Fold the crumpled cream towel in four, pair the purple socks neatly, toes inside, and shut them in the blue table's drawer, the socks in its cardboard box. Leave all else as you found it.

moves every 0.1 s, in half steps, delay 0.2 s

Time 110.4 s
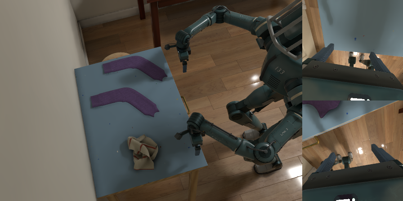C557 R514860545500600500485500599110e569816595 L521854414500600500486500599110e587812379

hold
R500496500 L500496500
R500488500e500488500 L500488500e500486500
R500474500e500472500 L500474500e500472500
R500462500e500460500 L500462500e500462500
R500454500e500456500 L500454500e500458500
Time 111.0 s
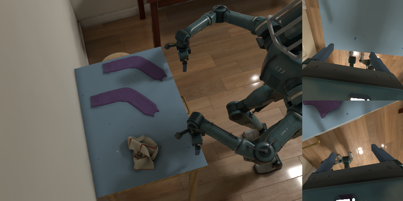C557 R514858545500600500485500599110e569815595 L521852414500600500486500599110e587811379

R500448500e500454500 L500448500e500454500
R500448500e500454500 L500448500e500452500
R500452500e500456500 L500452500e500454500
R500458500e500456500 L500456500e500456500
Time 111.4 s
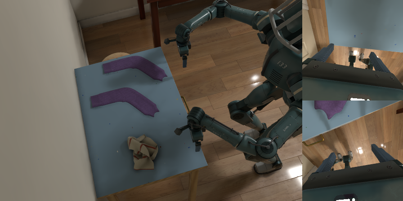C557 R514847545500600500485500599110e569806595 L521841414500600500486500599110e586801379

R500458500e500456500 L500458500e500456500
R500456500e500456500 L500456500e500456500
R500456500e500456500 L500456500e500456500
R500458500e500456500 L500458500e500458500
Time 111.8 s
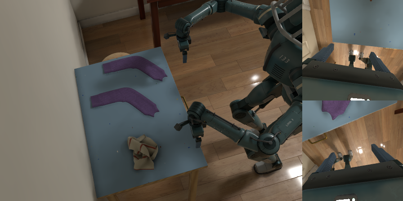C557 R514838545500600500485500599110e569796595 L521832414500600500486500599110e586792379

R500458500e500458500 L500460500e500458500
R500460500e500460500 L500460500e500458500
R500460500e500460500 L500458500e500458500
R500462500e500460500 L500462500e500460500
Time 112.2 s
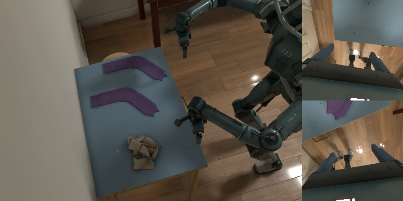C557 R514828545500600500485500599110e569787595 L521822414500600500486500599110e586782379

R500468500e502462500 L500468500e502464500
R500482500e502472500 L500482500e502474500
hold
hold
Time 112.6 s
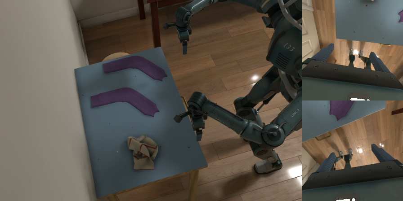C557 R514821545500600500485500599110e569778595 L521815414500600500486500599110e587773379

hold
hold
hold
B502500501
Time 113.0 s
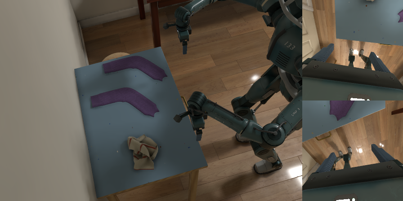C557 R514821545500600500485500599110e569777595 L521815414500600500486500599110e587772379

B510502504
B524504509
B538507514
B549509518
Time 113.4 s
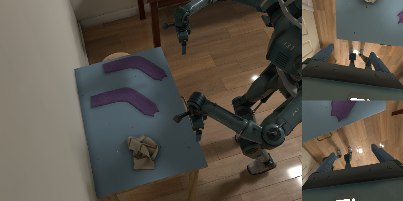C557 R509820542500600500484500599110e564777593 L519814411500600500485500599110e584772376

B555510521
B558511522
B555510521
B547509518
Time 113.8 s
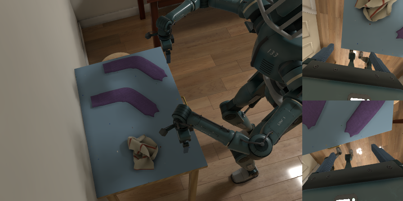C557 R488821528500600500478500598110e544777583 L503814398500600500479500598110e573772368

B535507514
B521504508
B507501503
hold
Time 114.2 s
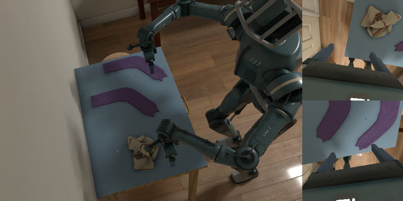C557 R467821513500600500474500596110e519777570 L490815384500600500475500597110e560772357

hold
hold
hold
hold
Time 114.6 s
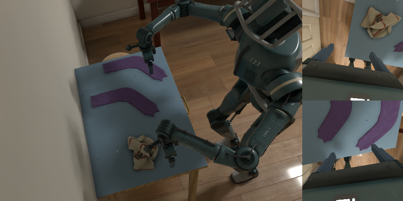C557 R467821513500600500473500596110e517777569 L490814384500600500474500597110e559772356

hold
E503497
E517485
E534471
E541465
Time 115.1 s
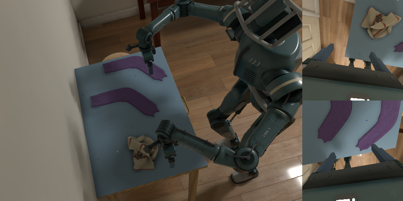C557 R467821513500600500473500596110e517777569 L490815384500600500474500597110e559772356

E531474
hold
hold
hold
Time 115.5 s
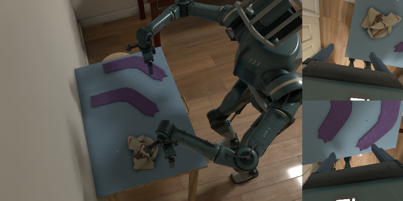C557 R467821513500600500473500596110e517777569 L490815384500600500474500597110e559772356

hold
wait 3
R501502498
R502504492496504499500
R507508483492508500500
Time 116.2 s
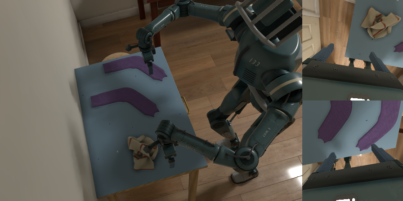C557 R467821513500600500474500596110e517777569 L490815384500600500474500597110e559772356

R509512474490512499500
R513514466488516497500e502504501
R517516459485518496500e502504501
R522518452481522495500e503506503
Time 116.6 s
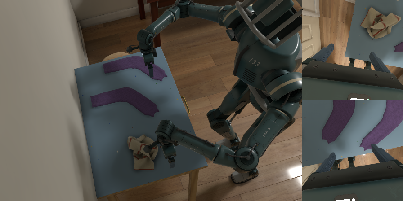C557 R469823509501600494480506598110e517778569 L490814384500600500474500597110e559772356

R528522445475528491500e505512504
R532520438473534486500e507516504
R537518433472538482500e506514502
R543514427471540477500e506516502
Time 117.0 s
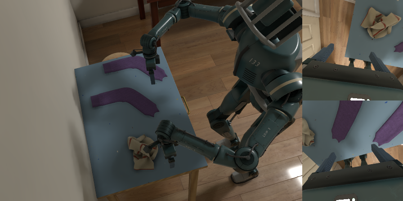C557 R475828496504597476504524597110e518780569 L490815384500600500474500597110e559772356

R548510424470544473500e506514502
R555506422468548466500e509518505
R557500420467550460500e511520505
R561494421466554451500e512522503
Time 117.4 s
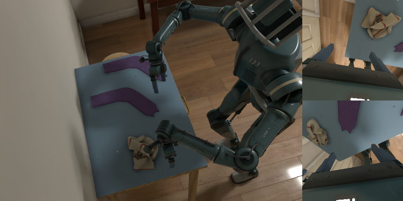C557 R483830482510589456535539585110e519783570 L490815384500600500474500597110e559772356

R561486423468556443500e512520503
R561480428468556435500e512520503
R560474432470556427500e513522504
R556470439472556420500e513522504
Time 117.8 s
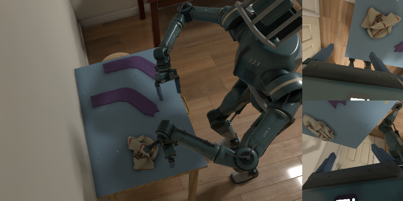C557 R498828463518567428583530548110e521788570 L490815384500600500474500597110e559772356

R548464445474556414500e513520504
R542464453475554408500e515520504
R536464460477550404500
R527464468479548403500
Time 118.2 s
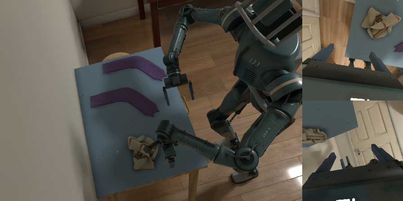C557 R508821452518542411598483511110e524791571 L490815384500600500474500597110e559772356

R520468474479546397500
R513474483481544397500
R509480490481542397500
R503486497480540399500
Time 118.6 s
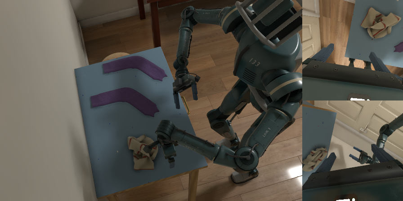C557 R514815445506517402559420489110e527795572 L490815384500600500474500597110e559772356

R499494502480538399500e522524504
R498502506481536403500
R497508510482534408500e515516504
R498514514483534412500e515512504
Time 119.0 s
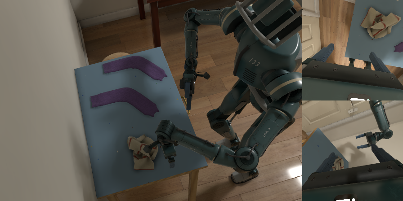C557 R514812445485507401485401496110e531799573 L490815384500600500474500597110e559772356

R499520518484532417500e515510504
R501522519483530425500e513510504
R503526519484530431500e512510503
R505528520486528436500e512510503
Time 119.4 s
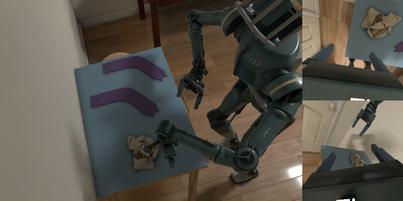C557 R514816448464511407426437521110e535803574 L490815384500600500474500597110e559772356

R507526521489524443500e512508503
R505524518491522450500e510506503
R508522517491520458500e508504502
R508520515493518465500e506504502
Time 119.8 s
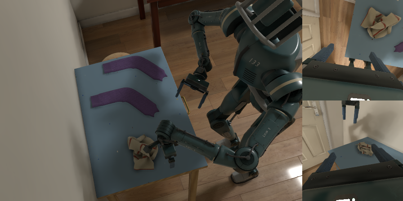C557 R515822452455520413412472539110e537805575 L490815384500600500474500597110e559772356

R507516512495514472500e506504502
R504510509495510480500e504502501
R502508507497508487500
hold
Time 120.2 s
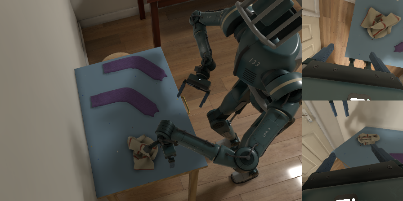C557 R517825455451528418414496550110e539805575 L490814384500600500474500597110e559772356

hold
hold
L498502501500512500460
L493502502499526498460
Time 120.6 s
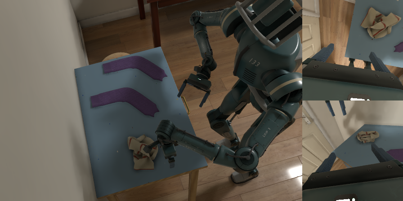C557 R517826456450530419415500553110e539806575 L490815384500600500474500597110e559772356

L488504505499546496460
L486506506499562496460
L484508506499572496460
L482508505497578495462
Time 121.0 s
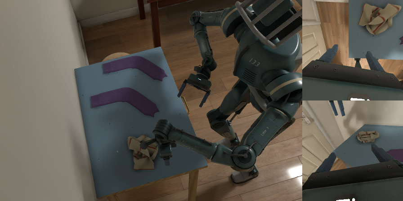C557 R517826456450530419415500553110e539806575 L488815385503600499506501600078e556772359

L481508507497580495500
L481508507497580495500e480488519
L480510505497578495500
L482514505497578497500
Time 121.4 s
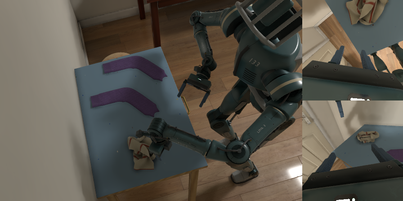C557 R517826456450529419415500553110e539806575 L484817386505600495561501579042e551770363

L482518505494580498500
L482522505494580498500
L481522507494580498500
L481524507494580500500
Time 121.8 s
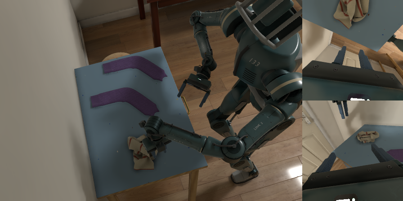C557 R517826456450529419415500553110e539806575 L480820387503599490592501539040e549770366

L482522505494578500500e499500502
L482524505494578500500e500496500
L479526507496578501500
L481530507495580503500
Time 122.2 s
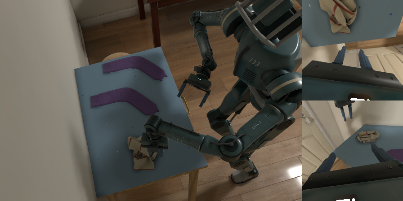C557 R517826456450529419415500553110e539806575 L476825389496599485598501480040e548771368

L481534507495580505500
L480536505496578505500
L482538505496578505500
L482540505496580505500
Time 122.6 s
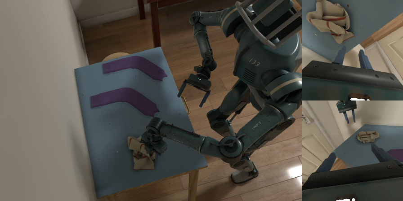C557 R517826456450529419415500553110e539806575 L472832390486598487570501428040e548773367

L482538505496578505500
L484534506496570505500
L488524505499552504500
L493516504499534502500
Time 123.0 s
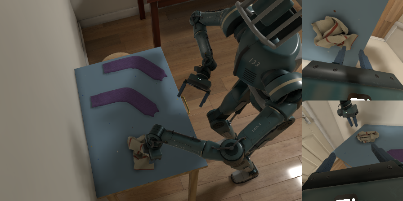C557 R517826456450529419415500553110e539806575 L468841391477597496519500402040e550777366

L498508501499518502500
L499502502
Le498492499
hold
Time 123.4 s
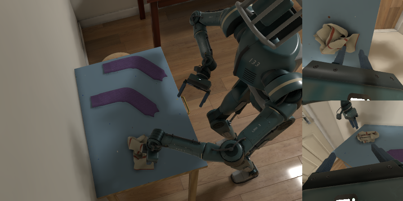C557 R517826456450529419415500553110e539806575 L467844392475597501497500400040e551780366

hold
L502512501501500498491
L504528501
L506546502499502496500
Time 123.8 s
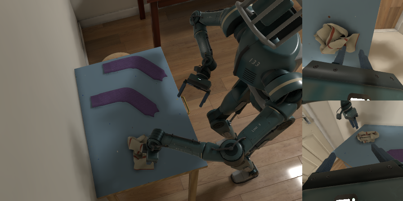C557 R517826456450529419415500553110e539806575 L466844392475597501497500400040e550779366

L506558502500502494500
L505558504500502494500
L503552503499502496500
L502542501
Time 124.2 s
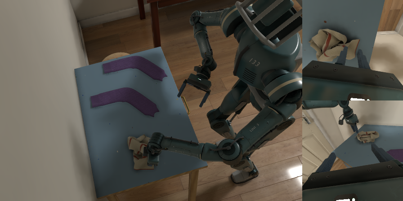C557 R517826456450530419415500553110e539806575 L468854393479598501496500400031e549783369

L502532501
L502524501
L500516500
hold
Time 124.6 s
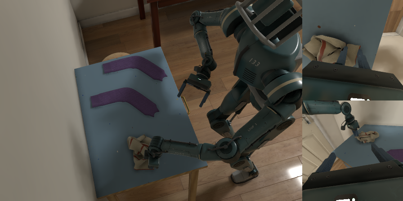C557 R517826456450529419415500553110e539806575 L468863393480598501495500400031e549787373

L500502500
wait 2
L500502500
L500504500
L498506499
L498506499
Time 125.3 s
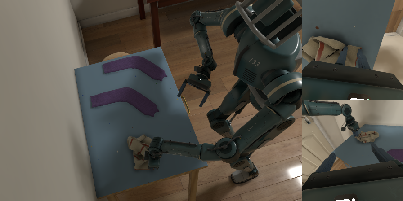C557 R517826456450529419415500553110e539806575 L468864393480598501495500400031e549788373

L500506500
L500506500
L500506500
hold
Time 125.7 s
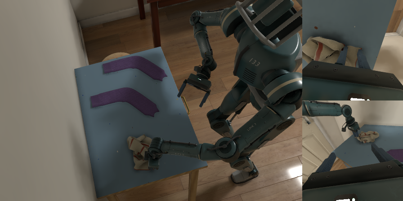C557 R517826456450529419415500553110e539806575 L468865393480598501495500400031e548789374

hold
L500506500500500500495
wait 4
L500506500498500499495
hold
L501506498500500500495
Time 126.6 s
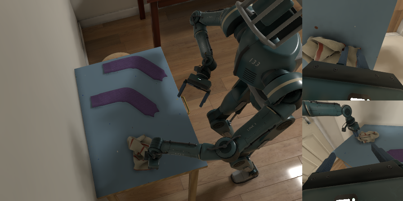C557 R517826456450529419415500553110e539806575 L468865393480598501495500400026e548789374

hold
L501506498500500500495
hold
L502506499499500498497
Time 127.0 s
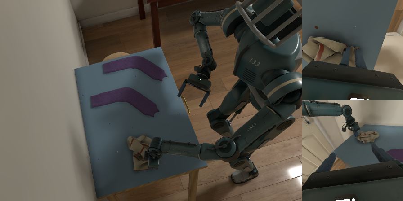C557 R517826456450529419415500553110e539806575 L468865393480598501495500400017e548789374

hold
L501506498500500500497
hold
L502506499500500500497
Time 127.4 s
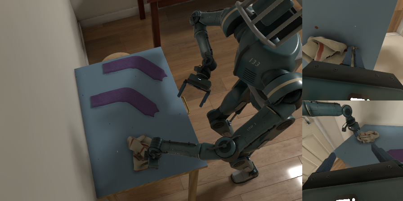C557 R517826456450529419415500553110e539806575 L467865393480598501495500400005e548789374

hold
hold
L502506499500500500505
hold
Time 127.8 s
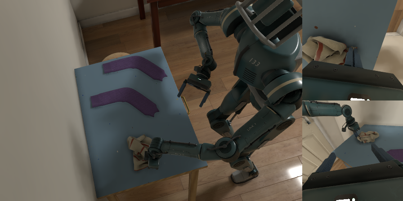C557 R517826456450529419415500553110e539806575 L468865393480598501495500400002e548789374

hold
L500506500499500498500
hold
hold
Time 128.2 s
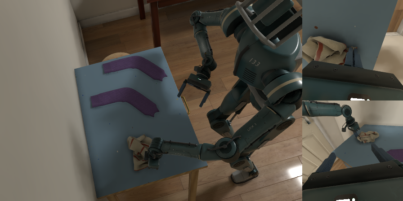C557 R517826456450529419415500553110e539806575 L467865393480598501495500400002e548789374

R500500500500500500460 L502496499
R500502500501500498460 L502484499
R500502500501500498460 L503462503501496498500
R500500500500500500460 L508440508501488496500
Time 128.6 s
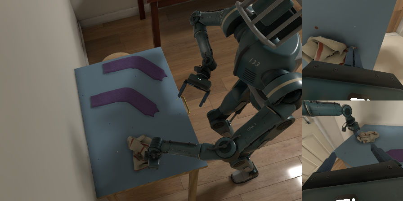C557 R517826456450530419415500553102e539806575 L468865393480598501495500400002e548789374

R500500500500500500460 L516424517502476492500
R500500500500500500467 L525416523503466488500
L531408531504460485500
L534404534505456483500e491450493
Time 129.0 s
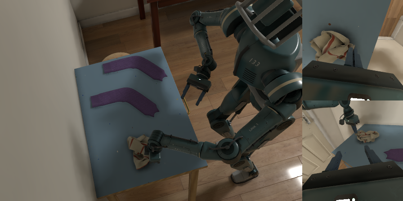C557 R517826456450530419415500553066e539806575 L470851395484599500508501400002e549784370

L534404534504454485500
L535406532504454485500
L534404534503456488500
L532406534502458492500
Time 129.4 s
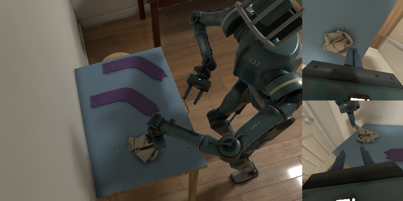C557 R517826456450530419415500553047e539806575 L478830403495600499540501408002e548774368

L531404531501458496500
L531402531501458498500
L531404531501458498500e497454503
L531404531502460499500e502440501
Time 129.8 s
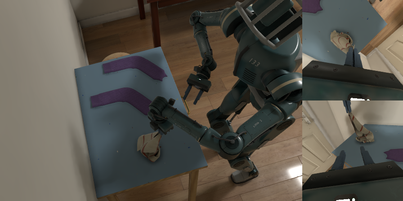C557 R517826456450530419415500553047e539806575 L485810409500600500567500425002e547766368

L527404528502462501500e503428503
L525406523500466500500e506422508
L521404522501472498500e508414515
L517404519501476498500e512418518
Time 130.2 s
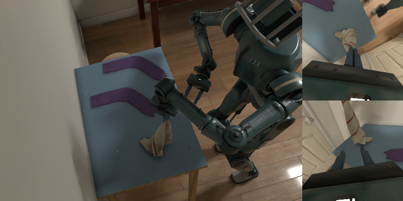C557 R517826456450530419415500553047e539806575 L491789416499600500585500448002e547754368

L513408514500480500500e515422521
L512412510500486500500e516424523
L509418507500490500500e516434525
L503426503e515442527
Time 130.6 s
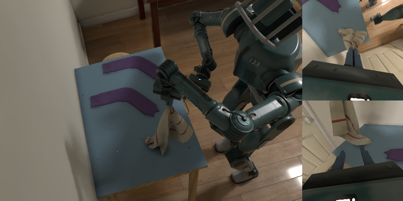C557 R517826456450530419415500553047e539806575 L495768419500600500593500463002e550736372

L501434502e513450527
L500440500e510462525
L500458500e505476520
L500474500e505484514
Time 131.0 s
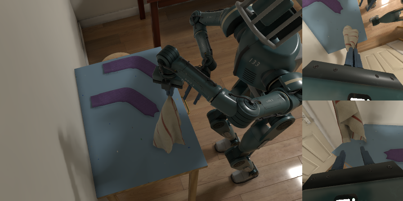C557 R517826456450530419415500553047e539806575 L496753420500600500594500466002e553723377

L498488499e504490507
L500496500
hold
L500500500
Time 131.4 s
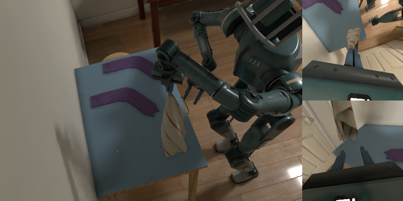C557 R517826456450530419415500553047e539806575 L496748420500600500594500466002e554719381

hold
hold
hold
hold
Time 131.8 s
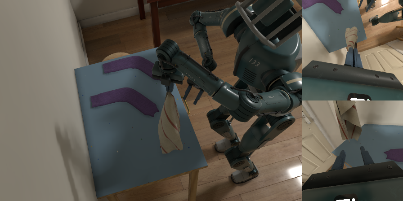C557 R517826456450530419415500553047e539806575 L496748420500600500594500466002e554719381

hold
hold
hold
hold
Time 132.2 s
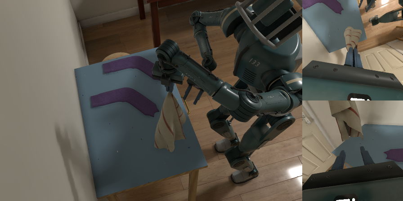C557 R517826456450530419415500553047e539806575 L496748420500600500594500466002e554719381

hold
hold
hold
hold
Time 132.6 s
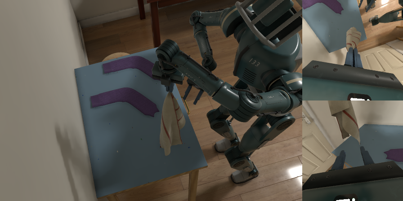C557 R517826456450530419415500553047e539806575 L496748420500600500594500466002e554719381

hold
hold
hold
hold
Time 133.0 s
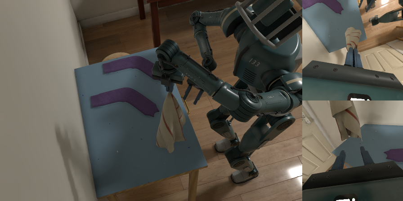C557 R517826456450530419415500553047e539806575 L496748420500600500594500466002e554719381

hold
hold
hold
hold
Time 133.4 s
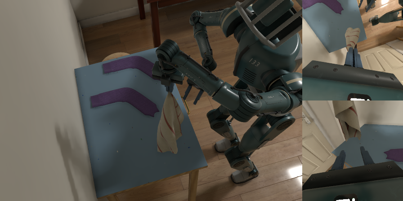C557 R517826456450530419415500553047e539806575 L496748420500600500594500466002e554719381

hold
hold
hold
hold
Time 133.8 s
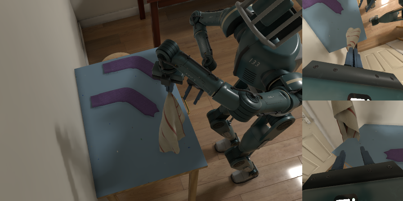C557 R517826456450530419415500553047e539806575 L496748420500600500594500466002e554719381

hold
hold
hold
hold
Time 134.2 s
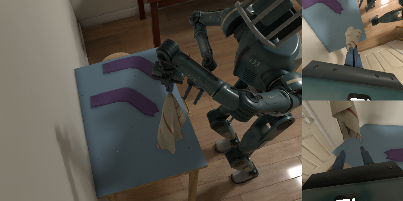C557 R517826456450530419415500553047e539806575 L496748420500600500594500466002e554719381

hold
hold
hold
hold
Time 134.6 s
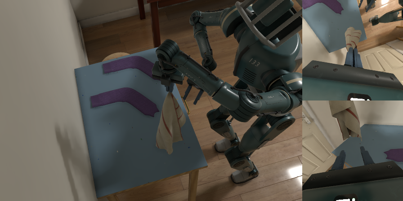C557 R517826456450530419415500553047e539806575 L496748420500600500594500466002e554719381

hold
hold
hold
hold
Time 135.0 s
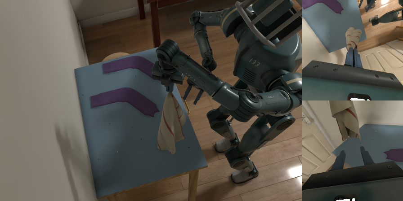C557 R517826456450530419415500553047e539806575 L496748420500600500594500466002e554719381

hold
hold
hold
hold
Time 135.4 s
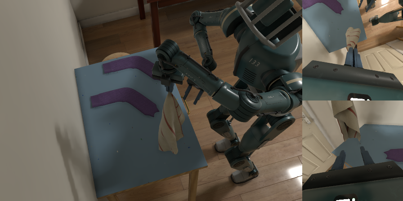C557 R517826456450530419415500553047e539806575 L496748420500600500594500466002e554719381

hold
hold
hold
hold
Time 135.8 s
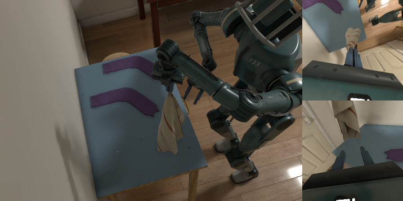C557 R517826456450530419415500553047e539806575 L496748420500600500594500466002e554719381

hold
hold
hold
hold
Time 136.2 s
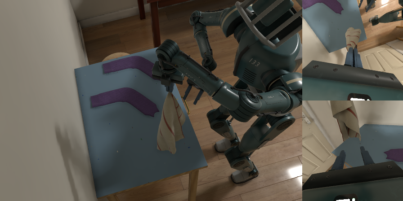C557 R517826456450530419415500553047e539806575 L496748420500600500594500466002e554719381

hold
hold
hold
hold
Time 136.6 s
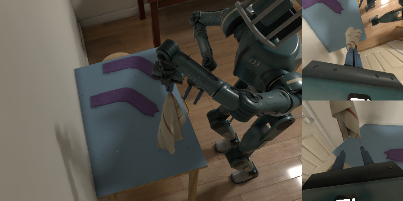C557 R517826456450530419415500553047e539806575 L496748420500600500594500466002e554719381

R501502490500504500500
R500506477498510501500
R499510458498516501500
R497512443499522502500
R496514431499526502500e508576394
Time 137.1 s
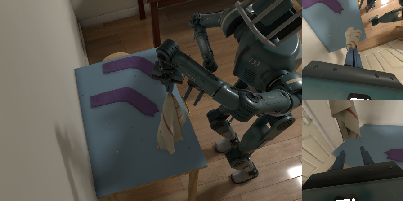C557 R517827453447529420417500555047e539809572 L496748420500600500594500466002e554719381

R497516427498528501500e517570384
R498518425498530501500e529562381
R497518427498530501500e534550383
R497516429498528501500e536538385
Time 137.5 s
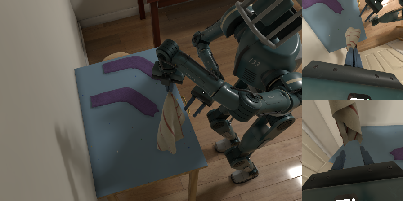C557 R516830439433527431428500570047e541825551 L496748420500600500594500466002e554719381

R496516431499526502500e534526393
R490514439499520502500e524512411
R480514451499514502500e512502435
R468514464500508500500e497496458
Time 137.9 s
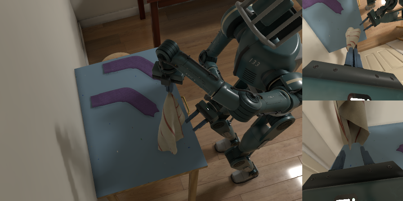C557 R515834421418525448446500584047e550834521 L496748420500600500594500466002e554719380

R462512473e488492474
R463512477e484490483
R466510480
R475508485
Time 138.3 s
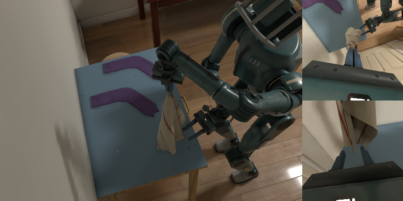C557 R509836414415525453451500587047e549833515 L496748420500600500594500466002e554719380

R484504491
R493502496
hold
hold
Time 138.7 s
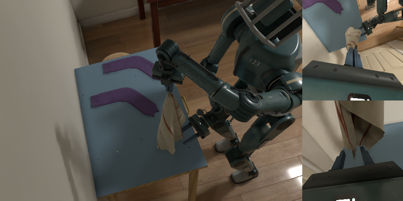C557 R503838411416525453451500587047e547832512 L496748420500600500594500466002e554719380

hold
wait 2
R501502502
hold
hold
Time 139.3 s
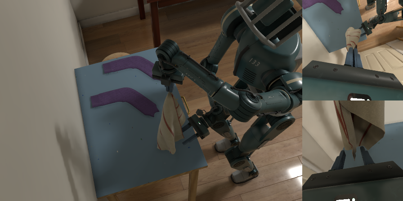C557 R503838411416525452451500587047e547832513 L496748420500600500594500466002e554719380

hold
hold
hold
R500500500500500500460
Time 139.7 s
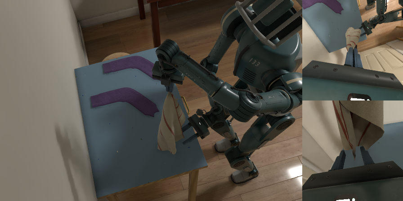C557 R503838411416525452451500587047e547832513 L496748420500600500594500466002e554719380

R500500500500500500460
R500500500500500500460
R500500500500500500463
hold
hold
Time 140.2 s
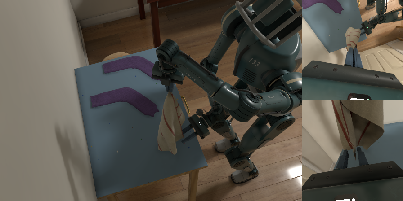C557 R503838411416525452451500587023e547832513 L496748420500600500594500466002e554719380

hold
hold
hold
hold
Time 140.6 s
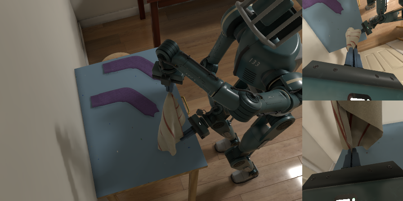C557 R503838411416525452451500587002e547832513 L496748420500600500594500466002e554719380

hold
hold
hold
hold
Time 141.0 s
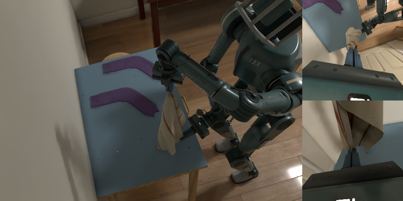C557 R503838411416525452451500587002e547832513 L496748420500600500594500466002e554719380

hold
hold
hold
R500496506501498498500 L501498496500490500500
R502494517504496495500 L504496493500478500500
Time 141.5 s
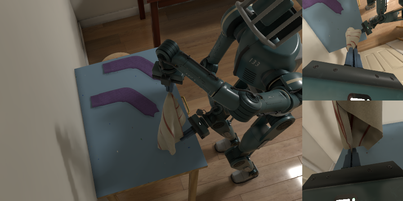C557 R503838411416525452451500587002e547832513 L496748420500600500594500466002e554719380

R502490532507494489500 L510494488500464500500
R503486542511492484500 L512494485500450500500
R505482549513490483500 L515494481501440498500e520488487
R507480552513490483500 L516492480501436498500e525486486
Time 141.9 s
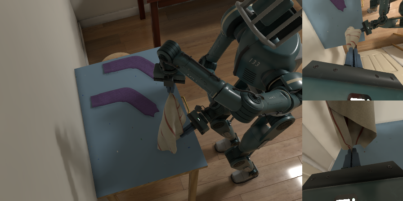C557 R504837416419531450448500585002e546832517 L497747418500600500599500485002e555718379

R506482554513490483500e473486546 L516490480500436500500e523488485
R504482553514488481500 L516492480500436500500e523488485
R504480555514488481500 L517494478500434500500e525488486
R504480553514488481500 L517496478501434498500e525490486
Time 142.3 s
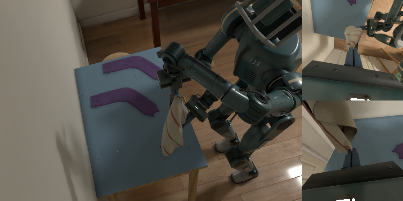C557 R505833428428547448441499581002e541830527 L500745414500600500594500533002e560716376

R500478554515486481500 L518500478501434498500e526492482
R498476553517484482500 L520506479500434500500e526492480
R494472550521480483500 L522514479500434500500e532496476
R493470548521478483500 L525520478500434500500e532498474
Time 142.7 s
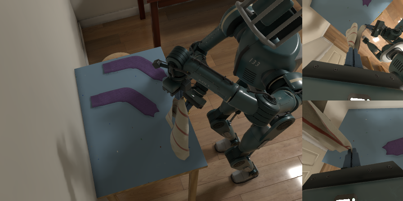C557 R505828439441561448433499574002e535825536 L504745409500600500568500573002e565713373

R491468549521478483500 L525522478501434498500e532498476
R492468552523476484500 L527524478501434498500e534498476
R493468550524476482500 L527524478500436500500e533500478
R493468550522476481500 L525522478500434500500e533500478
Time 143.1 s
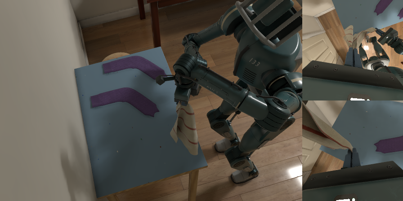C557 R504821450457576451422497563002e527816544 L510749404500600500525500597002e572712368

R492468552521476483500 L525524478501434498500e532500480
R494468550523476485500 L526526482501436498500e532500482
R498470545522474487500e473450515 L527534487500436500500e531502484
R503472542521472491500e471442521 L523542492500434500500e527500485
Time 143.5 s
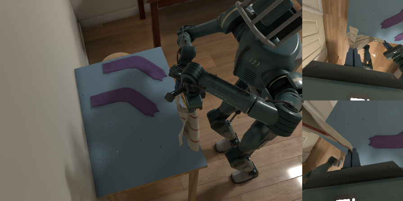C557 R502814462476588458412498547002e520806549 L515755399500600500477500597002e579712363

R508472539520472495500e475438522 L523550498500434500500
R511474534519470497500e478440519 L522554502501436498500e512518478
R511474534519470497500e481440516 L524558503501436498500
R509474534519470497500e486444515 L522558502502436501500e509524475
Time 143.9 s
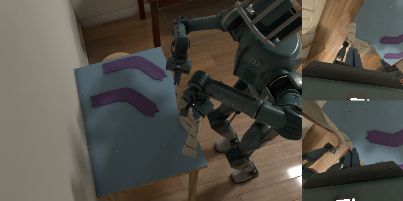C557 R503807472489595470403497525002e513791554 L521766398500600500429500571002e585714358

R511474536519468497500e488444513 L522556502500436500500e509526475
R511474536519468497500e489446511 L522556502500436500500e507522481
R509474534519470499500e492448508 L524558503500436500500e505526481
R509472534519470499500e493448509 L524558504500436500500e505524483
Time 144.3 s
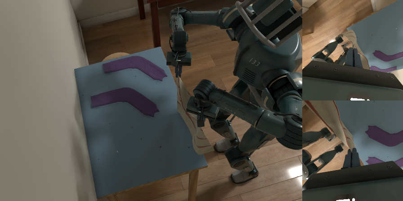C557 R505802478495598481400496504002e511782557 L526777398500600500407500536002e586718355

R509474534519470499500e496450507 L522556502502438501500e505514489
R508476531517474498500e498454508 L520550501501444498500
R506482522513480497500e498466506 L514536502500458500500
R504488516509488498500e499476502 L510524503500472500500
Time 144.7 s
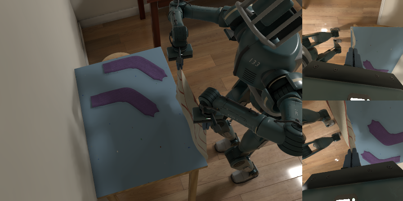C557 R508796486499600496402498480002e509769559 L531790399500600500401500486002e588722351

R502494507504494499500e500484500 L504510501500486500500
R499498502
hold
hold
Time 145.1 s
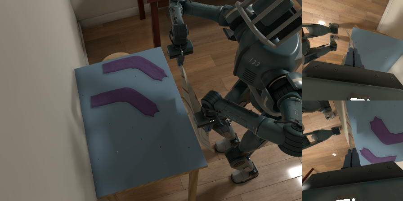C557 R508794488500600500403500474002e509765559 L532794399500600500404500473002e588722351

hold
hold
hold
hold
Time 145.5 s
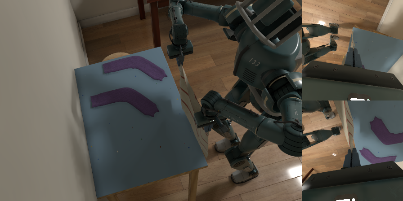C557 R508794488500600500403500474002e509765560 L532794399500600500404500474002e588722351

hold
hold
hold
hold
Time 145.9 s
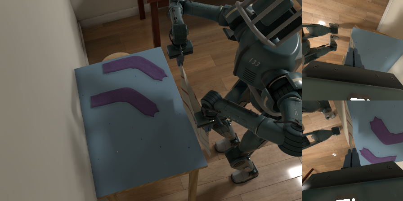C557 R508794488500600500403500474002e509765560 L532794399500600500404500474002e588722351

hold
hold
hold
hold
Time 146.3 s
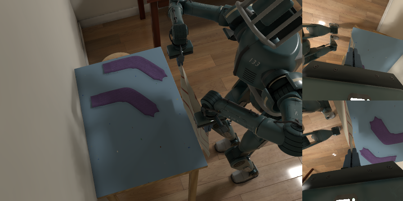C557 R508794488500600500403500474002e509765560 L532794399500600500404500474002e588722351

hold
R510504503 L510506503
R521512506e506492510 L521514506
R531526508e511484522 L533528507e509526482
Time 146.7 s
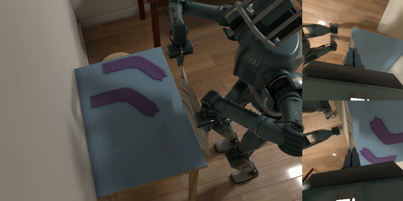C557 R509794489500600500403500474002e509765560 L533794400500600500404500474002e588722351

R537538510e514484525 L539540509e506536477
R533554507e513502522 L533556509e498530485
R521566506e508522515 L521568506e487534488
R510574503 L508574502e477550485
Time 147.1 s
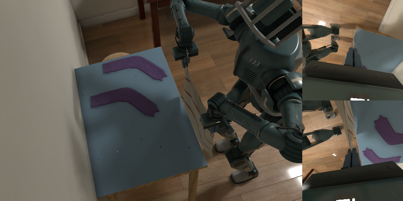C557 R515801490500600500403500474002e511763563 L539801401500600500404500474002e589727348

R498574499500498500500 L496574499e473558484
R479566494 L477566494e468544495
R460552489 L460552489
R444542485 L444542485
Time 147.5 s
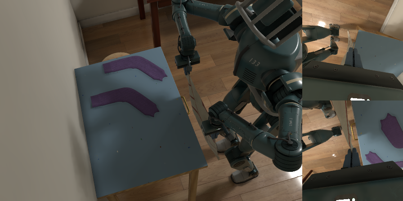C557 R515818490500600500404500474002e513770565 L539818401500600500404500474002e583738345

R434536482 L433536481e464532504
R429534480 L429534480
R429534480 L429534478
R429532480 L427530480
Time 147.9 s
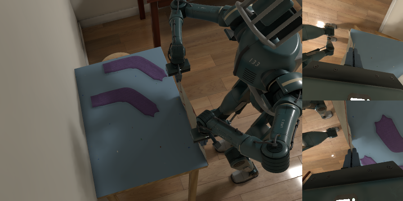C557 R501827486500600500404500474002e511774561 L526827398501600500403501474002e575744347

R427530480 L427528480
R427528480500500500500 L427528480
R429526480 L427526480
R427524480 L425524479e457518530
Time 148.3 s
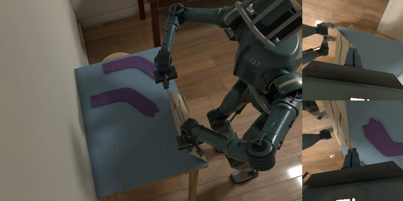C557 R487833483500600500404500474002e509776556 L512832394501600501403501474002e568748350

R425524479 L425524479e456518533
R425524477 L427524478
R425524477 L427524478
R431524481 L429524478
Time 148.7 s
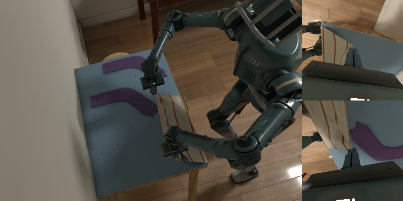C557 R471838478500600500403500474002e506779547 L495838389501600501403501474002e558752357

R436522482 L434522482
R452516487 L452516487
R469510492 L469510492
R485504496 L485504494
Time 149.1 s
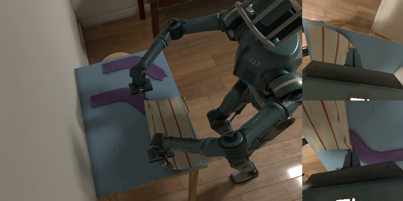C557 R457843474500600500403500474002e504780534 L481843385501600501403501474002e549760365

hold
hold
L500498500500498500500
hold
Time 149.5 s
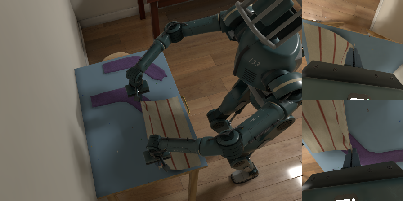C557 R454844473499600500404499474002e503781530 L478844385500600501403500474002e547763368

hold
hold
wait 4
R510496503 L508498502498500501500
R523494508499500502500 L515494504497502503500
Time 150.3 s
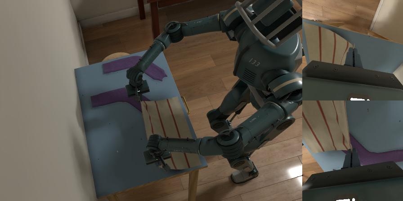C557 R454844473499600500403499474002e503781530 L478844385500600501404500473002e547763368

R542488514498502506500 L529488508498502506500e524470473
R555484517497502510500 L539484511498502508500
R565484520497502512500 L546484515497502512500
R569488521497502512500 L550488516496502513500
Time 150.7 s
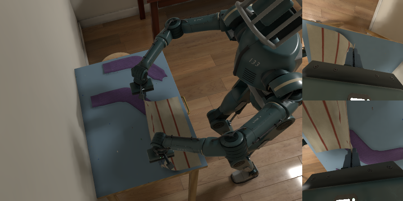C557 R460842475496600499403496475002e504781536 L482842386497600499403496474002e549759365

R567498519496502515500 L554500515495502517500
R564510518494502521500 L556512513494502521500
R560520515493500527500 L558520514493500525500e551516458
R561524513492498529500e523510544 L560526516493500527500e554544453
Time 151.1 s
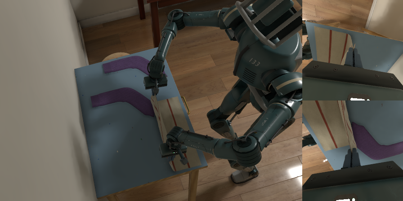C557 R475840480484599496404484477002e508781551 L494841389484599495404484476002e558753356

R557528512493500525500 L556530515494500528500e552558462
R549530511494500521500e514510518 L546532513496500524500e548560470
R541534509497500518500e519526515 L539536509495500517500e539562480
R533536507496500515500e522532512 L533538507496500515500e541574486
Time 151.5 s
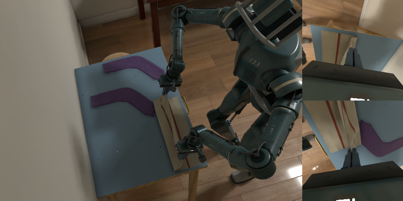C557 R487846483465593491409464479002e513783561 L506846392465593491409464478002e569760348

R529540506496500513500 L529540506496500513500e549582489
R529540506497500512500 L528542504497500512500e546582498
R528538506497500510500 L526540505497500512500e546570500
R525534507497500510500 L526536505497500510500e543560503
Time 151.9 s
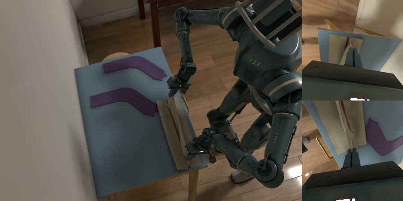C557 R495855484455589489414454479002e517789564 L513855394455589489414454479002e579776344

R519526505498500508500 L520526503496500507500e532544505
R513518504 L513516504e520526503
R506508502499500502500 L506508502499500502500e510512501
R500502500
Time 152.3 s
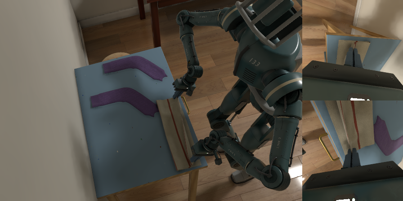C557 R500861485450586488417449480002e520794565 L518861395450585487417448480002e588789345

hold
L500500500
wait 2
R500500500500500500522 L500500500500502500522
Le508508502
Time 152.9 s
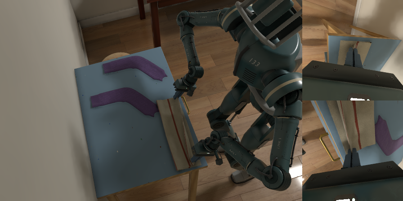C557 R500862486450585487417448480002e521795565 L518862395449585487417448480002e589790345

R500502500 L500502500
R500502500502500501511 L500502500500500500512
R504498501 L503498503e510510501
R510494503 L510494503e519510499
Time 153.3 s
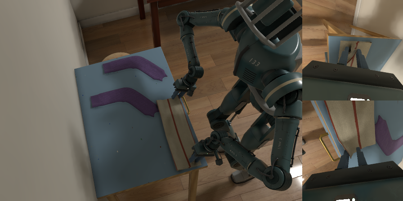C557 R500862486450585488417448480027e521795565 L518862395449585487417448480028e590791345

R521484506499500502500 L524486504e526508497
R531476508499500502506 L533476509500502500534e531504494
R525472513496508499500 L531474517499508498500e524504496
R508468517492518498500 L519478522497514495500e513506499
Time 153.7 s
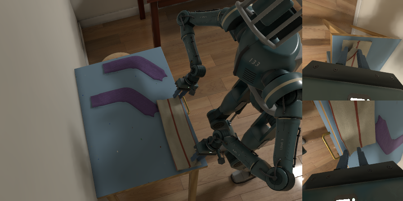C557 R504859487449585488417447480033e521795566 L523859396449585488417448481037e595793345

R477466523486532498500 L498484529494526492500
R451466526482544499500 L482490535493536488500
R438466529480552499500 L475492539492540485500
R438466531480552499500 L472492540492540485500
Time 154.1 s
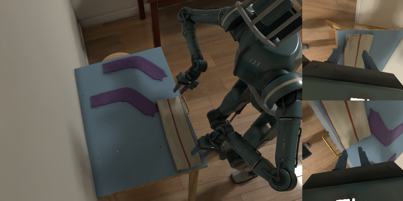C557 R502853491448585490415448499033e523793569 L524856401452587492413451495062e595794345

R436466530480554499500 L472492540492542485500
R438466531480552499500 L472492540492542485500
R436466530480552499500 L472492540492542485500
R438466531480552499500 L475492539491542487500
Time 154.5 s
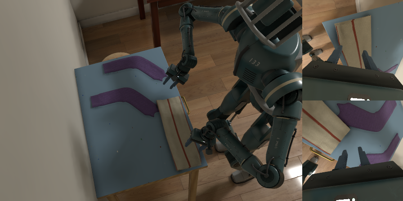C557 R488845497447585498422452540033e524790572 L519854410461592500411462525062e585794348

R438466529477552500500e495484503 L475492539493542488500e444486524
R438466529477552500500 L475492539492540485500
R438466529480552499500 L473490538492542485500
R441468527480552499500 L473490536492542485500
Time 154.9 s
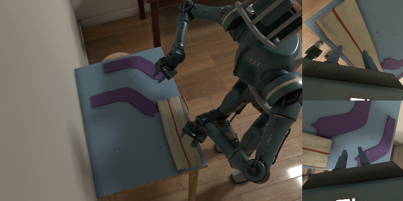C557 R475837503448586504444463574033e524787574 L513852418471596505420473554062e573793353

R439466527480552499500 L475492537491540487500
R438466529480552499500 L475492537491540487500
R440466531480552499500 L473492536492542485500
R441466527479550500500 L473490536492542485500
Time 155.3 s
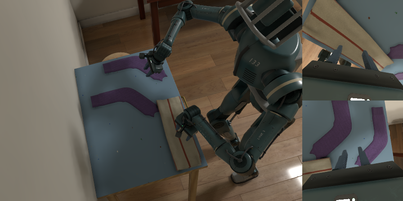C557 R460829510454588511483479596033e521785571 L507850427485599505442487580062e558790363

R441468525479550500500 L476490535491540487500
R443470526480548499500e481488478 L476490533493538488500
R455474521484538498500 L480494526494530490500
R472484513490526499500 L487496517496520493500
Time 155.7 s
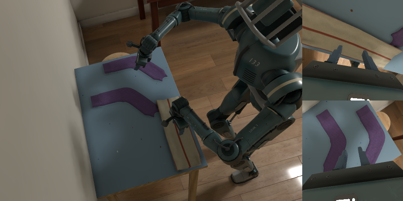C557 R449823516459590512516494599033e518784568 L502848434495600502465496593062e550787371

R488492505 L496498507499510498500
R496496501499504502500
R500500500 L500500500500500500500
hold
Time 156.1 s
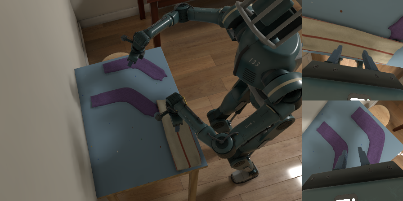C557 R443820518462591513531500595033e516783565 L500848437500600500477500597062e545786377

hold
R500500500 L502514501
L502532501
L504550501
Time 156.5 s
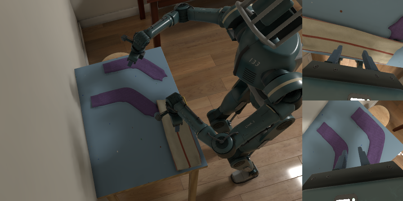C557 R443820518461591513532500595033e516783565 L499848437500600500477500597062e545786377

L506560502e504522507
L504554501500498500500
L500542500
L500528500
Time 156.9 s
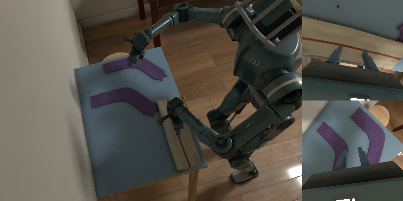C557 R443820518461591513532500595033e516783565 L501859437500600500477500597062e546790379

L502520501
hold
L500502500
hold
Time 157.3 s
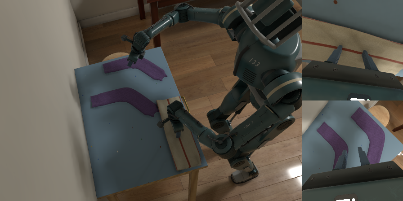C557 R443820518461591513532500595033e516783565 L501865438500600500476500597062e547793380

hold
L500502500
L500504500
L500506500
L500506500
L500506500
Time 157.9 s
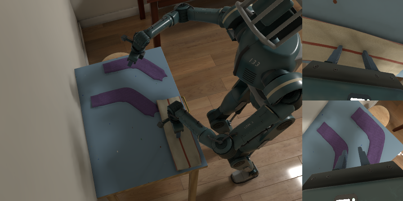C557 R443820518461591513532500595033e516783565 L500865437500600500476500597062e547794380

L500506500
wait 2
L500506500500500500495
hold
L500506500500500500495
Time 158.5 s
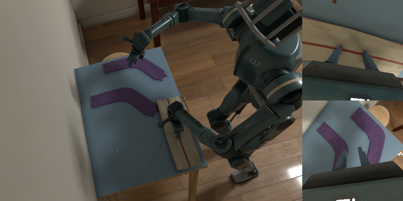C557 R443820518461591513532500595033e516783565 L500865438500600500476500597062e547794380

L501506498500500500495
L502506499500500500495
L502506499500500500495
L502506501500500500495
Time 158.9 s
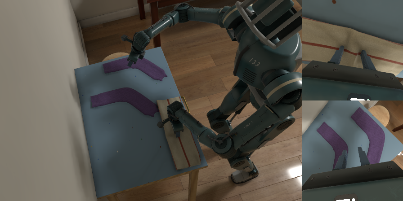C557 R443820518461591513532500595033e516783565 L500865438500600500476500597052e547794381

L500506500500500500495
L502506499501500498495
L502506499501500498495
L502506499500500500495
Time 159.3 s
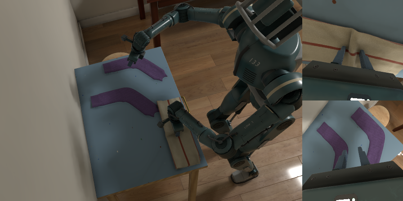C557 R443820518461591513532500595033e516783565 L500865438499600500476500597043e547794380

L500506500500500500495
L500506500501500498495
L502506501501500498495
L502506499500500500495
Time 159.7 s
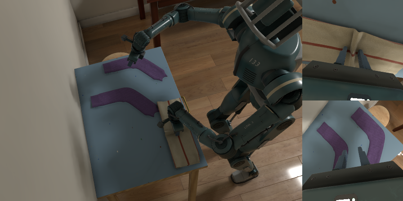C557 R443820518461591513532500595033e516783565 L500865438500600500477500597031e547794381

L502506499500498500495
L501506498500498500495
L501506498500500500495
L502506499500500500495
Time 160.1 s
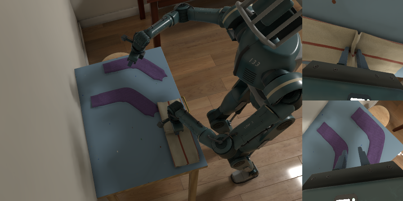C557 R443820518461591513532500595033e516783565 L500865438500600500476500597024e547794380

L502506499498500499495
L502506501499500498495
L502506501501500498495
L501506498500500500496
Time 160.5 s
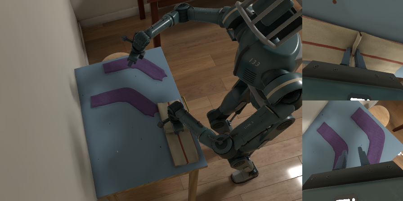C557 R443820518461591513532500595033e516783565 L500865438499600500476500597013e547794381

L501506498500500500497
L501506498500500500497
hold
hold
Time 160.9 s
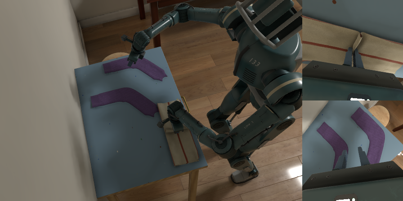C557 R443820518461591513532500595033e516783565 L500865438500600500476500597004e547794380

hold
L502506499501500498497
hold
hold
L502506499500498500505
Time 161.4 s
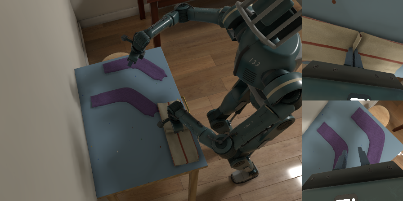C557 R443820518461591513532500595033e516783565 L500865438500600500477500597004e547794380

L500496500500500500500
L502490499
L502476499
L500454500
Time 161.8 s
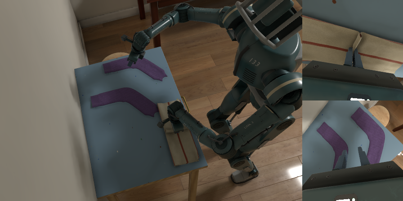C557 R443820518461591513532500595033e516783565 L500865438500600500477500597004e547794380

L498432501
L499420502
L500410500
L500400500e488452490
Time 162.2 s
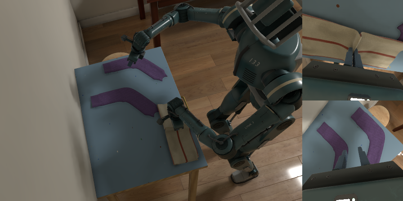C557 R443820518461591513532500595033e516783565 L500856438500600500477500597004e546790378

L500396500e488446492
L500396500e489446493
L498400501
L496404501500504500500
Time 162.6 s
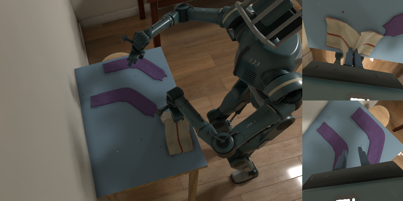C557 R443820518461591513532500595033e516783565 L501832438499600500477500597004e544777375

L491422502500514500500
L484446500500528500500
L473468499498542499500
L467486499498552499500
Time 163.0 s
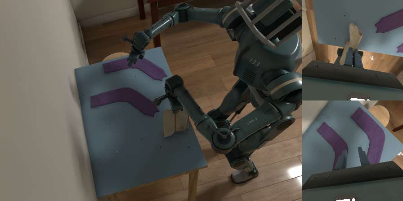C557 R443820518461591513532500595033e516783565 L500815438499600500481500598004e542771376

L465494501500556500500
L465498499500558500500
L463496498500558500500
L463496498500558500500
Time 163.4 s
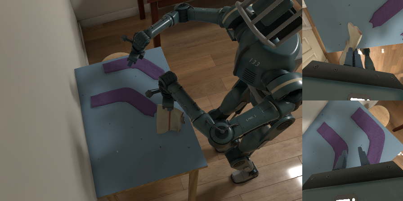C557 R443820518461591513532500595033e516783565 L492810438500600500522500597004e539767381

L465496499499558502500
L465496501499560502500e490484522
L463496500500560500500
L463496498500558500500
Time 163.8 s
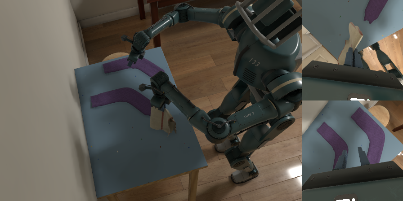C557 R443820518461591513532500595033e516783565 L485809437500600500557500582004e538766384

L465496499500556500500
L468496497499556502500
L473496499499546502500
L482498499500532500500
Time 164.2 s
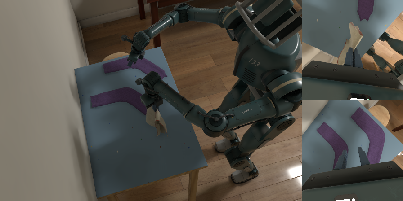C557 R443820518461591513532500595033e516783565 L477808437501600500586499551004e535763390

L489498501500518500500
hold
hold
hold
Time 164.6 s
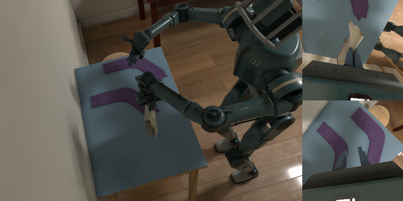C557 R443820518461591513532500595033e516783565 L473808437501600500596500527004e534762394

hold
hold
hold
hold
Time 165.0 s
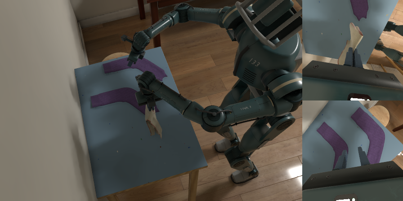C557 R443820518461591513532500595033e516783565 L473808437500600500596500527004e534762394

hold
hold
hold
hold
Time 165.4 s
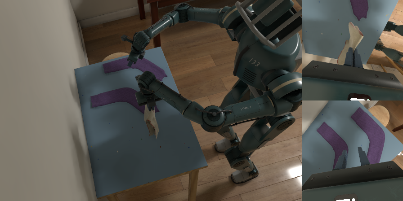C557 R443820518461591513532500595033e516783565 L473808437500600500596500527004e534762394

L498514499
L498528499500502500500
L500548500499502502500
L506562502498502506500
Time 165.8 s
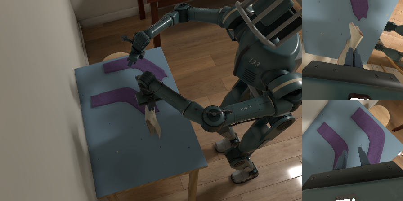C557 R443820518461591513532500595033e516783565 L473810437500600500596500527004e534764394

L521566506497500510500e513530468
L539562509496500515500
L552558514497500520500
L560554516496500522500
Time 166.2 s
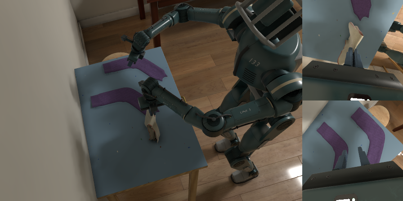C557 R443820518461591513532500595033e516783565 L475821438496600499596504526004e535769391

L564552518494500523500
L564550518494500521500
L561552519495500519500
L562556517493502519500
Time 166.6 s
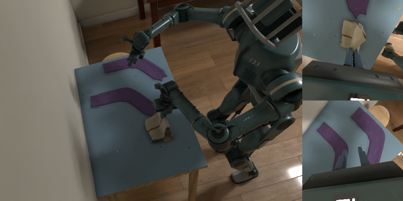C557 R443820518461591513532500595033e516783565 L487833441480598495594521526004e540776381

L558558516493500519500
L558560516495500519500e509536505
L556556515495500517500e508534508
L556554515495500517500e507536512
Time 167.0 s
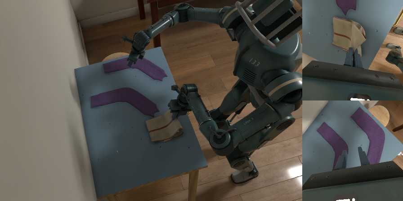C557 R443820518461591513532500595033e516783565 L500845444465593490590536524004e543783379

L554550515496500513500
L550544514497500510500
L544536512498500508500
L542530512498500506500
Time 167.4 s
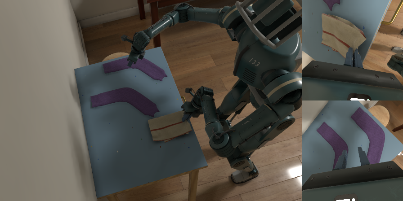C557 R443820518461591513532500595033e516783565 L512857448454588488585548523004e545791381

L531524508499500504500
L519516505
L510508503
L504504501498500499500
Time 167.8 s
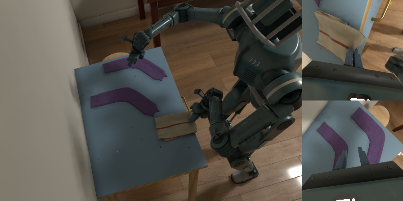C557 R443820518461591513532500595033e516783565 L521863450450585487582552523004e547798384

hold
hold
L498500499500500500524
hold
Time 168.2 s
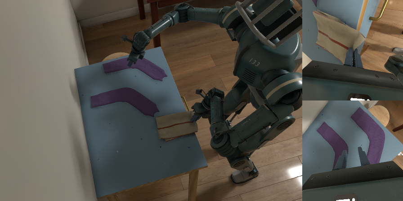C557 R443820518461591513532500595033e516783565 L522864451450585486582552522004e547798385

hold
hold
hold
hold
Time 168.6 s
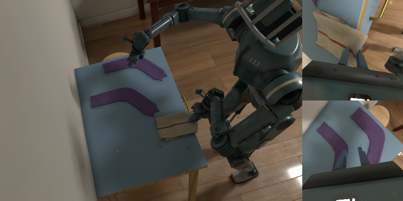C557 R443820518461591513532500595033e516783565 L522864451450585486582552522027e547798385

L502498499
L506494500
L512488503500500500503
L523476508
L529462508501500496506
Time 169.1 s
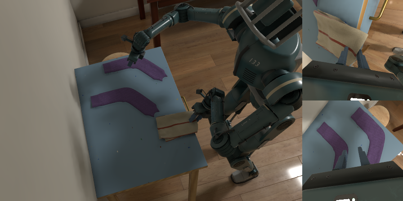C557 R443820518461591513532500595033e516783565 L523863451450585486582552522029e547798385

L521446506503500488500
L505434504505500481500e488464484
L490430508508496477500e486462490
L481434516512490478500e487468496
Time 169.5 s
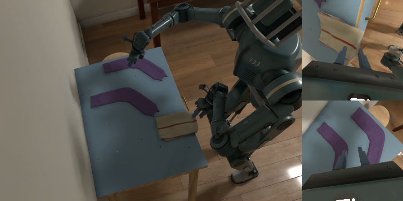C557 R443820518461591513532500595033e516783565 L528854452455588488585547523035e546797385

L477448529515480483500
L477460546515474492497
L479470552514470495500
L479472554515468498500
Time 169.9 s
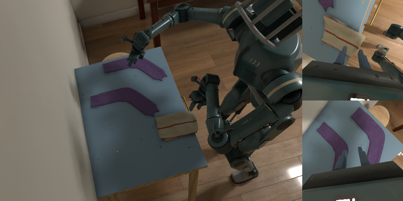C557 R443820518461591513532500595033e516783565 L524841456468595492588532536035e543790384

L477472554515468498500
L477472554515468498500
L478472556516468496500
L478472556515468498500
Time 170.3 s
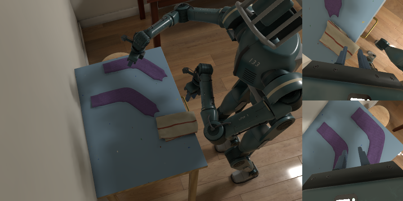C557 R443820518461591513532500595033e516783565 L519835468472596496577525559032e540792395

L477472554515468498500
L477472554515468498500e488482544
L477470554517468498500e484468541
L476470556515468498500e488474542
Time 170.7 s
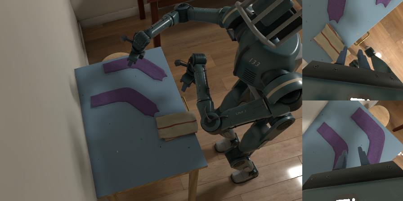C557 R443820518461591513532500595033e516783565 L514829480475597500561515578032e538792406

L479472554515470498500e492478543
L480472550515472498500e492472537
L483478539511478499500e493472527
L489486524506486500500
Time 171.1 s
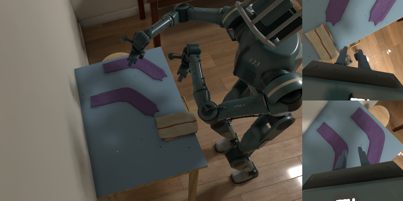C557 R443820518461591513532500595033e516783565 L509821494476597506538503592032e535785418

L494494513504492499500
hold
L500500500
hold
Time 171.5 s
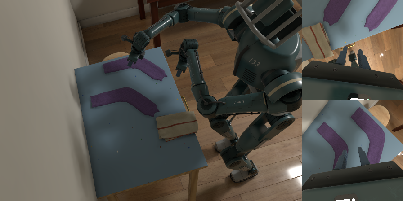C557 R443820518461591513532500595033e516783565 L507820497477597508531500595032e534783420

hold
B501497501
B503492502
B505487503
B507482505
B509477506
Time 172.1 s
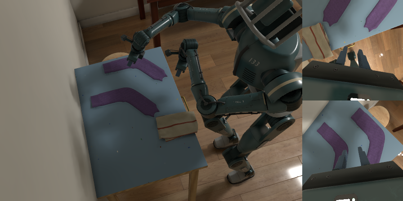C557 R442819519461591513531500595033e513783567 L506819498476597508531500595032e533783422

B511472507
B512469508
B513467509
B513466509
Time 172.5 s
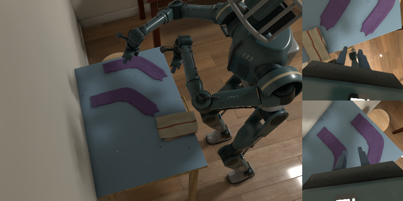C557 R435820524461591512530500595033e507783573 L500820504476597507530500596032e528783428

B514464510
B514464510
B513465509
B513466509
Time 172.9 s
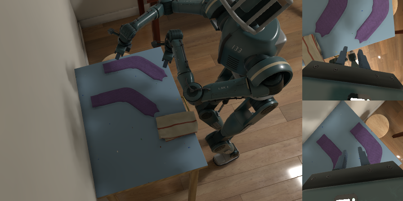C557 R424820532460591511527500596033e494783583 L490820514476597507527500596032e520783439

B512469508
B511472507
B509476506
B508480506
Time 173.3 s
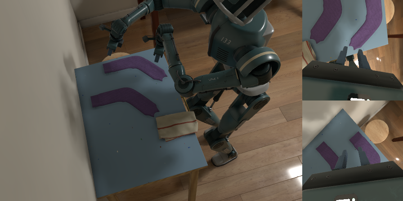C557 R413820540460591510524500597033e482783593 L479820524476597506524500597032e512783449

B505486504
B503491503
hold
hold
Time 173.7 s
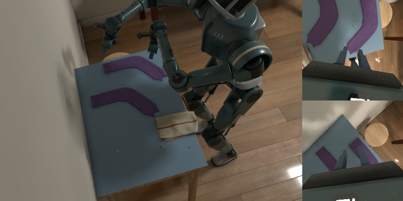C557 R406820545460591509523500597033e474783598 L472820529476597505523500597032e506783456

hold
R500502500 L500502500
R500512500e500512500 L500512500e500512500
R500528500e500528500 L500528500e500528500
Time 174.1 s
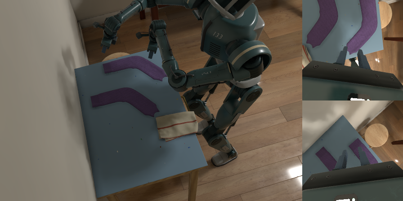C557 R406820545460591509523500597033e474783599 L472820530476597506522500597032e506783456

R500542500e500540500 L500542500e500540500
R500550500e502546501 L500550500e500546500
R500554500e502548501 L500552500e503548499
R500544500e500542500 L500544500e500542500
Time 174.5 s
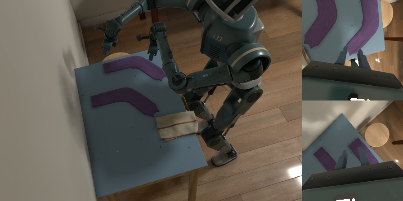C557 R406825545460591509522500597033e474788599 L472825530476597506522500597032e506788456

R500538500e500540500 L500540500e500540500
R500538500e500540500 L500538500e500540500
R500540500e500540500 L500540500e500542500
R500540500e500540500 L500540500e500542500
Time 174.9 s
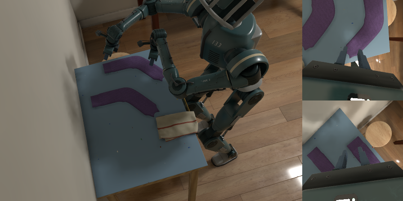C557 R406835545460591509523500597033e474798599 L472835530476597505522500597032e506798456

R500538500e500540500 L500540500e500540500
R500538500e500540500 L500538500e500538500
R500532500e498536499 L500532500e498536499
R500520500e498526499 L500518500e497524501
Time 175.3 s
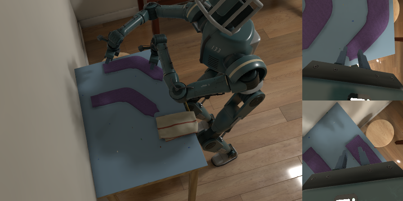C557 R406844545460591509523500597033e474806599 L472844530476597506522500597032e506807456

hold
L500500500
hold
R500502500
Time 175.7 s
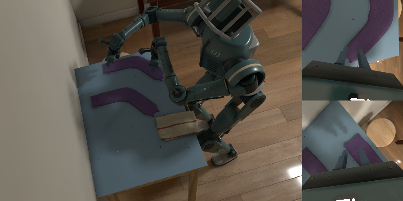C557 R406849545460591509523500597033e474812599 L472849530476597505522500597032e506812456

hold
R500508500 L500508500
R500520500 L498520499
R498534499 L498536499
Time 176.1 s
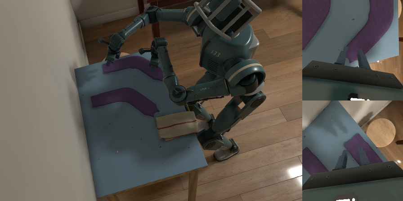C557 R406849545460591509523500597033e474812599 L472849530476597506522500597032e506812456

R497548501 L498552499
R497552501 L497554501
R500546500 L497548501
R500532500 L500534500
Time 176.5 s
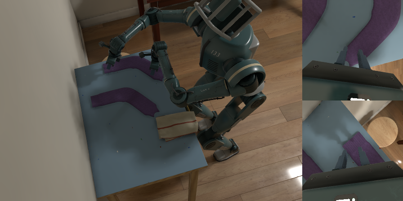C557 R406857545460591510523500597033e474814598 L472858530476597505522500597032e507815456

R500522500 L500522500
R502512501 L500512500
hold
R500502500
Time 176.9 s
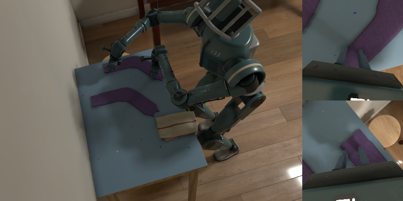C557 R405863545460591509523500597033e475817598 L471864530476597506522500597032e508819456

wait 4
R499504502 L498504499
L497506501
R499506502 L497506501
L499506502
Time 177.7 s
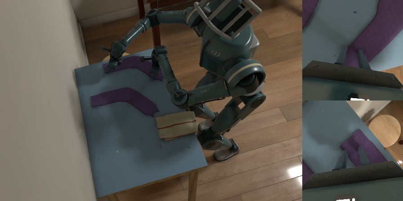C557 R406863545460591509523500597033e475817598 L471865530476597506522500597032e508819456

hold
L498506499
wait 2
R497506501501500498495 L498506499500500500495
hold
L498506499498498499495
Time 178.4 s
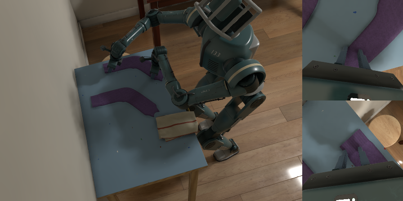C557 R406863545460591509523500597033e475818598 L471865530476597506523500597032e509820456

R500506500500498500495
L500506500500500500495
R500506500500500500495
L499506497500500500495
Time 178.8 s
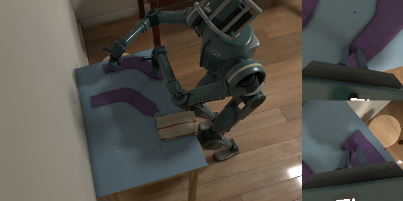C557 R405864545460591509522500598024e475817598 L471865530476597505522500598023e508820456

R500506500498500499495
L499506497498500499496
R500506500501500498496
L498508499498500499497
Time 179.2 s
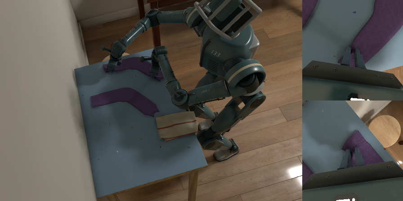C557 R405863545460591509522500597014e475817598 L471865530476597506522499597013e509820456

R501506498500500500497
L499506497500500500497
R498506499498500499497
hold
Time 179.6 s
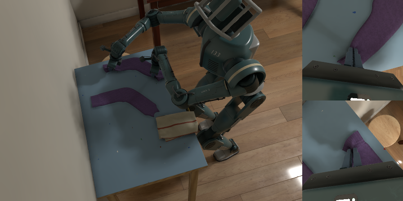C557 R405863545460591510523500597006e475817598 L471865530476597506523500597003e508820456

hold
hold
L499508497498500499505
R500506500500498500505
hold
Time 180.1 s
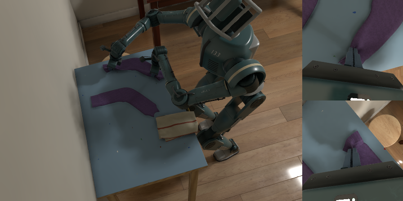C557 R405863545460591509523500597003e475818598 L471865530476597506523500597002e509820456

hold
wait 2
R498498495501500498500 L498498493
R498488489 L496486488
R495472479 L495468479500498500500
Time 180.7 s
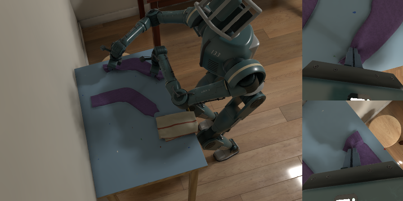C557 R405863545460591509522500598003e476818598 L471865530476597506523500597002e508820456

R494458472500502500500 L496452471
R490454460 L492448459
R487458450 L489454449
R485468439 L487466439
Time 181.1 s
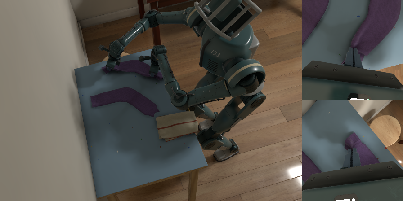C557 R404857540461592509523500597003e472815592 L470857525476597505522500598002e508816450

R484478430 L486478430
R483490425 L486488424
R484496423 L486496424
R482500423 L484500423
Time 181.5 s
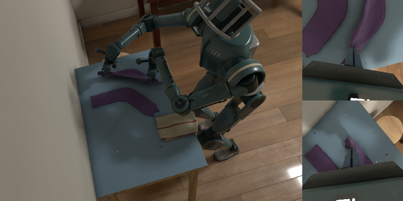C557 R402851528461592509523500597003e468814582 L468851513476597505522500598002e508814442

R483502421 L485502422e521494439
R484504423 L486504424
R485508428 L486506429
R486518435 L488518436
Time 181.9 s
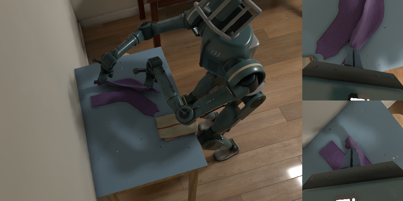C557 R398851509461592510523499597003e465811560 L464850494476597505522500598002e514814425

R487528444 L489528444500498500500
R489534455500498500500 L490536453
R492534460 L492538460
R493530467 L493536467
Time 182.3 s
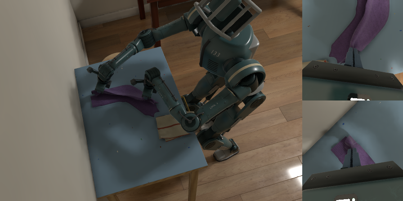C557 R395855496461592510523499597003e468810545 L461855481476597505521500598002e519816418

R495526474 L495530473
R496518481 L496522481
R498510489 L496514488
R498506495 L500508496
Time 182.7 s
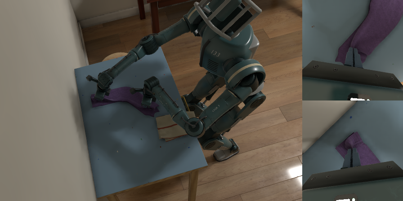C557 R393861490461592509522499598003e470809536 L460861475476597505521500598002e522818415

L501504498
hold
R500500500
hold
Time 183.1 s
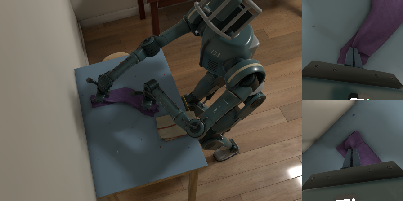C557 R393862488461592509522499598003e472808532 L460863473476597505521500598002e523819414

hold
R498502499
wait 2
R498500499
hold
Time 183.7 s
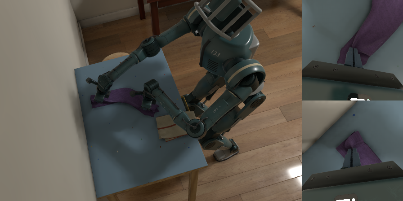C557 R393862488461592509522499598003e472808532 L460863473476597505521500598002e523819414

hold
hold
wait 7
R500502500500500500524 L500500500500500500526
hold
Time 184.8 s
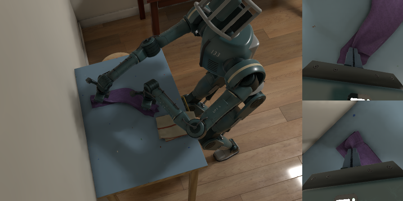C557 R393862488461592509522499598003e472807531 L460863473476597505521500598002e523819414

hold
R500500500
hold
hold
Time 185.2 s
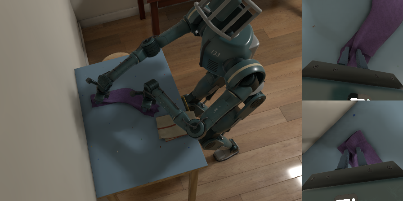C557 R393862488461592509522499598027e472807531 L460863473476597505521500598027e523819414

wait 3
R502496501 L500496500
R503492499 L503492499
R510478497 L507476498
R517460496500500500540 L510458497
R527454497501494498540e481496540 L513448494497504501500
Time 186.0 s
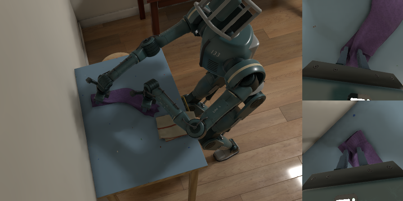C557 R393861488461592509522499598027e472807532 L460862473476597505521500598028e523819414

R536456496501486496540 L517450489495510502500
R548470497504474491500 L519464479489520507500
R561484497505460487500 L521474472483530511500
R567494498506452483500 L523484468481536512500e522474465
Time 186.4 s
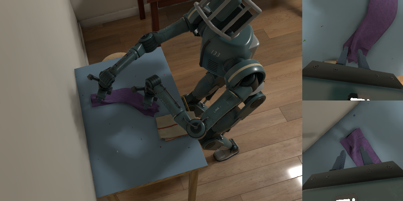C557 R399852487461592508517499599049e468807541 L463853472475597504524502597028e523815412

R569498498507450481500 L521486467478536513500
R571498499507448481500 L522488465478538513500
R571500499506448483500 L522488465478538513500
R571498499506448483500 L522486465478538513500
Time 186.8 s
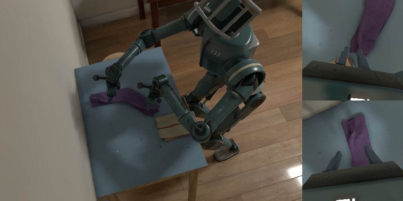C557 R414850487471596500479493598071e466811553 L468848464465594497549521585028e529809403

R571498499509448482500 L522486465478538513500
R571496499509448482500 L521486467479536511500
R570496501507448481500e498498512 L523486468479536511500
R568498502506450483500e498498512 L522486470480536514500
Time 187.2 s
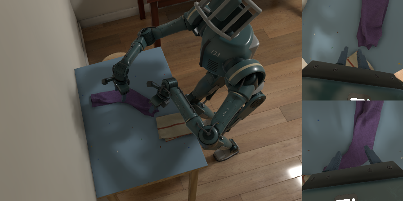C557 R428850487482598497447493584071e466813556 L472845458456590494566537565028e535806397

R566496501506452483500e497492507 L520486469480536514500
R555498502506460485500e495484507 L516488474484528509500
R536498501504474491500e496486505 L513492483489520507500
R519500501502486494500 L505498493494510504500
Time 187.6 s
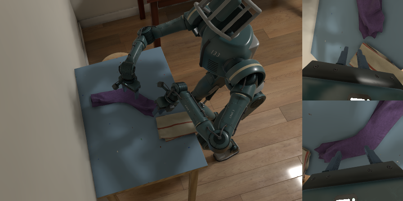C557 R443849487495600498418497558071e466812559 L477842451446584494576552539028e545803389

hold
L500500500
hold
hold
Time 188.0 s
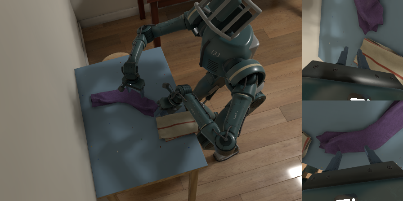C557 R448849487500600500411500546071e465811559 L478841449442581495577557529028e549802387

R500510500
R500524500
R500540500
R500552500
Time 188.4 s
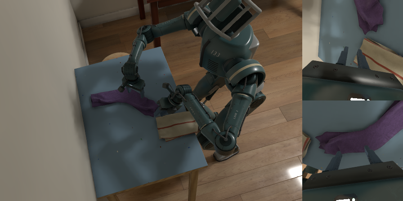C557 R448850487500600500411500546071e465811559 L479841449442582495577556529028e549802387

R499552502
R500542500
R500528500
R500518500
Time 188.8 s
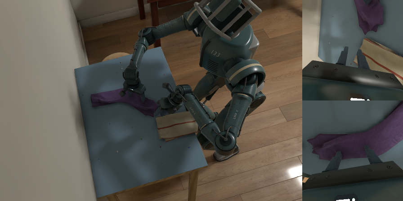C557 R448861487500600500412500547071e467816560 L479841449442582495577556529028e549802387

hold
R500504500
R500502500
hold
hold
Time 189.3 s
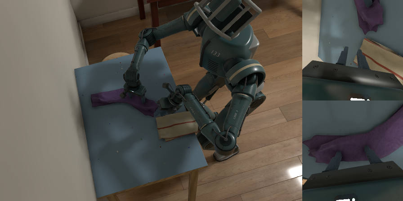C557 R448864487500600500412500547071e467818560 L479841449442582495577556529028e549802387

hold
R500504500
R500506500
hold
hold
R500506500
hold
hold
R500506500500502500495
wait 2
R500506500500500500495
hold
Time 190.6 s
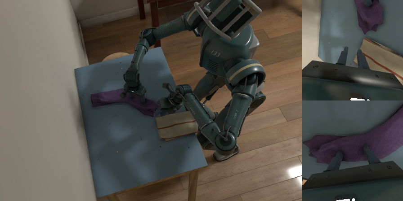C557 R448864487500600500412500547066e467818560 L479841449442582495577556529028e549802387

R499506502500500500495
hold
R502506501502500501495
hold
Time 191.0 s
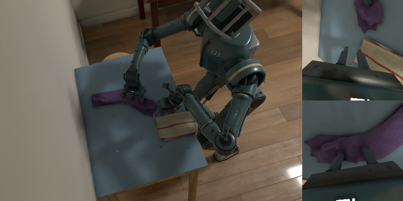C557 R448864487500600499412500547056e467818560 L479841449442582495577556529028e549802387

R500506500500500500495
hold
R499506502501500498495
hold
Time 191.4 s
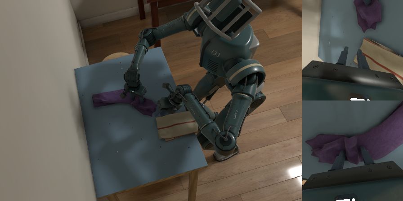C557 R448864487499600500412500547047e467818560 L479841449442582495577556529028e549802387

R500506500502500501495
hold
R502506501500500500495
hold
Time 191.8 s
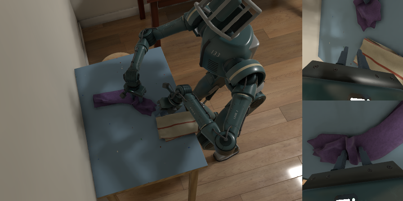C557 R448864487500600500412500547038e467818560 L479841449442582495577556529028e549802387

R499506502500500500495
hold
R499506502500500500495
hold
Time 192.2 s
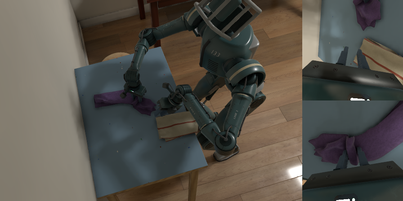C557 R448864487499600499412500547028e467818560 L479841449442582495577556529028e549802387

R500506500503500499495
hold
R502506501500500500495
hold
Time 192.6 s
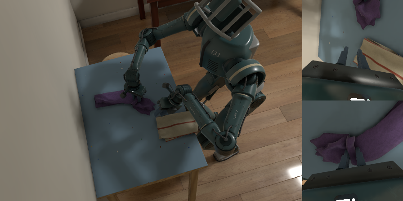C557 R448864487500600500412500547019e467818560 L479841449442582495577556529028e549802387

R499506502500500500495
hold
R500506500501500498497
hold
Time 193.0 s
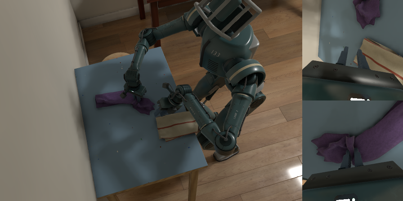C557 R448864487499600499412500547011e467818560 L479841449442582495577556529028e549802387

hold
hold
R500506500500500500497
hold
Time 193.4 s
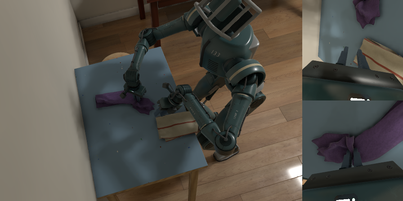C557 R448864487500600500412500547008e467818560 L479841449442582495577556529028e549802387

hold
R499492502
R499480502502500501500
R497456501
R498432499
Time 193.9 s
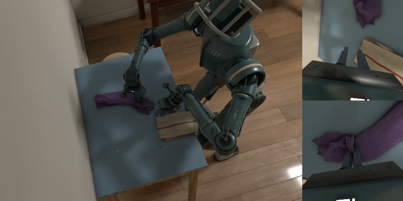C557 R448863487500600500412500547007e467818560 L479841449442582495577556529028e549802387

R492412499e485446490
R486404497e481418493
R481394495e484406492
R481396495e491406490
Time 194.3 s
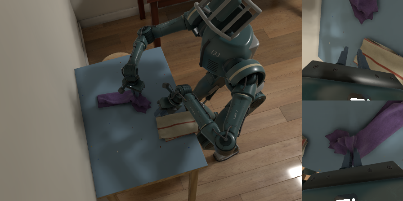C557 R447850487500600500412500547007e465811559 L479841449442582495577556529028e549802387

R480396497501498498500e498402489 Le500498500
R481402504503494499500e504408491
R490414522504486500500e507418509
R499432542504480500500e508430531
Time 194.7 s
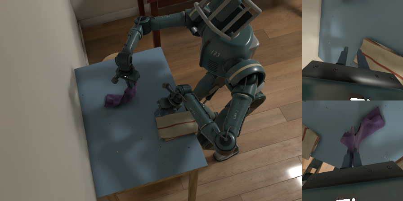C557 R443825486500600500411500546007e463785557 L479841449442582495577556529028e549802387

R504448562506472500500e509440550
R509458572509464499500e512446558
R511462577510462497500e517446562
R511464577510464497500e522448562
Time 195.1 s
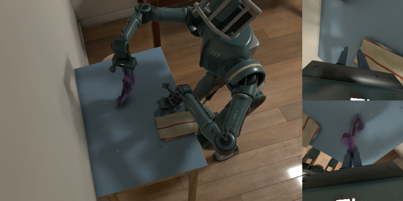C557 R442812495499600504406498533007e465774563 L479841449442582495577556529028e549802387

R511462577509464499500e524452560
R511462577509462499500e527456557
R513460578510462497500e532456557
R512460575510464497500e537458555
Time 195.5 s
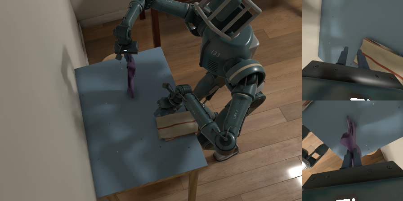C557 R445802514498599511400497502007e471761579 L479841449442582495577556529028e549802387

R511462573509464499500e538460551
R509466567509466499500e538464547
R508474552507474498500e532472534
R505484532504484500500e520486520
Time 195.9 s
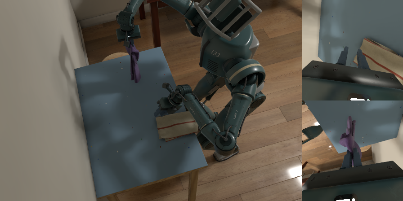C557 R448794530494598517403499475007e479752591 L479841449442582495577556529028e549802387

R501492515
R500498504502498501500
R500500500
hold
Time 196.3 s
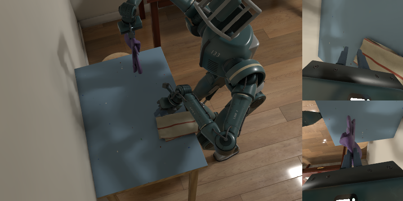C557 R449791536493598518406500465007e481750594 L479841449442582495577556529028e549802387

hold
hold
hold
hold
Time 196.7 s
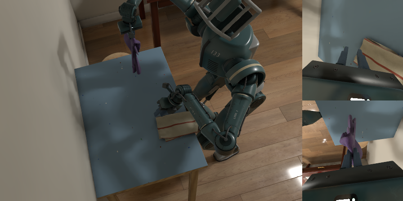C557 R449791536493598519406500465007e481750594 L479841449442582495577556529028e549802387

R500500500500498500500
hold
hold
hold
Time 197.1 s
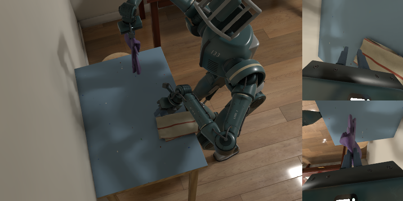C557 R449791536493598519406500465007e481750594 L479841449442582495577556529028e549802387

hold
B496501499
B487504498
B476507496
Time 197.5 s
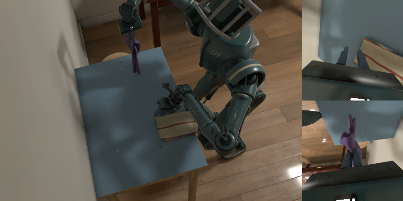C557 R449791536493598519406500465007e481750594 L479841449442582495577556529028e549802387

B467510495
B458513494
B451515493
B445517491
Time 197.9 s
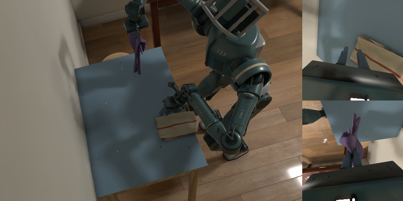C557 R458791538493598519406500466007e492750595 L487841450443582495578556528028e557802388

B441518490
B437520490
B435520490
B435520490
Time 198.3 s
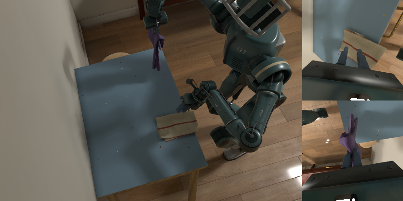C557 R483791542493598519405500468007e518750599 L510841454442582497578556526028e578802390

B438519490
B442518490
B446517491
B452515493
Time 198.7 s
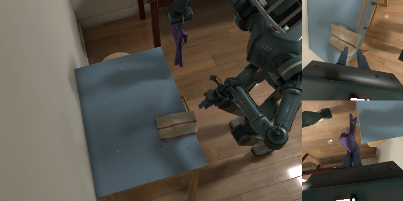C557 R513791547494598519404500471007e550750602 L537841457442582498579557524028e604802391

B459512494
B468510495
B478507496
B487504498
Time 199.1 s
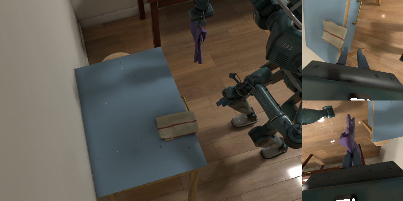C557 R537791549494598520404499473007e574750604 L559841459442581500579557522028e623802392

hold
hold
hold
hold
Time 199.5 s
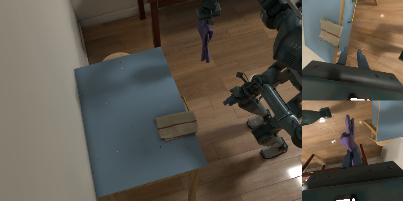C557 R544791550494598520403499474007e582750604 L565841460442581500580557521028e629802392

hold
hold
hold
hold
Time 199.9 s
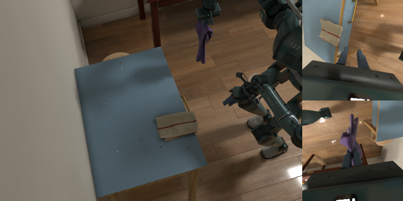C557 R543791550494598520403500474007e582750604 L565841460442582500580556522028e629802392

hold
hold
hold
hold
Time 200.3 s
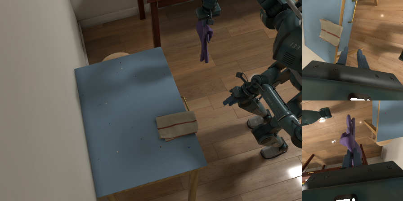C557 R544791550494598520403500474007e582750604 L565841460442582500580556522028e629802392

hold
hold
hold
hold
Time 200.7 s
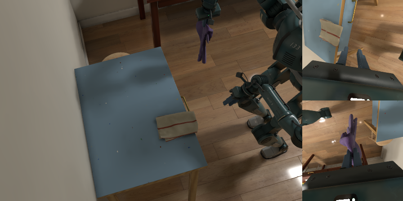C557 R544791550494598520403500474007e582750604 L565841460442582500580556521028e629802392

hold
hold
hold
hold
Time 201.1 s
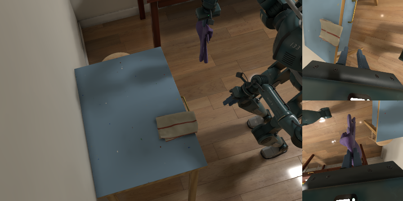C557 R544791550494598520403500474007e582750604 L565841460442582500580556521028e629802392

hold
hold
hold
L490508506
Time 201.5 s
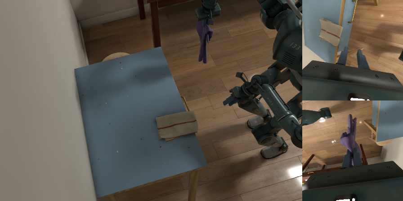C557 R544791550494598520403500474007e582750604 L565841460442582500580556521028e629802392

L479520515501502502500
L463536529503502505500
L448548540503504505500
L440556546503504505500
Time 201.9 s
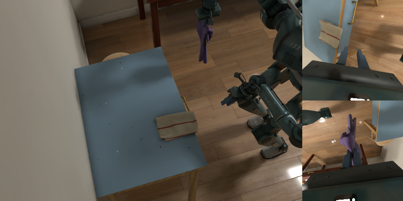C557 R544791550494598520403500474007e582750604 L562844462441581501579557521028e627803393

L435560549505504505500
L435562549504504507500
L435560549504504507500
L434560551504504507500
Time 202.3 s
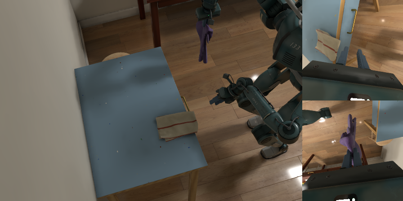C557 R544791550494598520403500474007e582750604 L546858474438578505577560521028e617813404

L432560550504506507500
L435560547504506507500
L438558543505504505500e473526555
L447552535503502505500e476520551
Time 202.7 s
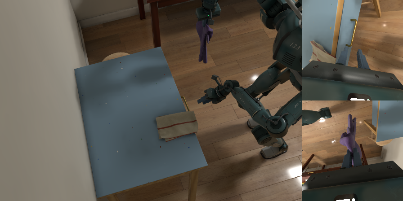C557 R544791550494598520403500474007e582750604 L534869483435575510575563520028e611819413

L454546525
L459542514501502502500
L463538506
L468534504
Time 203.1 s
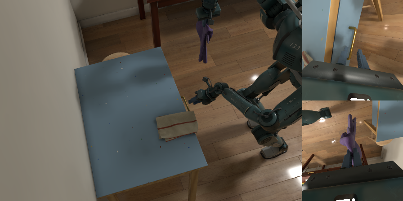C557 R544791550494598520403500474007e582750604 L523881490433573512574564520028e606825425

L472532505
L478522504
L487514503
L494506500
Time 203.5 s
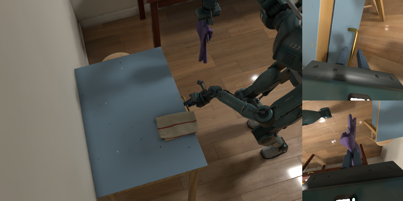C557 R544791550494598520403500474007e582750604 L516888491433573513574565520028e604827432

hold
hold
L500500500500498500472
hold
hold
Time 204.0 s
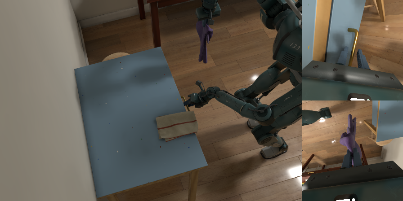C557 R544791550494598520403500474007e582750604 L515889491433573512574565520028e603828434

hold
hold
hold
hold
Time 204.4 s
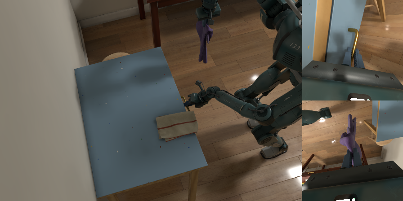C557 R544791550494598520403500474007e582750604 L515889491432573512573565520010e603828434

hold
L508502502
L519502505
L540502513
L565502520
L582502525501502498500
L590502527
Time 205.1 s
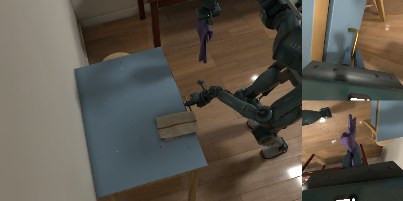C557 R544791550495598520403500474007e582750604 L519889493432572512573565520010e605829433

L594502528
L596502528
L596502528
L596502528
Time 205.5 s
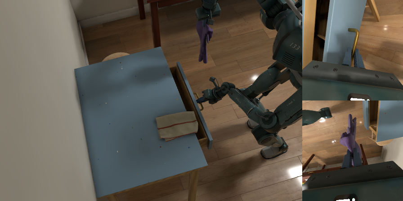C557 R544791550495598520403500474007e582750604 L536889497432572511573566520010e610834427

L598502529
L598502529
L596502528
L596502528
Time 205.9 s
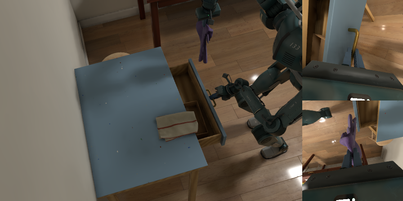C557 R544791550495598520403500474007e582750604 L555889502431572511572566520010e616839425

L598502529
L600500529
L596500528
L592500527
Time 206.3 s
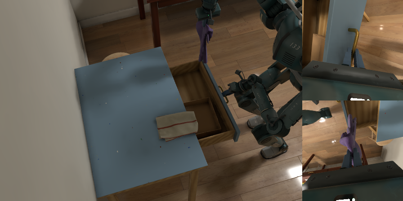C557 R544791550495598520403500474007e582750604 L572889507431572511572566520010e621845426

L577500523
L557500518
L540500513
hold
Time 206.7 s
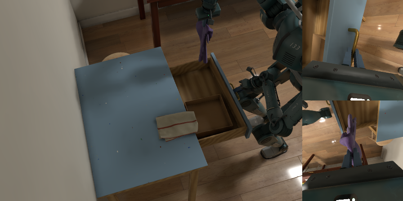C557 R544791550495598520403500474007e582750604 L588889511431572511572566520010e627851429

hold
hold
R499504489500492500500
R497508474500480500500
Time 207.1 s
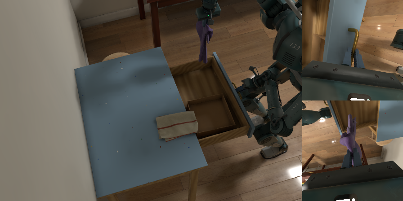C557 R544791550495598520403500474007e582750604 L590889511432572511573566520010e628852430

R496514453500466500500
R496518437500454500500
R495522426498446499500e479500457
R494524422498442499500e478500452
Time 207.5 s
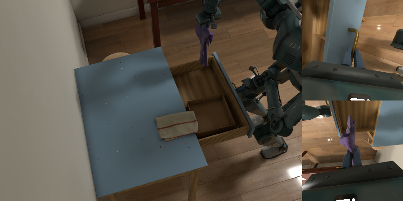C557 R543794543491598519410500457007e580751601 L590889511432572511573566520010e628852430

R494524422498442499500
R494522422498442499500
R494522422500442500500
R495524418500442500500
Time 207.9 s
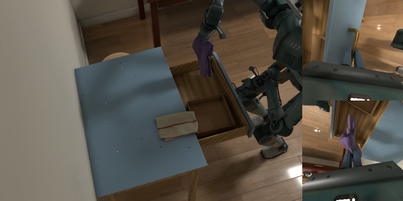C557 R541799526485598513436500424007e574751591 L590889511432572511573566520010e628852430

R495524418498442499500e483512448
R497524420498442499500e487512449
R497524420498442499500e487518449
R497524420498442499500e486522446
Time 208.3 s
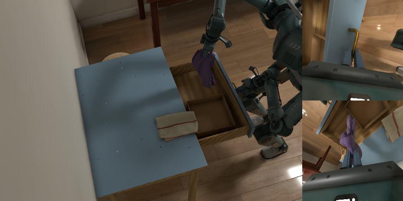C557 R540804508481598506474500404007e570754579 L590889511432572511573566520010e628852430

R497522420498442499500e488524447
R497524420498442501500e491524444
R498524423498444501500
R499526427500446500500
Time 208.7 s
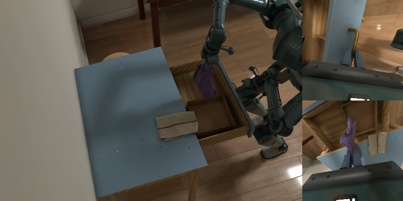C557 R539809490481598497517500401007e567759567 L590889511432572511573566520010e628852430

R501536442500456500500
R502546461498470499500
R505554483498484499500
R507562496e492524500
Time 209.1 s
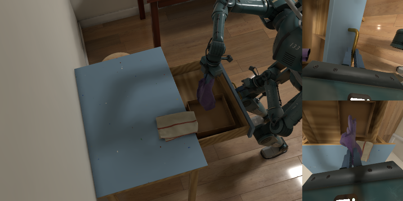C557 R539818476483598490551500414007e565767555 L590889511432572511573566520010e628852430

R510566501e493520504
R510566501
R514566494497500497500
R517564482491500494500
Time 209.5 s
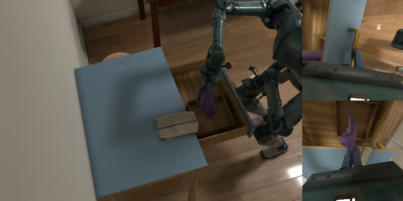C557 R540832475483598489554500416007e564773555 L590889511432572511573566520010e628851430

R525564469487498488500
R530562458481498485500
R532560453480500482500e497550487
R532558453479502484500e499548487
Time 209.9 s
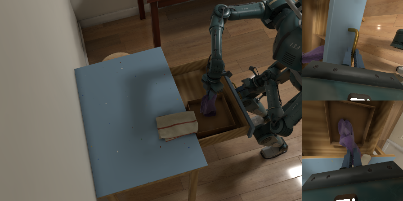C557 R544844470490598482554490416007e562780554 L590889511432572511573566520010e628851430

R529558454477506485500e498550493
R527554455476510489500
R524554459477510492500
R523550463479510494500
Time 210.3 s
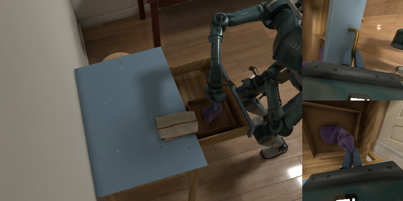C557 R550857460500594467549471418007e562791551 L590889511432572511573566520010e628852430

R516536473483510495500
R511522482488506497500
R504510493
hold
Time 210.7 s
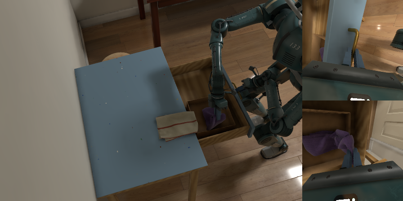C557 R554867453502589454541458419007e563800550 L590889511432572511573566520010e628852430

R500498500498502499500
hold
hold
R502500501
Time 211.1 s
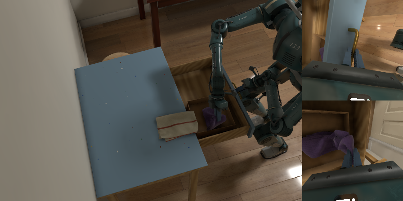C557 R555868452501588453540456420007e563802551 L590889511432572511573566520010e628852430

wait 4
R500504506
R498512514499502498500
R495522528495504495500
R492530537493506494500
R490534545491508494500e495520548
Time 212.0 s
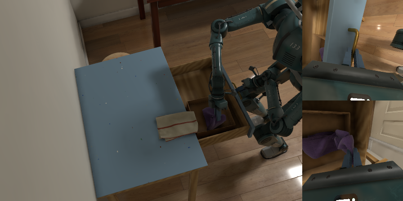C557 R554869453502588453539456419007e563803552 L590889511432572511573566520010e628852430

R492536545494508492500
R489534547495506495500
R489532547497504497500
R488528542501504498500
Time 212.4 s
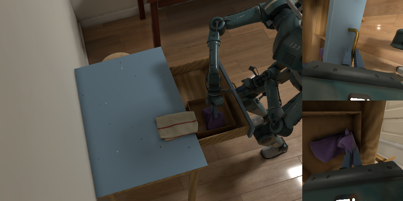C557 R552877464504585448532450420007e562808564 L590889511432572511573566520010e628852430

R488526542502504499500
R488522542504504501500
R490522543504504501500e501498527
R491522541502504501500
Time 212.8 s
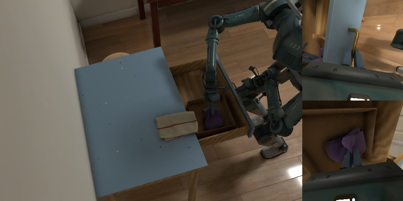C557 R549883472503585448530449419007e562810570 L590889511432572511573565520010e628852430

R490520537502504501500
R495516528502502501500
R497510518
hold
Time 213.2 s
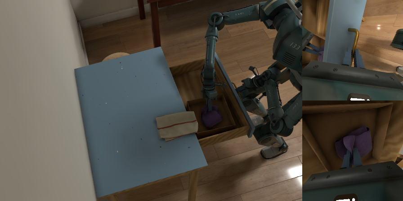C557 R547887481501586450528451417007e563811576 L590889511432572511573565520010e628851430

hold
hold
hold
R500500500502500501526
hold
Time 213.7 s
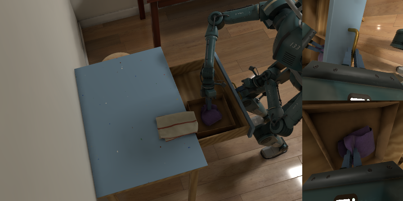C557 R547889483501587450528452417007e563811578 L590889511432572511573565520010e628851430

hold
hold
R500498500
hold
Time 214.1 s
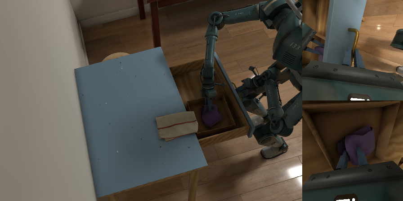C557 R547889483501587451528453416032e563811577 L590889511432572511573565520010e628851430

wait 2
R500498500
R500490500
R500478500
R500460500
R500444500499502502500
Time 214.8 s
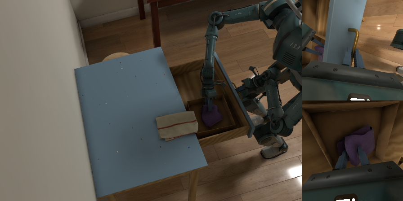C557 R546888483501587451528452416033e563811577 L590889511432572511573565520010e628851430

R499436496498504501500e493460511
R498440491498508501517
R493458481493520502500
R489474472487532503500
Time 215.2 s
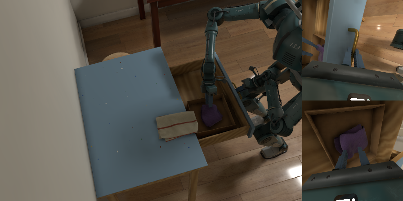C557 R546877483499587450527452416033e562805580 L590889511432572511573565520010e628852430

R487486465484542504500
R486492461484546506500
R484494460481548507500
R484494460481548507500
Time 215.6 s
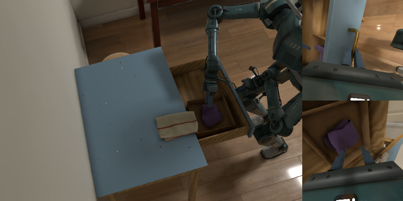C557 R544871477486582445510446417050e561802579 L590889511432572511573565520010e628852430

R483494462482548505500
R483492462479548507500
R483492464479550507500
R484492467481548507500
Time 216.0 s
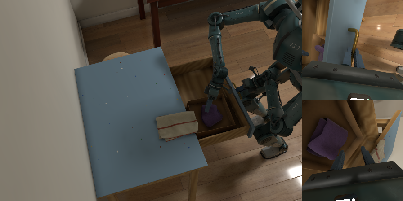C557 R541870469463574444484435425050e562811573 L590889511432572511573565520010e628852430

R484492467481548507500
R486492467482548505500
R486492467482548505500
R486494467481548507500
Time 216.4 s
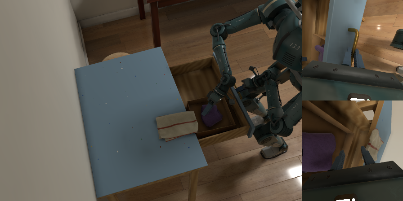C557 R537868460439563453462424448050e568824559 L590889511432572511573565520010e628852430

R488494470484546506500
R491494473484544506500
R493496479486534505500
R495498486491522504500
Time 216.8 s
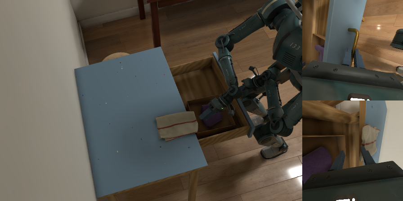C557 R534867453422555470451417474050e575830543 L590889511432572511573565520010e628852430

R498498493e506494479
R501498498500504500500
hold
hold
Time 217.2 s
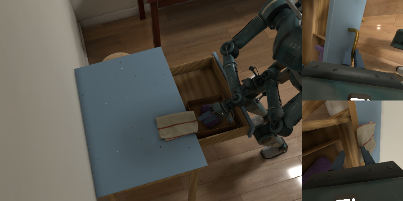C557 R533866451418552478450415486050e578830538 L590889511432572511573565520010e628852430

R494498498500498500511
R488498497
R477498494
R469496492
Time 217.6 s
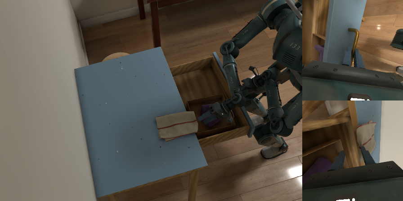C557 R533866451418552478449415486052e577829538 L590889511432572511573565520010e628852430

R465496492
R467496493498498501500
R475498493
R485498496
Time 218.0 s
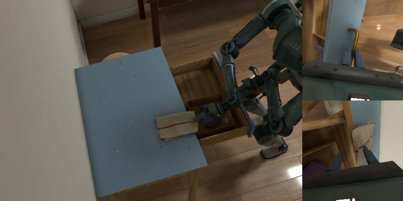C557 R526866449418552478450415486061e577827536 L590889511432572511573565520010e628852430

R494498498
hold
hold
hold
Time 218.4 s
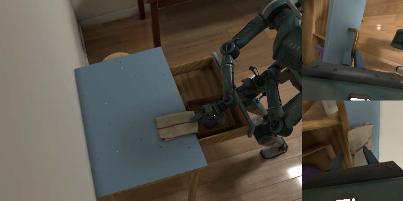C557 R523865448418552477450414486061e577827535 L590889511432572511573565520010e628852430

R500498500500500500495
hold
R500500500500500500495
hold
R502500499500500500495
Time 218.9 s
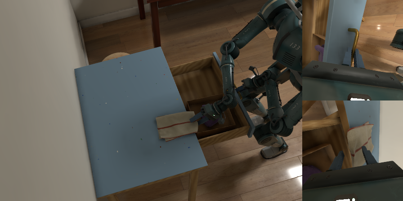C557 R522865448418552477450415486052e577827535 L590889511432572511573565520010e628852430

hold
R502498501500500500495
hold
R500500500500500500495
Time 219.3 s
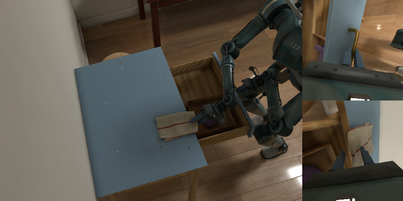C557 R523865448418552477450415486042e577827535 L590889511432572511573565520010e628852430

R500500500
R500500500500500500495
hold
R500498500500500500495
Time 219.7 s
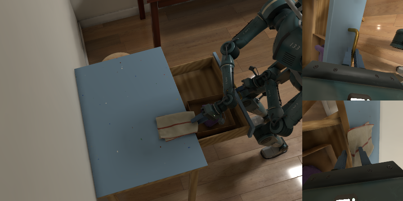C557 R523865448418552477450415486032e577827535 L590889511432572511573565520010e628852430

hold
R502498501500500500495
hold
R500500500500500500495
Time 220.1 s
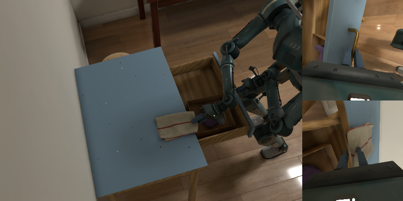C557 R522865448418552477450415486022e577827535 L590889511432572511573565520010e628852430

R500500500
R500500500500500500495
hold
R502500501500500500497
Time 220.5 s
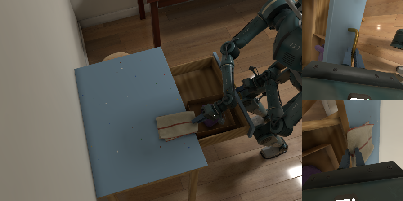C557 R522865448418552477450415486017e577827535 L590889511432572511573565520010e628852430

hold
R500498500500500500497
hold
hold
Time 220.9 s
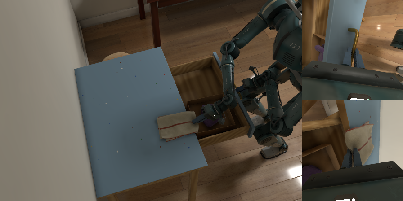C557 R523866448418552477450415486004e577827535 L590889511432572511573565520010e628852430

hold
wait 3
R498488499501500498500
R494474498502500494500
R486452496503500488500
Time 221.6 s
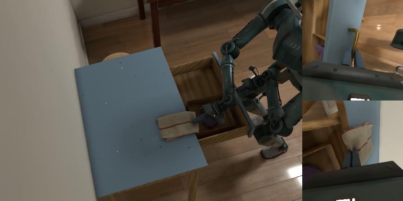C557 R522865448418553477449415486003e577826535 L590889511432572511573565520010e628852430

R482436497504502485500
R482424499505502483500
R484418506505500481500
R489416518505500481500e477444502
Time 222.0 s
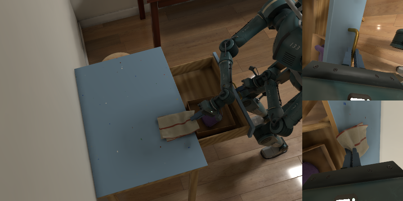C557 R520854447423560479442420484003e575821534 L590889511432572511573565520010e628852430

R492414529505500481500
R498414537505500481500
R501418544507500481500
R500426552507502481500
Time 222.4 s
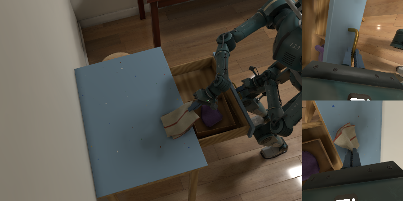C557 R517836452433572481431430481003e571810535 L590889511432572511573565520010e628852430

R502440563506502477500
R502464575507500473500
R501480589508500469500
R503494596509500465500
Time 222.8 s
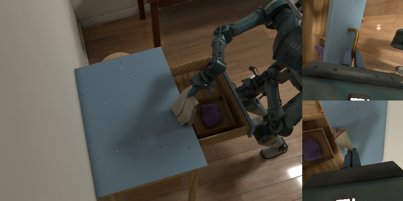C557 R518821464445582485420443479003e566802540 L590889511432572511573565520010e628852430

R504496601510500463500
R504498601509502465500e485486556
R504498601511502466500e485466564
R503500596511500466500e488456565
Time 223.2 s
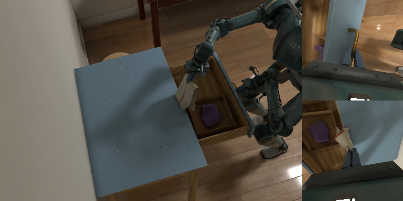C557 R518820485468594491409467475003e562801551 L590889511432572511573565520010e628852430

R500502591508500469500e493460564
R494512581506500477500e496470559
R489524570504500485500e498482551
R483532555503500490500e502500540
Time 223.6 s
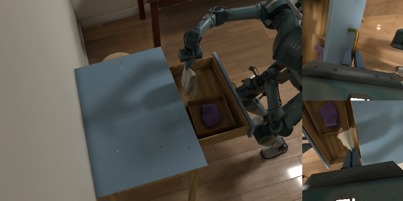C557 R518820506490600498404490474003e560793566 L590889511432572512573565520010e628852430

R479540546e502512532
R481548532501500496500
R482552520
R485558508501500498500
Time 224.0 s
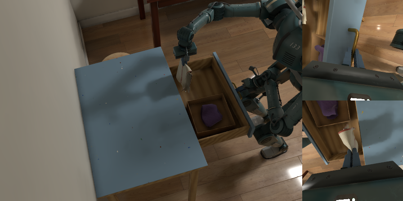C557 R514829518497600499404497474003e560794576 L590889511432572512573565520010e628851430

R487562503
R496562499499500502500
R506560500498500508500
R517558505496500514500
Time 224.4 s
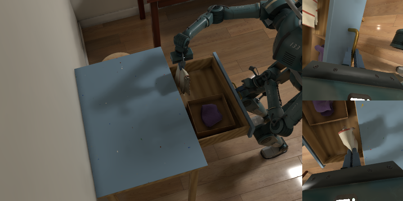C557 R511841519498600499403498474003e560798575 L590889511432572512573565520010e628851430

R525556507495500517500
R531554508495500519500
R535554509495500519500
R538554512495500519500
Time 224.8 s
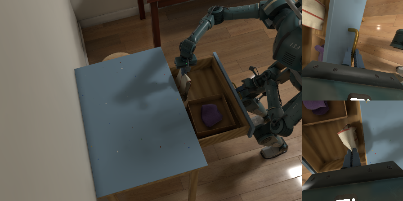C557 R515855520486599496405485474003e563808586 L590889511432572512573565520010e628851430

R539550511494500521500
R541550511494500521500
R541550511495500519500
R542550512496500515500
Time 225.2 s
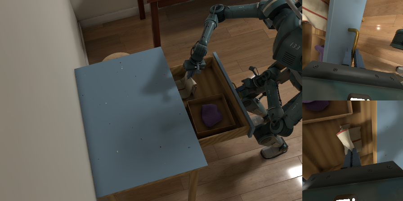C557 R523865522472596493408471475003e567813594 L590889511432572512573565520010e628851430

R545550510497500512500
R544552512
R544554512
R544552512501500496500
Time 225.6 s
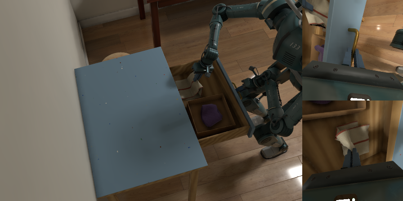C557 R532877524462592490411461476003e573820602 L590889511432572512573565520010e628851430

R542550512502500492500
R541546511504498486500
R537540510505500483500
R527530507504500485500
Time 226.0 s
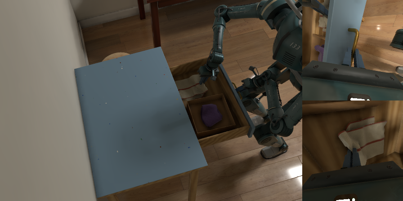C557 R542889527468594492409466475003e577825604 L590889511432572512573565520010e628851430

R517518505503500488500
R508508502
hold
hold
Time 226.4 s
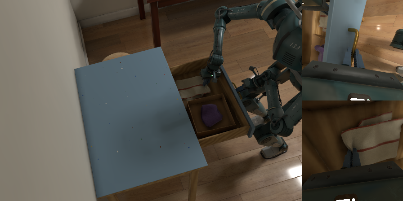C557 R546894528476597494407475475003e577827604 L590889511432572512573565520010e628851430

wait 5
R500498500500500500521
hold
R500500500499500498500
R506500502500500494500
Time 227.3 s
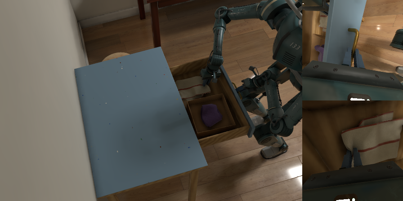C557 R546894528476597494407475475012e577827604 L590889511432572512573565520010e628851430

R517500505504500486500
R527498507506500477500
R535492509507500473500
R537484510507500473500
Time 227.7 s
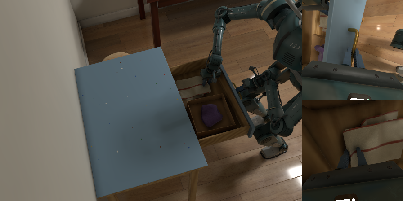C557 R549894529483598495405482474024e577826603 L590889511432572512573565520010e628851430

R529468508505500481500
R517448505
R507428504500500500500
R500414500498500506500
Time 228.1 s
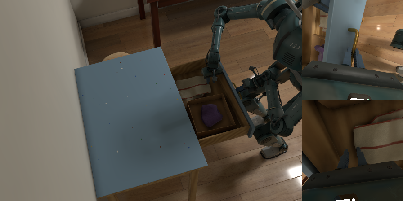C557 R555887531499600499403499474024e576824603 L590889511432572512573565520010e628851430

R494402498497500510500
R489398501497500512540e487454511
R488404513497500510540
R486410529497500510540
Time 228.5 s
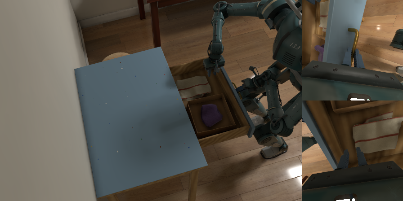C557 R555869531494600498404494474024e574818605 L590889511432572512573565520010e628851430

R482418551497500510533
R482428568500500508500
R479432575498500508500
R480434573498500508500
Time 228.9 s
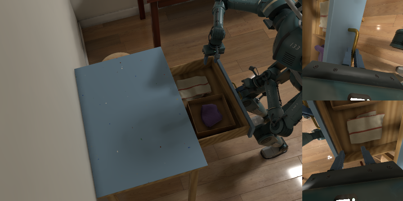C557 R551851539487599496404486474056e575809612 L590889511432572512573565520010e628852430

R486446558498500506500
R489462541501500504500
R494480521
hold
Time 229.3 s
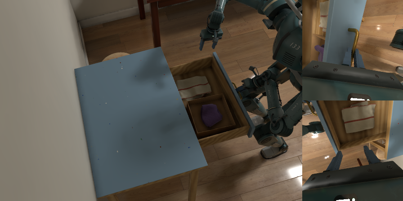C557 R548837554481598495405481474066e584800625 L590889511432572512573565520010e628852430

R500500500
hold
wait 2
R501510490498512499495
R502522476497526497500
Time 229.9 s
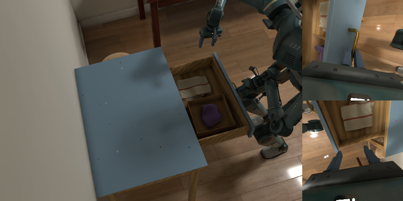C557 R547836555481598495405481474066e585800626 L590889511432572512573565520010e628852430

R505538460498544493495
R506548448498558491495
R508556440496564491495
R509556438496566493495e466532443
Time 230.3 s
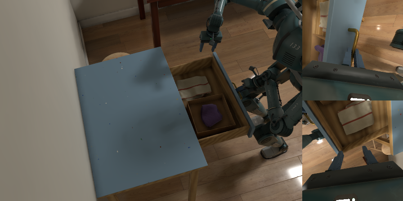C557 R548842548484599498401484498056e581803621 L590889511432572512573565520010e628852430

R509558436496570491495e469532440
R507556436494568490495
R509558436494568490495
R509558438496566491495
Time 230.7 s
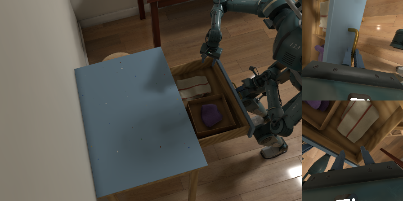C557 R549855535492600501412492546046e573810608 L590889511432572512573565520010e628851430

R506562448496556493495
R505568460497544495495
R504576478499524498495
R502584492498508499495
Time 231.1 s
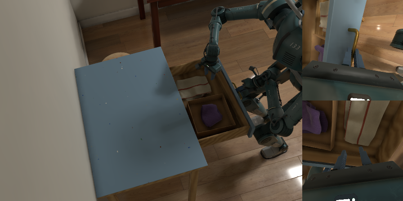C557 R551868522499600500440499580036e570819596 L590889511432572512573565520010e628851430

R502582501498502501495
R502574501500500500495
R500558500500500500495
R500542500499500502495
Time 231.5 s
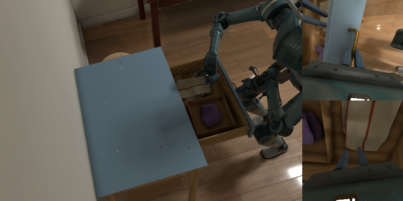C557 R551888520500600500447500585026e574829592 L590889511432572512573565520010e628851430

R502528501499500502495
R500516500500500500495e498500499
R500508500500500500495
R500502500500500500495
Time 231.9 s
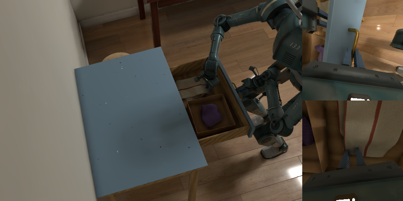C557 R551894520500600500447500585016e575831592 L590889511432572512573565520010e628851430

R502500501500500500496
R500500500500500500497
R500500500500500500497
hold
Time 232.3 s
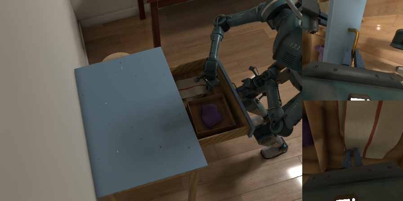C557 R551895520500600500447500585007e574831592 L590889511432572512573565520010e628852430

R502502501500500500497
hold
hold
R500502500
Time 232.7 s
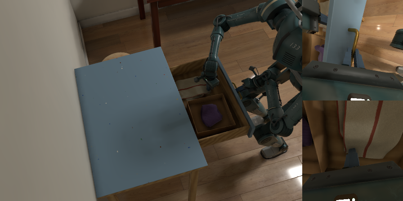C557 R551895520500600500447500585000e574831592 L590889511432572512573565520010e628852430

hold
R506502502
R512502503
R517502507
R521502508
R521502506
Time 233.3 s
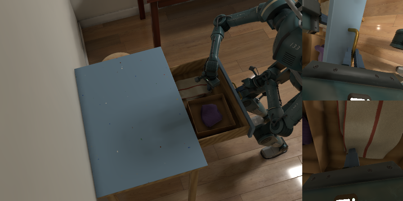C557 R553895521500600500447500585000e575831593 L590889511432572512573565520010e628852430

R521504506
R519502505
R517502507
hold
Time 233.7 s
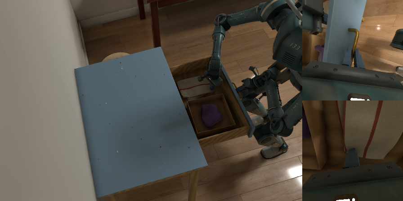C557 R556895522499600500447500585000e576832594 L590889511432572512573565520010e628852430

hold
hold
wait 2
R500490500
R500478500
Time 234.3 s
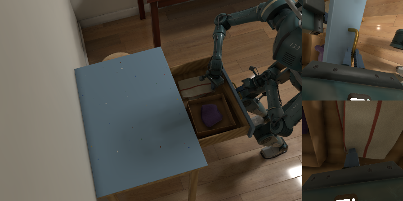C557 R558895522499600500447500585000e576832595 L590889511432572512573565520010e628852430

R498458499
R498440501500498500540
R495424503500498500540
R493414504501500498540
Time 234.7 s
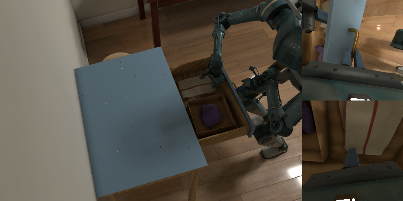C557 R558889522500600500447500585000e575830596 L590889511432572512573565520010e628852430

R490406506501500498540
R487400511500498500540
R485408523501492504535
R484416537500486506500
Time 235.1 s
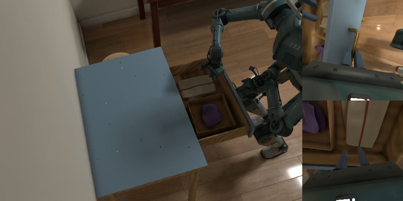C557 R556867524500600500446500584040e571822597 L590889511432572512573565520010e628852430

R483432554500478508500e506454547
R482442566501470511500
R482446572501466513500
R482448572501466513500
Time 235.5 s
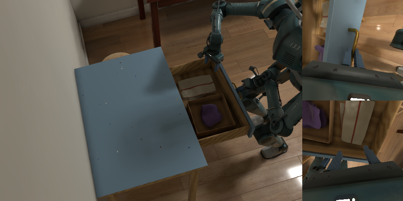C557 R552851534493600499433496574066e573812607 L590889511432572512573565520010e628852430

R482448572501466513500
R484450568499468512500
R490462553499476510500
R493474533500484506500
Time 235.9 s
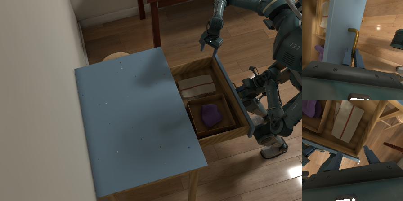C557 R549841548485599497419490557066e579806618 L590889511432572512573565520010e628852430

R496486515501492502500
hold
R499500502500500500500
hold
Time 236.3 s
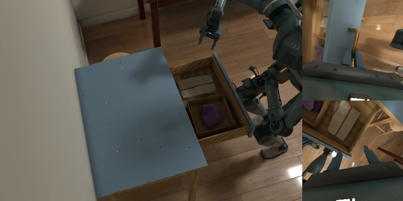C557 R547836554481598495414486549066e584802625 L590889511432572512573565520010e628852430

hold
hold
hold
R502502499
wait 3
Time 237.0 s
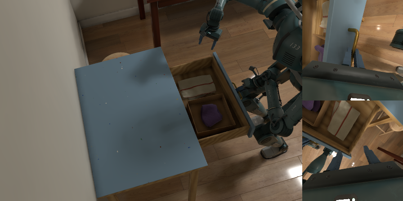C557 R547836554481598495414486549066e585802625 L590889511432572512573565520010e628852430

R490510497504488501495
R477522494508476500500
R463536490515462500500
R452546487518452501495
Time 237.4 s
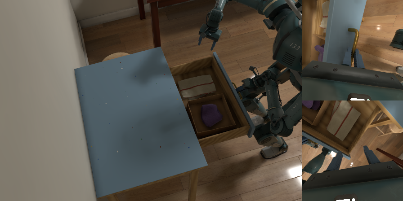C557 R546838554481598496411485543061e584803625 L590889511432572512573565520010e628852430

R446552485521446499500
R446552485521444499495
R446552485521444499500
R446550485520446501495
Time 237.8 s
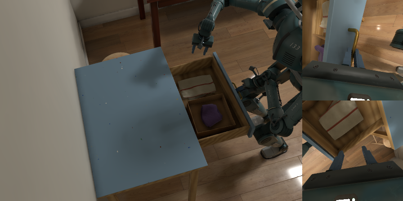C557 R533850551482598504402482500051e577808615 L590889511432572512573565520010e628852430

R450552486518450501500
R455558490516458500495e482510466
R467568493510472501500e490516475
R478576496504488501500e498524483
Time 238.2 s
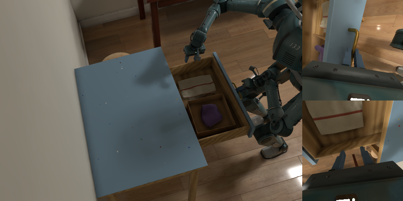C557 R524860548480597510407484466042e573810609 L590889511432572512573565520010e628852430

R488582499e502530486
R488580499
R490578499
R492568500
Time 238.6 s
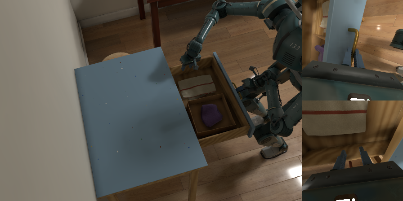C557 R519877547478597512411485457041e572815604 L590889511432572512573565520010e628852430

R498554499
R500542500
R501530496
R502518492
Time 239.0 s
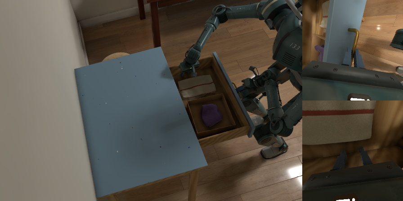C557 R517891547478597512411485458041e572821600 L590889511432572512573565520010e628852430

R506508487
R509502482
R510498478
R508498477
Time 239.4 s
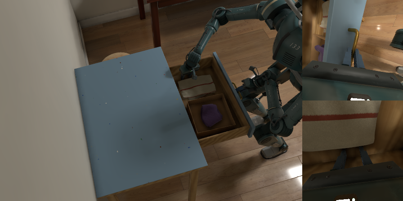C557 R518894544478597512411485458041e572823598 L590889511432572512573565520010e628852430

R509500475
R509500475
R509500482
R506500487
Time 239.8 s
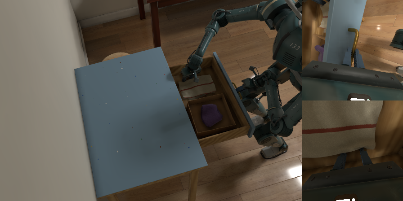C557 R520894539478597512411485458041e572824595 L590889511432572512573565520010e628852430

hold
hold
hold
hold
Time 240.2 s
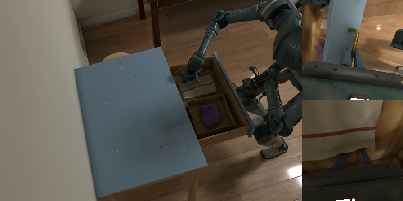C557 R521894537478597512411485458041e571825594 L590889511432572512573565520010e628852430

R501492504
R502484509
R501466511
R505450514500498500500
R510432515
R517422515500500500525e500464531
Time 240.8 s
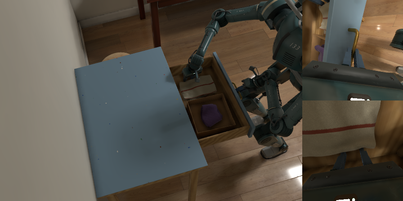C557 R521891539478597512411485458041e571823596 L590889511432572512573565520010e628852430

R527414516e501456535
R536414520e506462539
R543412524
R545412525498502499500
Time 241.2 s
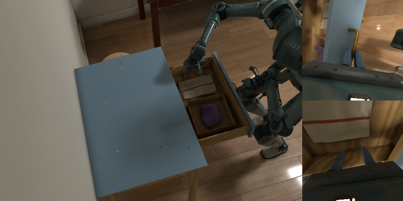C557 R525875542478597511411485457055e572816603 L590889511432572512573565520010e628852430

R543410524490506499500
R543412526484510498500
R540414528480514497500
R536418526478518496500
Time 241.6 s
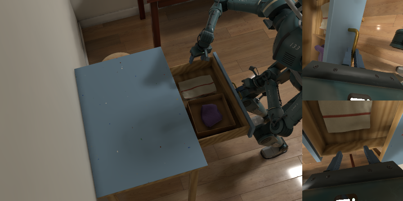C557 R534855547478597509410483459066e575808612 L590889511432572512573565520010e628852430

R528438520482514497500
R517458513488508497500
R509480506494504498500
hold
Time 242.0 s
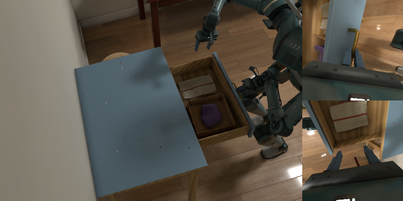C557 R542839553480598497406480472066e582802622 L590889511432572512573565520010e628852430

R500500500
hold
L507500504
L492500500
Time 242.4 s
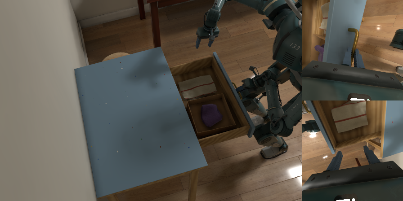C557 R543836554480598494406480474066e583801624 L590889511432572512573565520010e628852430

L471500494
L434502484
L401502475
L389502472
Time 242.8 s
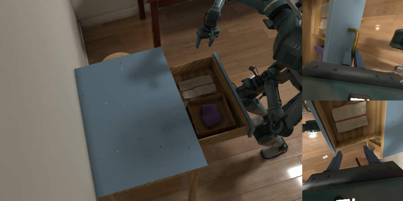C557 R543836553480598494406479474066e583801624 L590889511433573513574564520010e628851429

L391502474e466466489
L391504474e466466495
L391504474e469470498
L393504475e470474504
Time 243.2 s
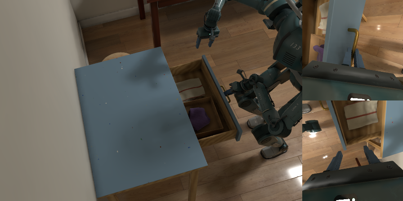C557 R543836553480598494406479474066e583801624 L571889506434574513575563520010e622845425

L395504475e471476509
L395506475e470476512
L395506475
L397506476
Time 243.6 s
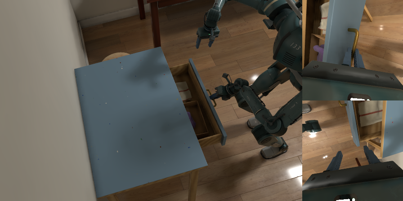C557 R543836553480598494406479474066e583801624 L550889501433574513574564520010e616839425

L402506478
L416506481
L429506485
L441508488
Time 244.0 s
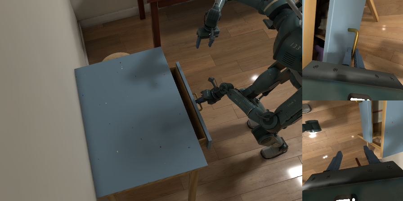C557 R543836553480598494406479474066e583801624 L530889496433573513574564520010e610834428

L451508491
L464508494
L474508497
L480508499
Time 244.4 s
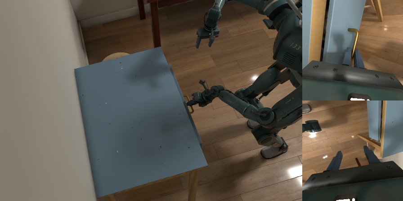C557 R543836553480598494406479474066e583801624 L519889492433573513574564520010e606831433

L480508499
L480508499
L482508499
L482508499
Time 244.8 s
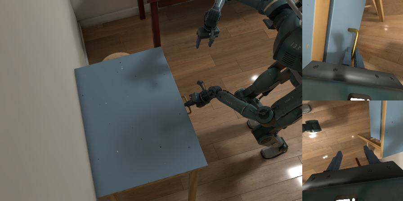C557 R543836553480598494406479474066e583801624 L516889492433573513574564520010e605831434

L482508499
L484508500
L484508500
hold
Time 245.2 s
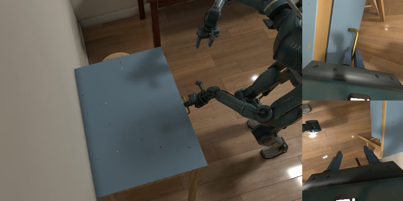C557 R543836553480598494406479474066e583801624 L515889491433573513574564520010e605831435

hold
hold
L482508499
hold
L478508498
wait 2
L474508497
hold
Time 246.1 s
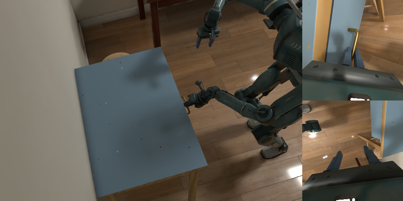C557 R543836553480598494406479474066e583801624 L515889491434574513574564520010e605831435

L472506496
L470506496
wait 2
L472506496499500504518
L476504496498500506500
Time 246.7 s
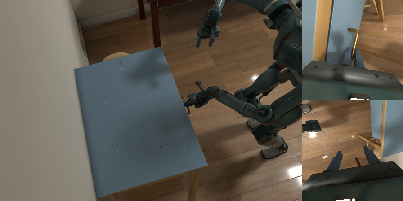C557 R544836553480598494406479474066e583801624 L515889491434574513575563520010e604830435

L492500498
L494498498500500500500
hold
L492496498499502502492
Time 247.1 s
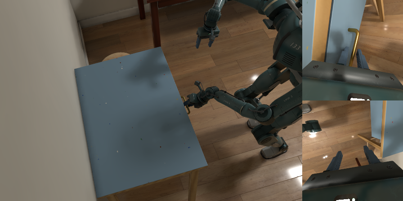C557 R543836554480598494406479474066e583801624 L514890491434574513575563521026e604831436

hold
hold
L504494499
L513486497
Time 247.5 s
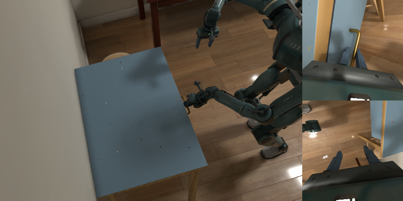C557 R543836554480598494406480474066e583801624 L513889491434574513575563520019e604830435

L524474494
L533466494500500500540
L543454493500500500540
L552444491500500500540
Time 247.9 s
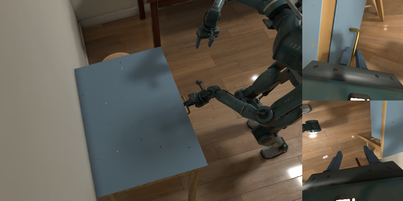C557 R543836553480598494406480474066e583801624 L516886491434574513575563520019e605830432

L559436489500500500537
L563432490
L554444492
L537460494
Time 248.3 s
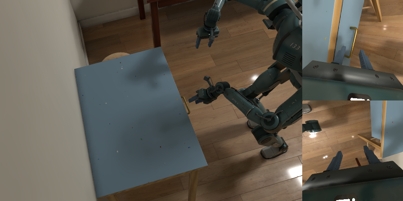C557 R543836553480598494406480474066e583801624 L527874489434574513575564520047e609827422

L518480496
L506494500
hold
hold
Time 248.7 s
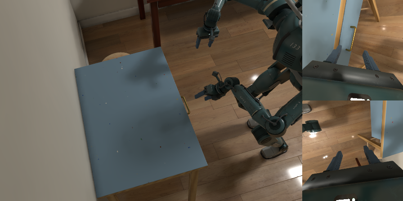C557 R543836554480598494406480474066e583801624 L536865487434574513575563520066e611824416

hold
hold
hold
hold
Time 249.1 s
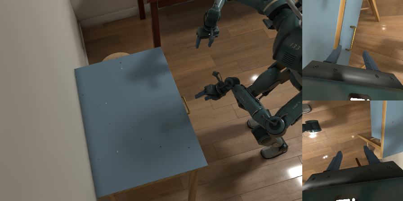C557 R543836554480598494406480474066e583801624 L536865487434574513575563520066e612824416

hold
hold
hold
hold
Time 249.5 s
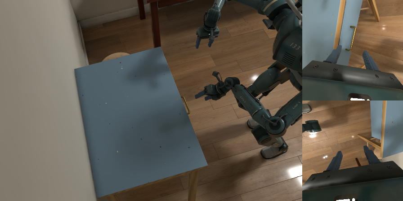C557 R543836553480598494406480474066e583801624 L536865487434574513575563520066e612824416

done
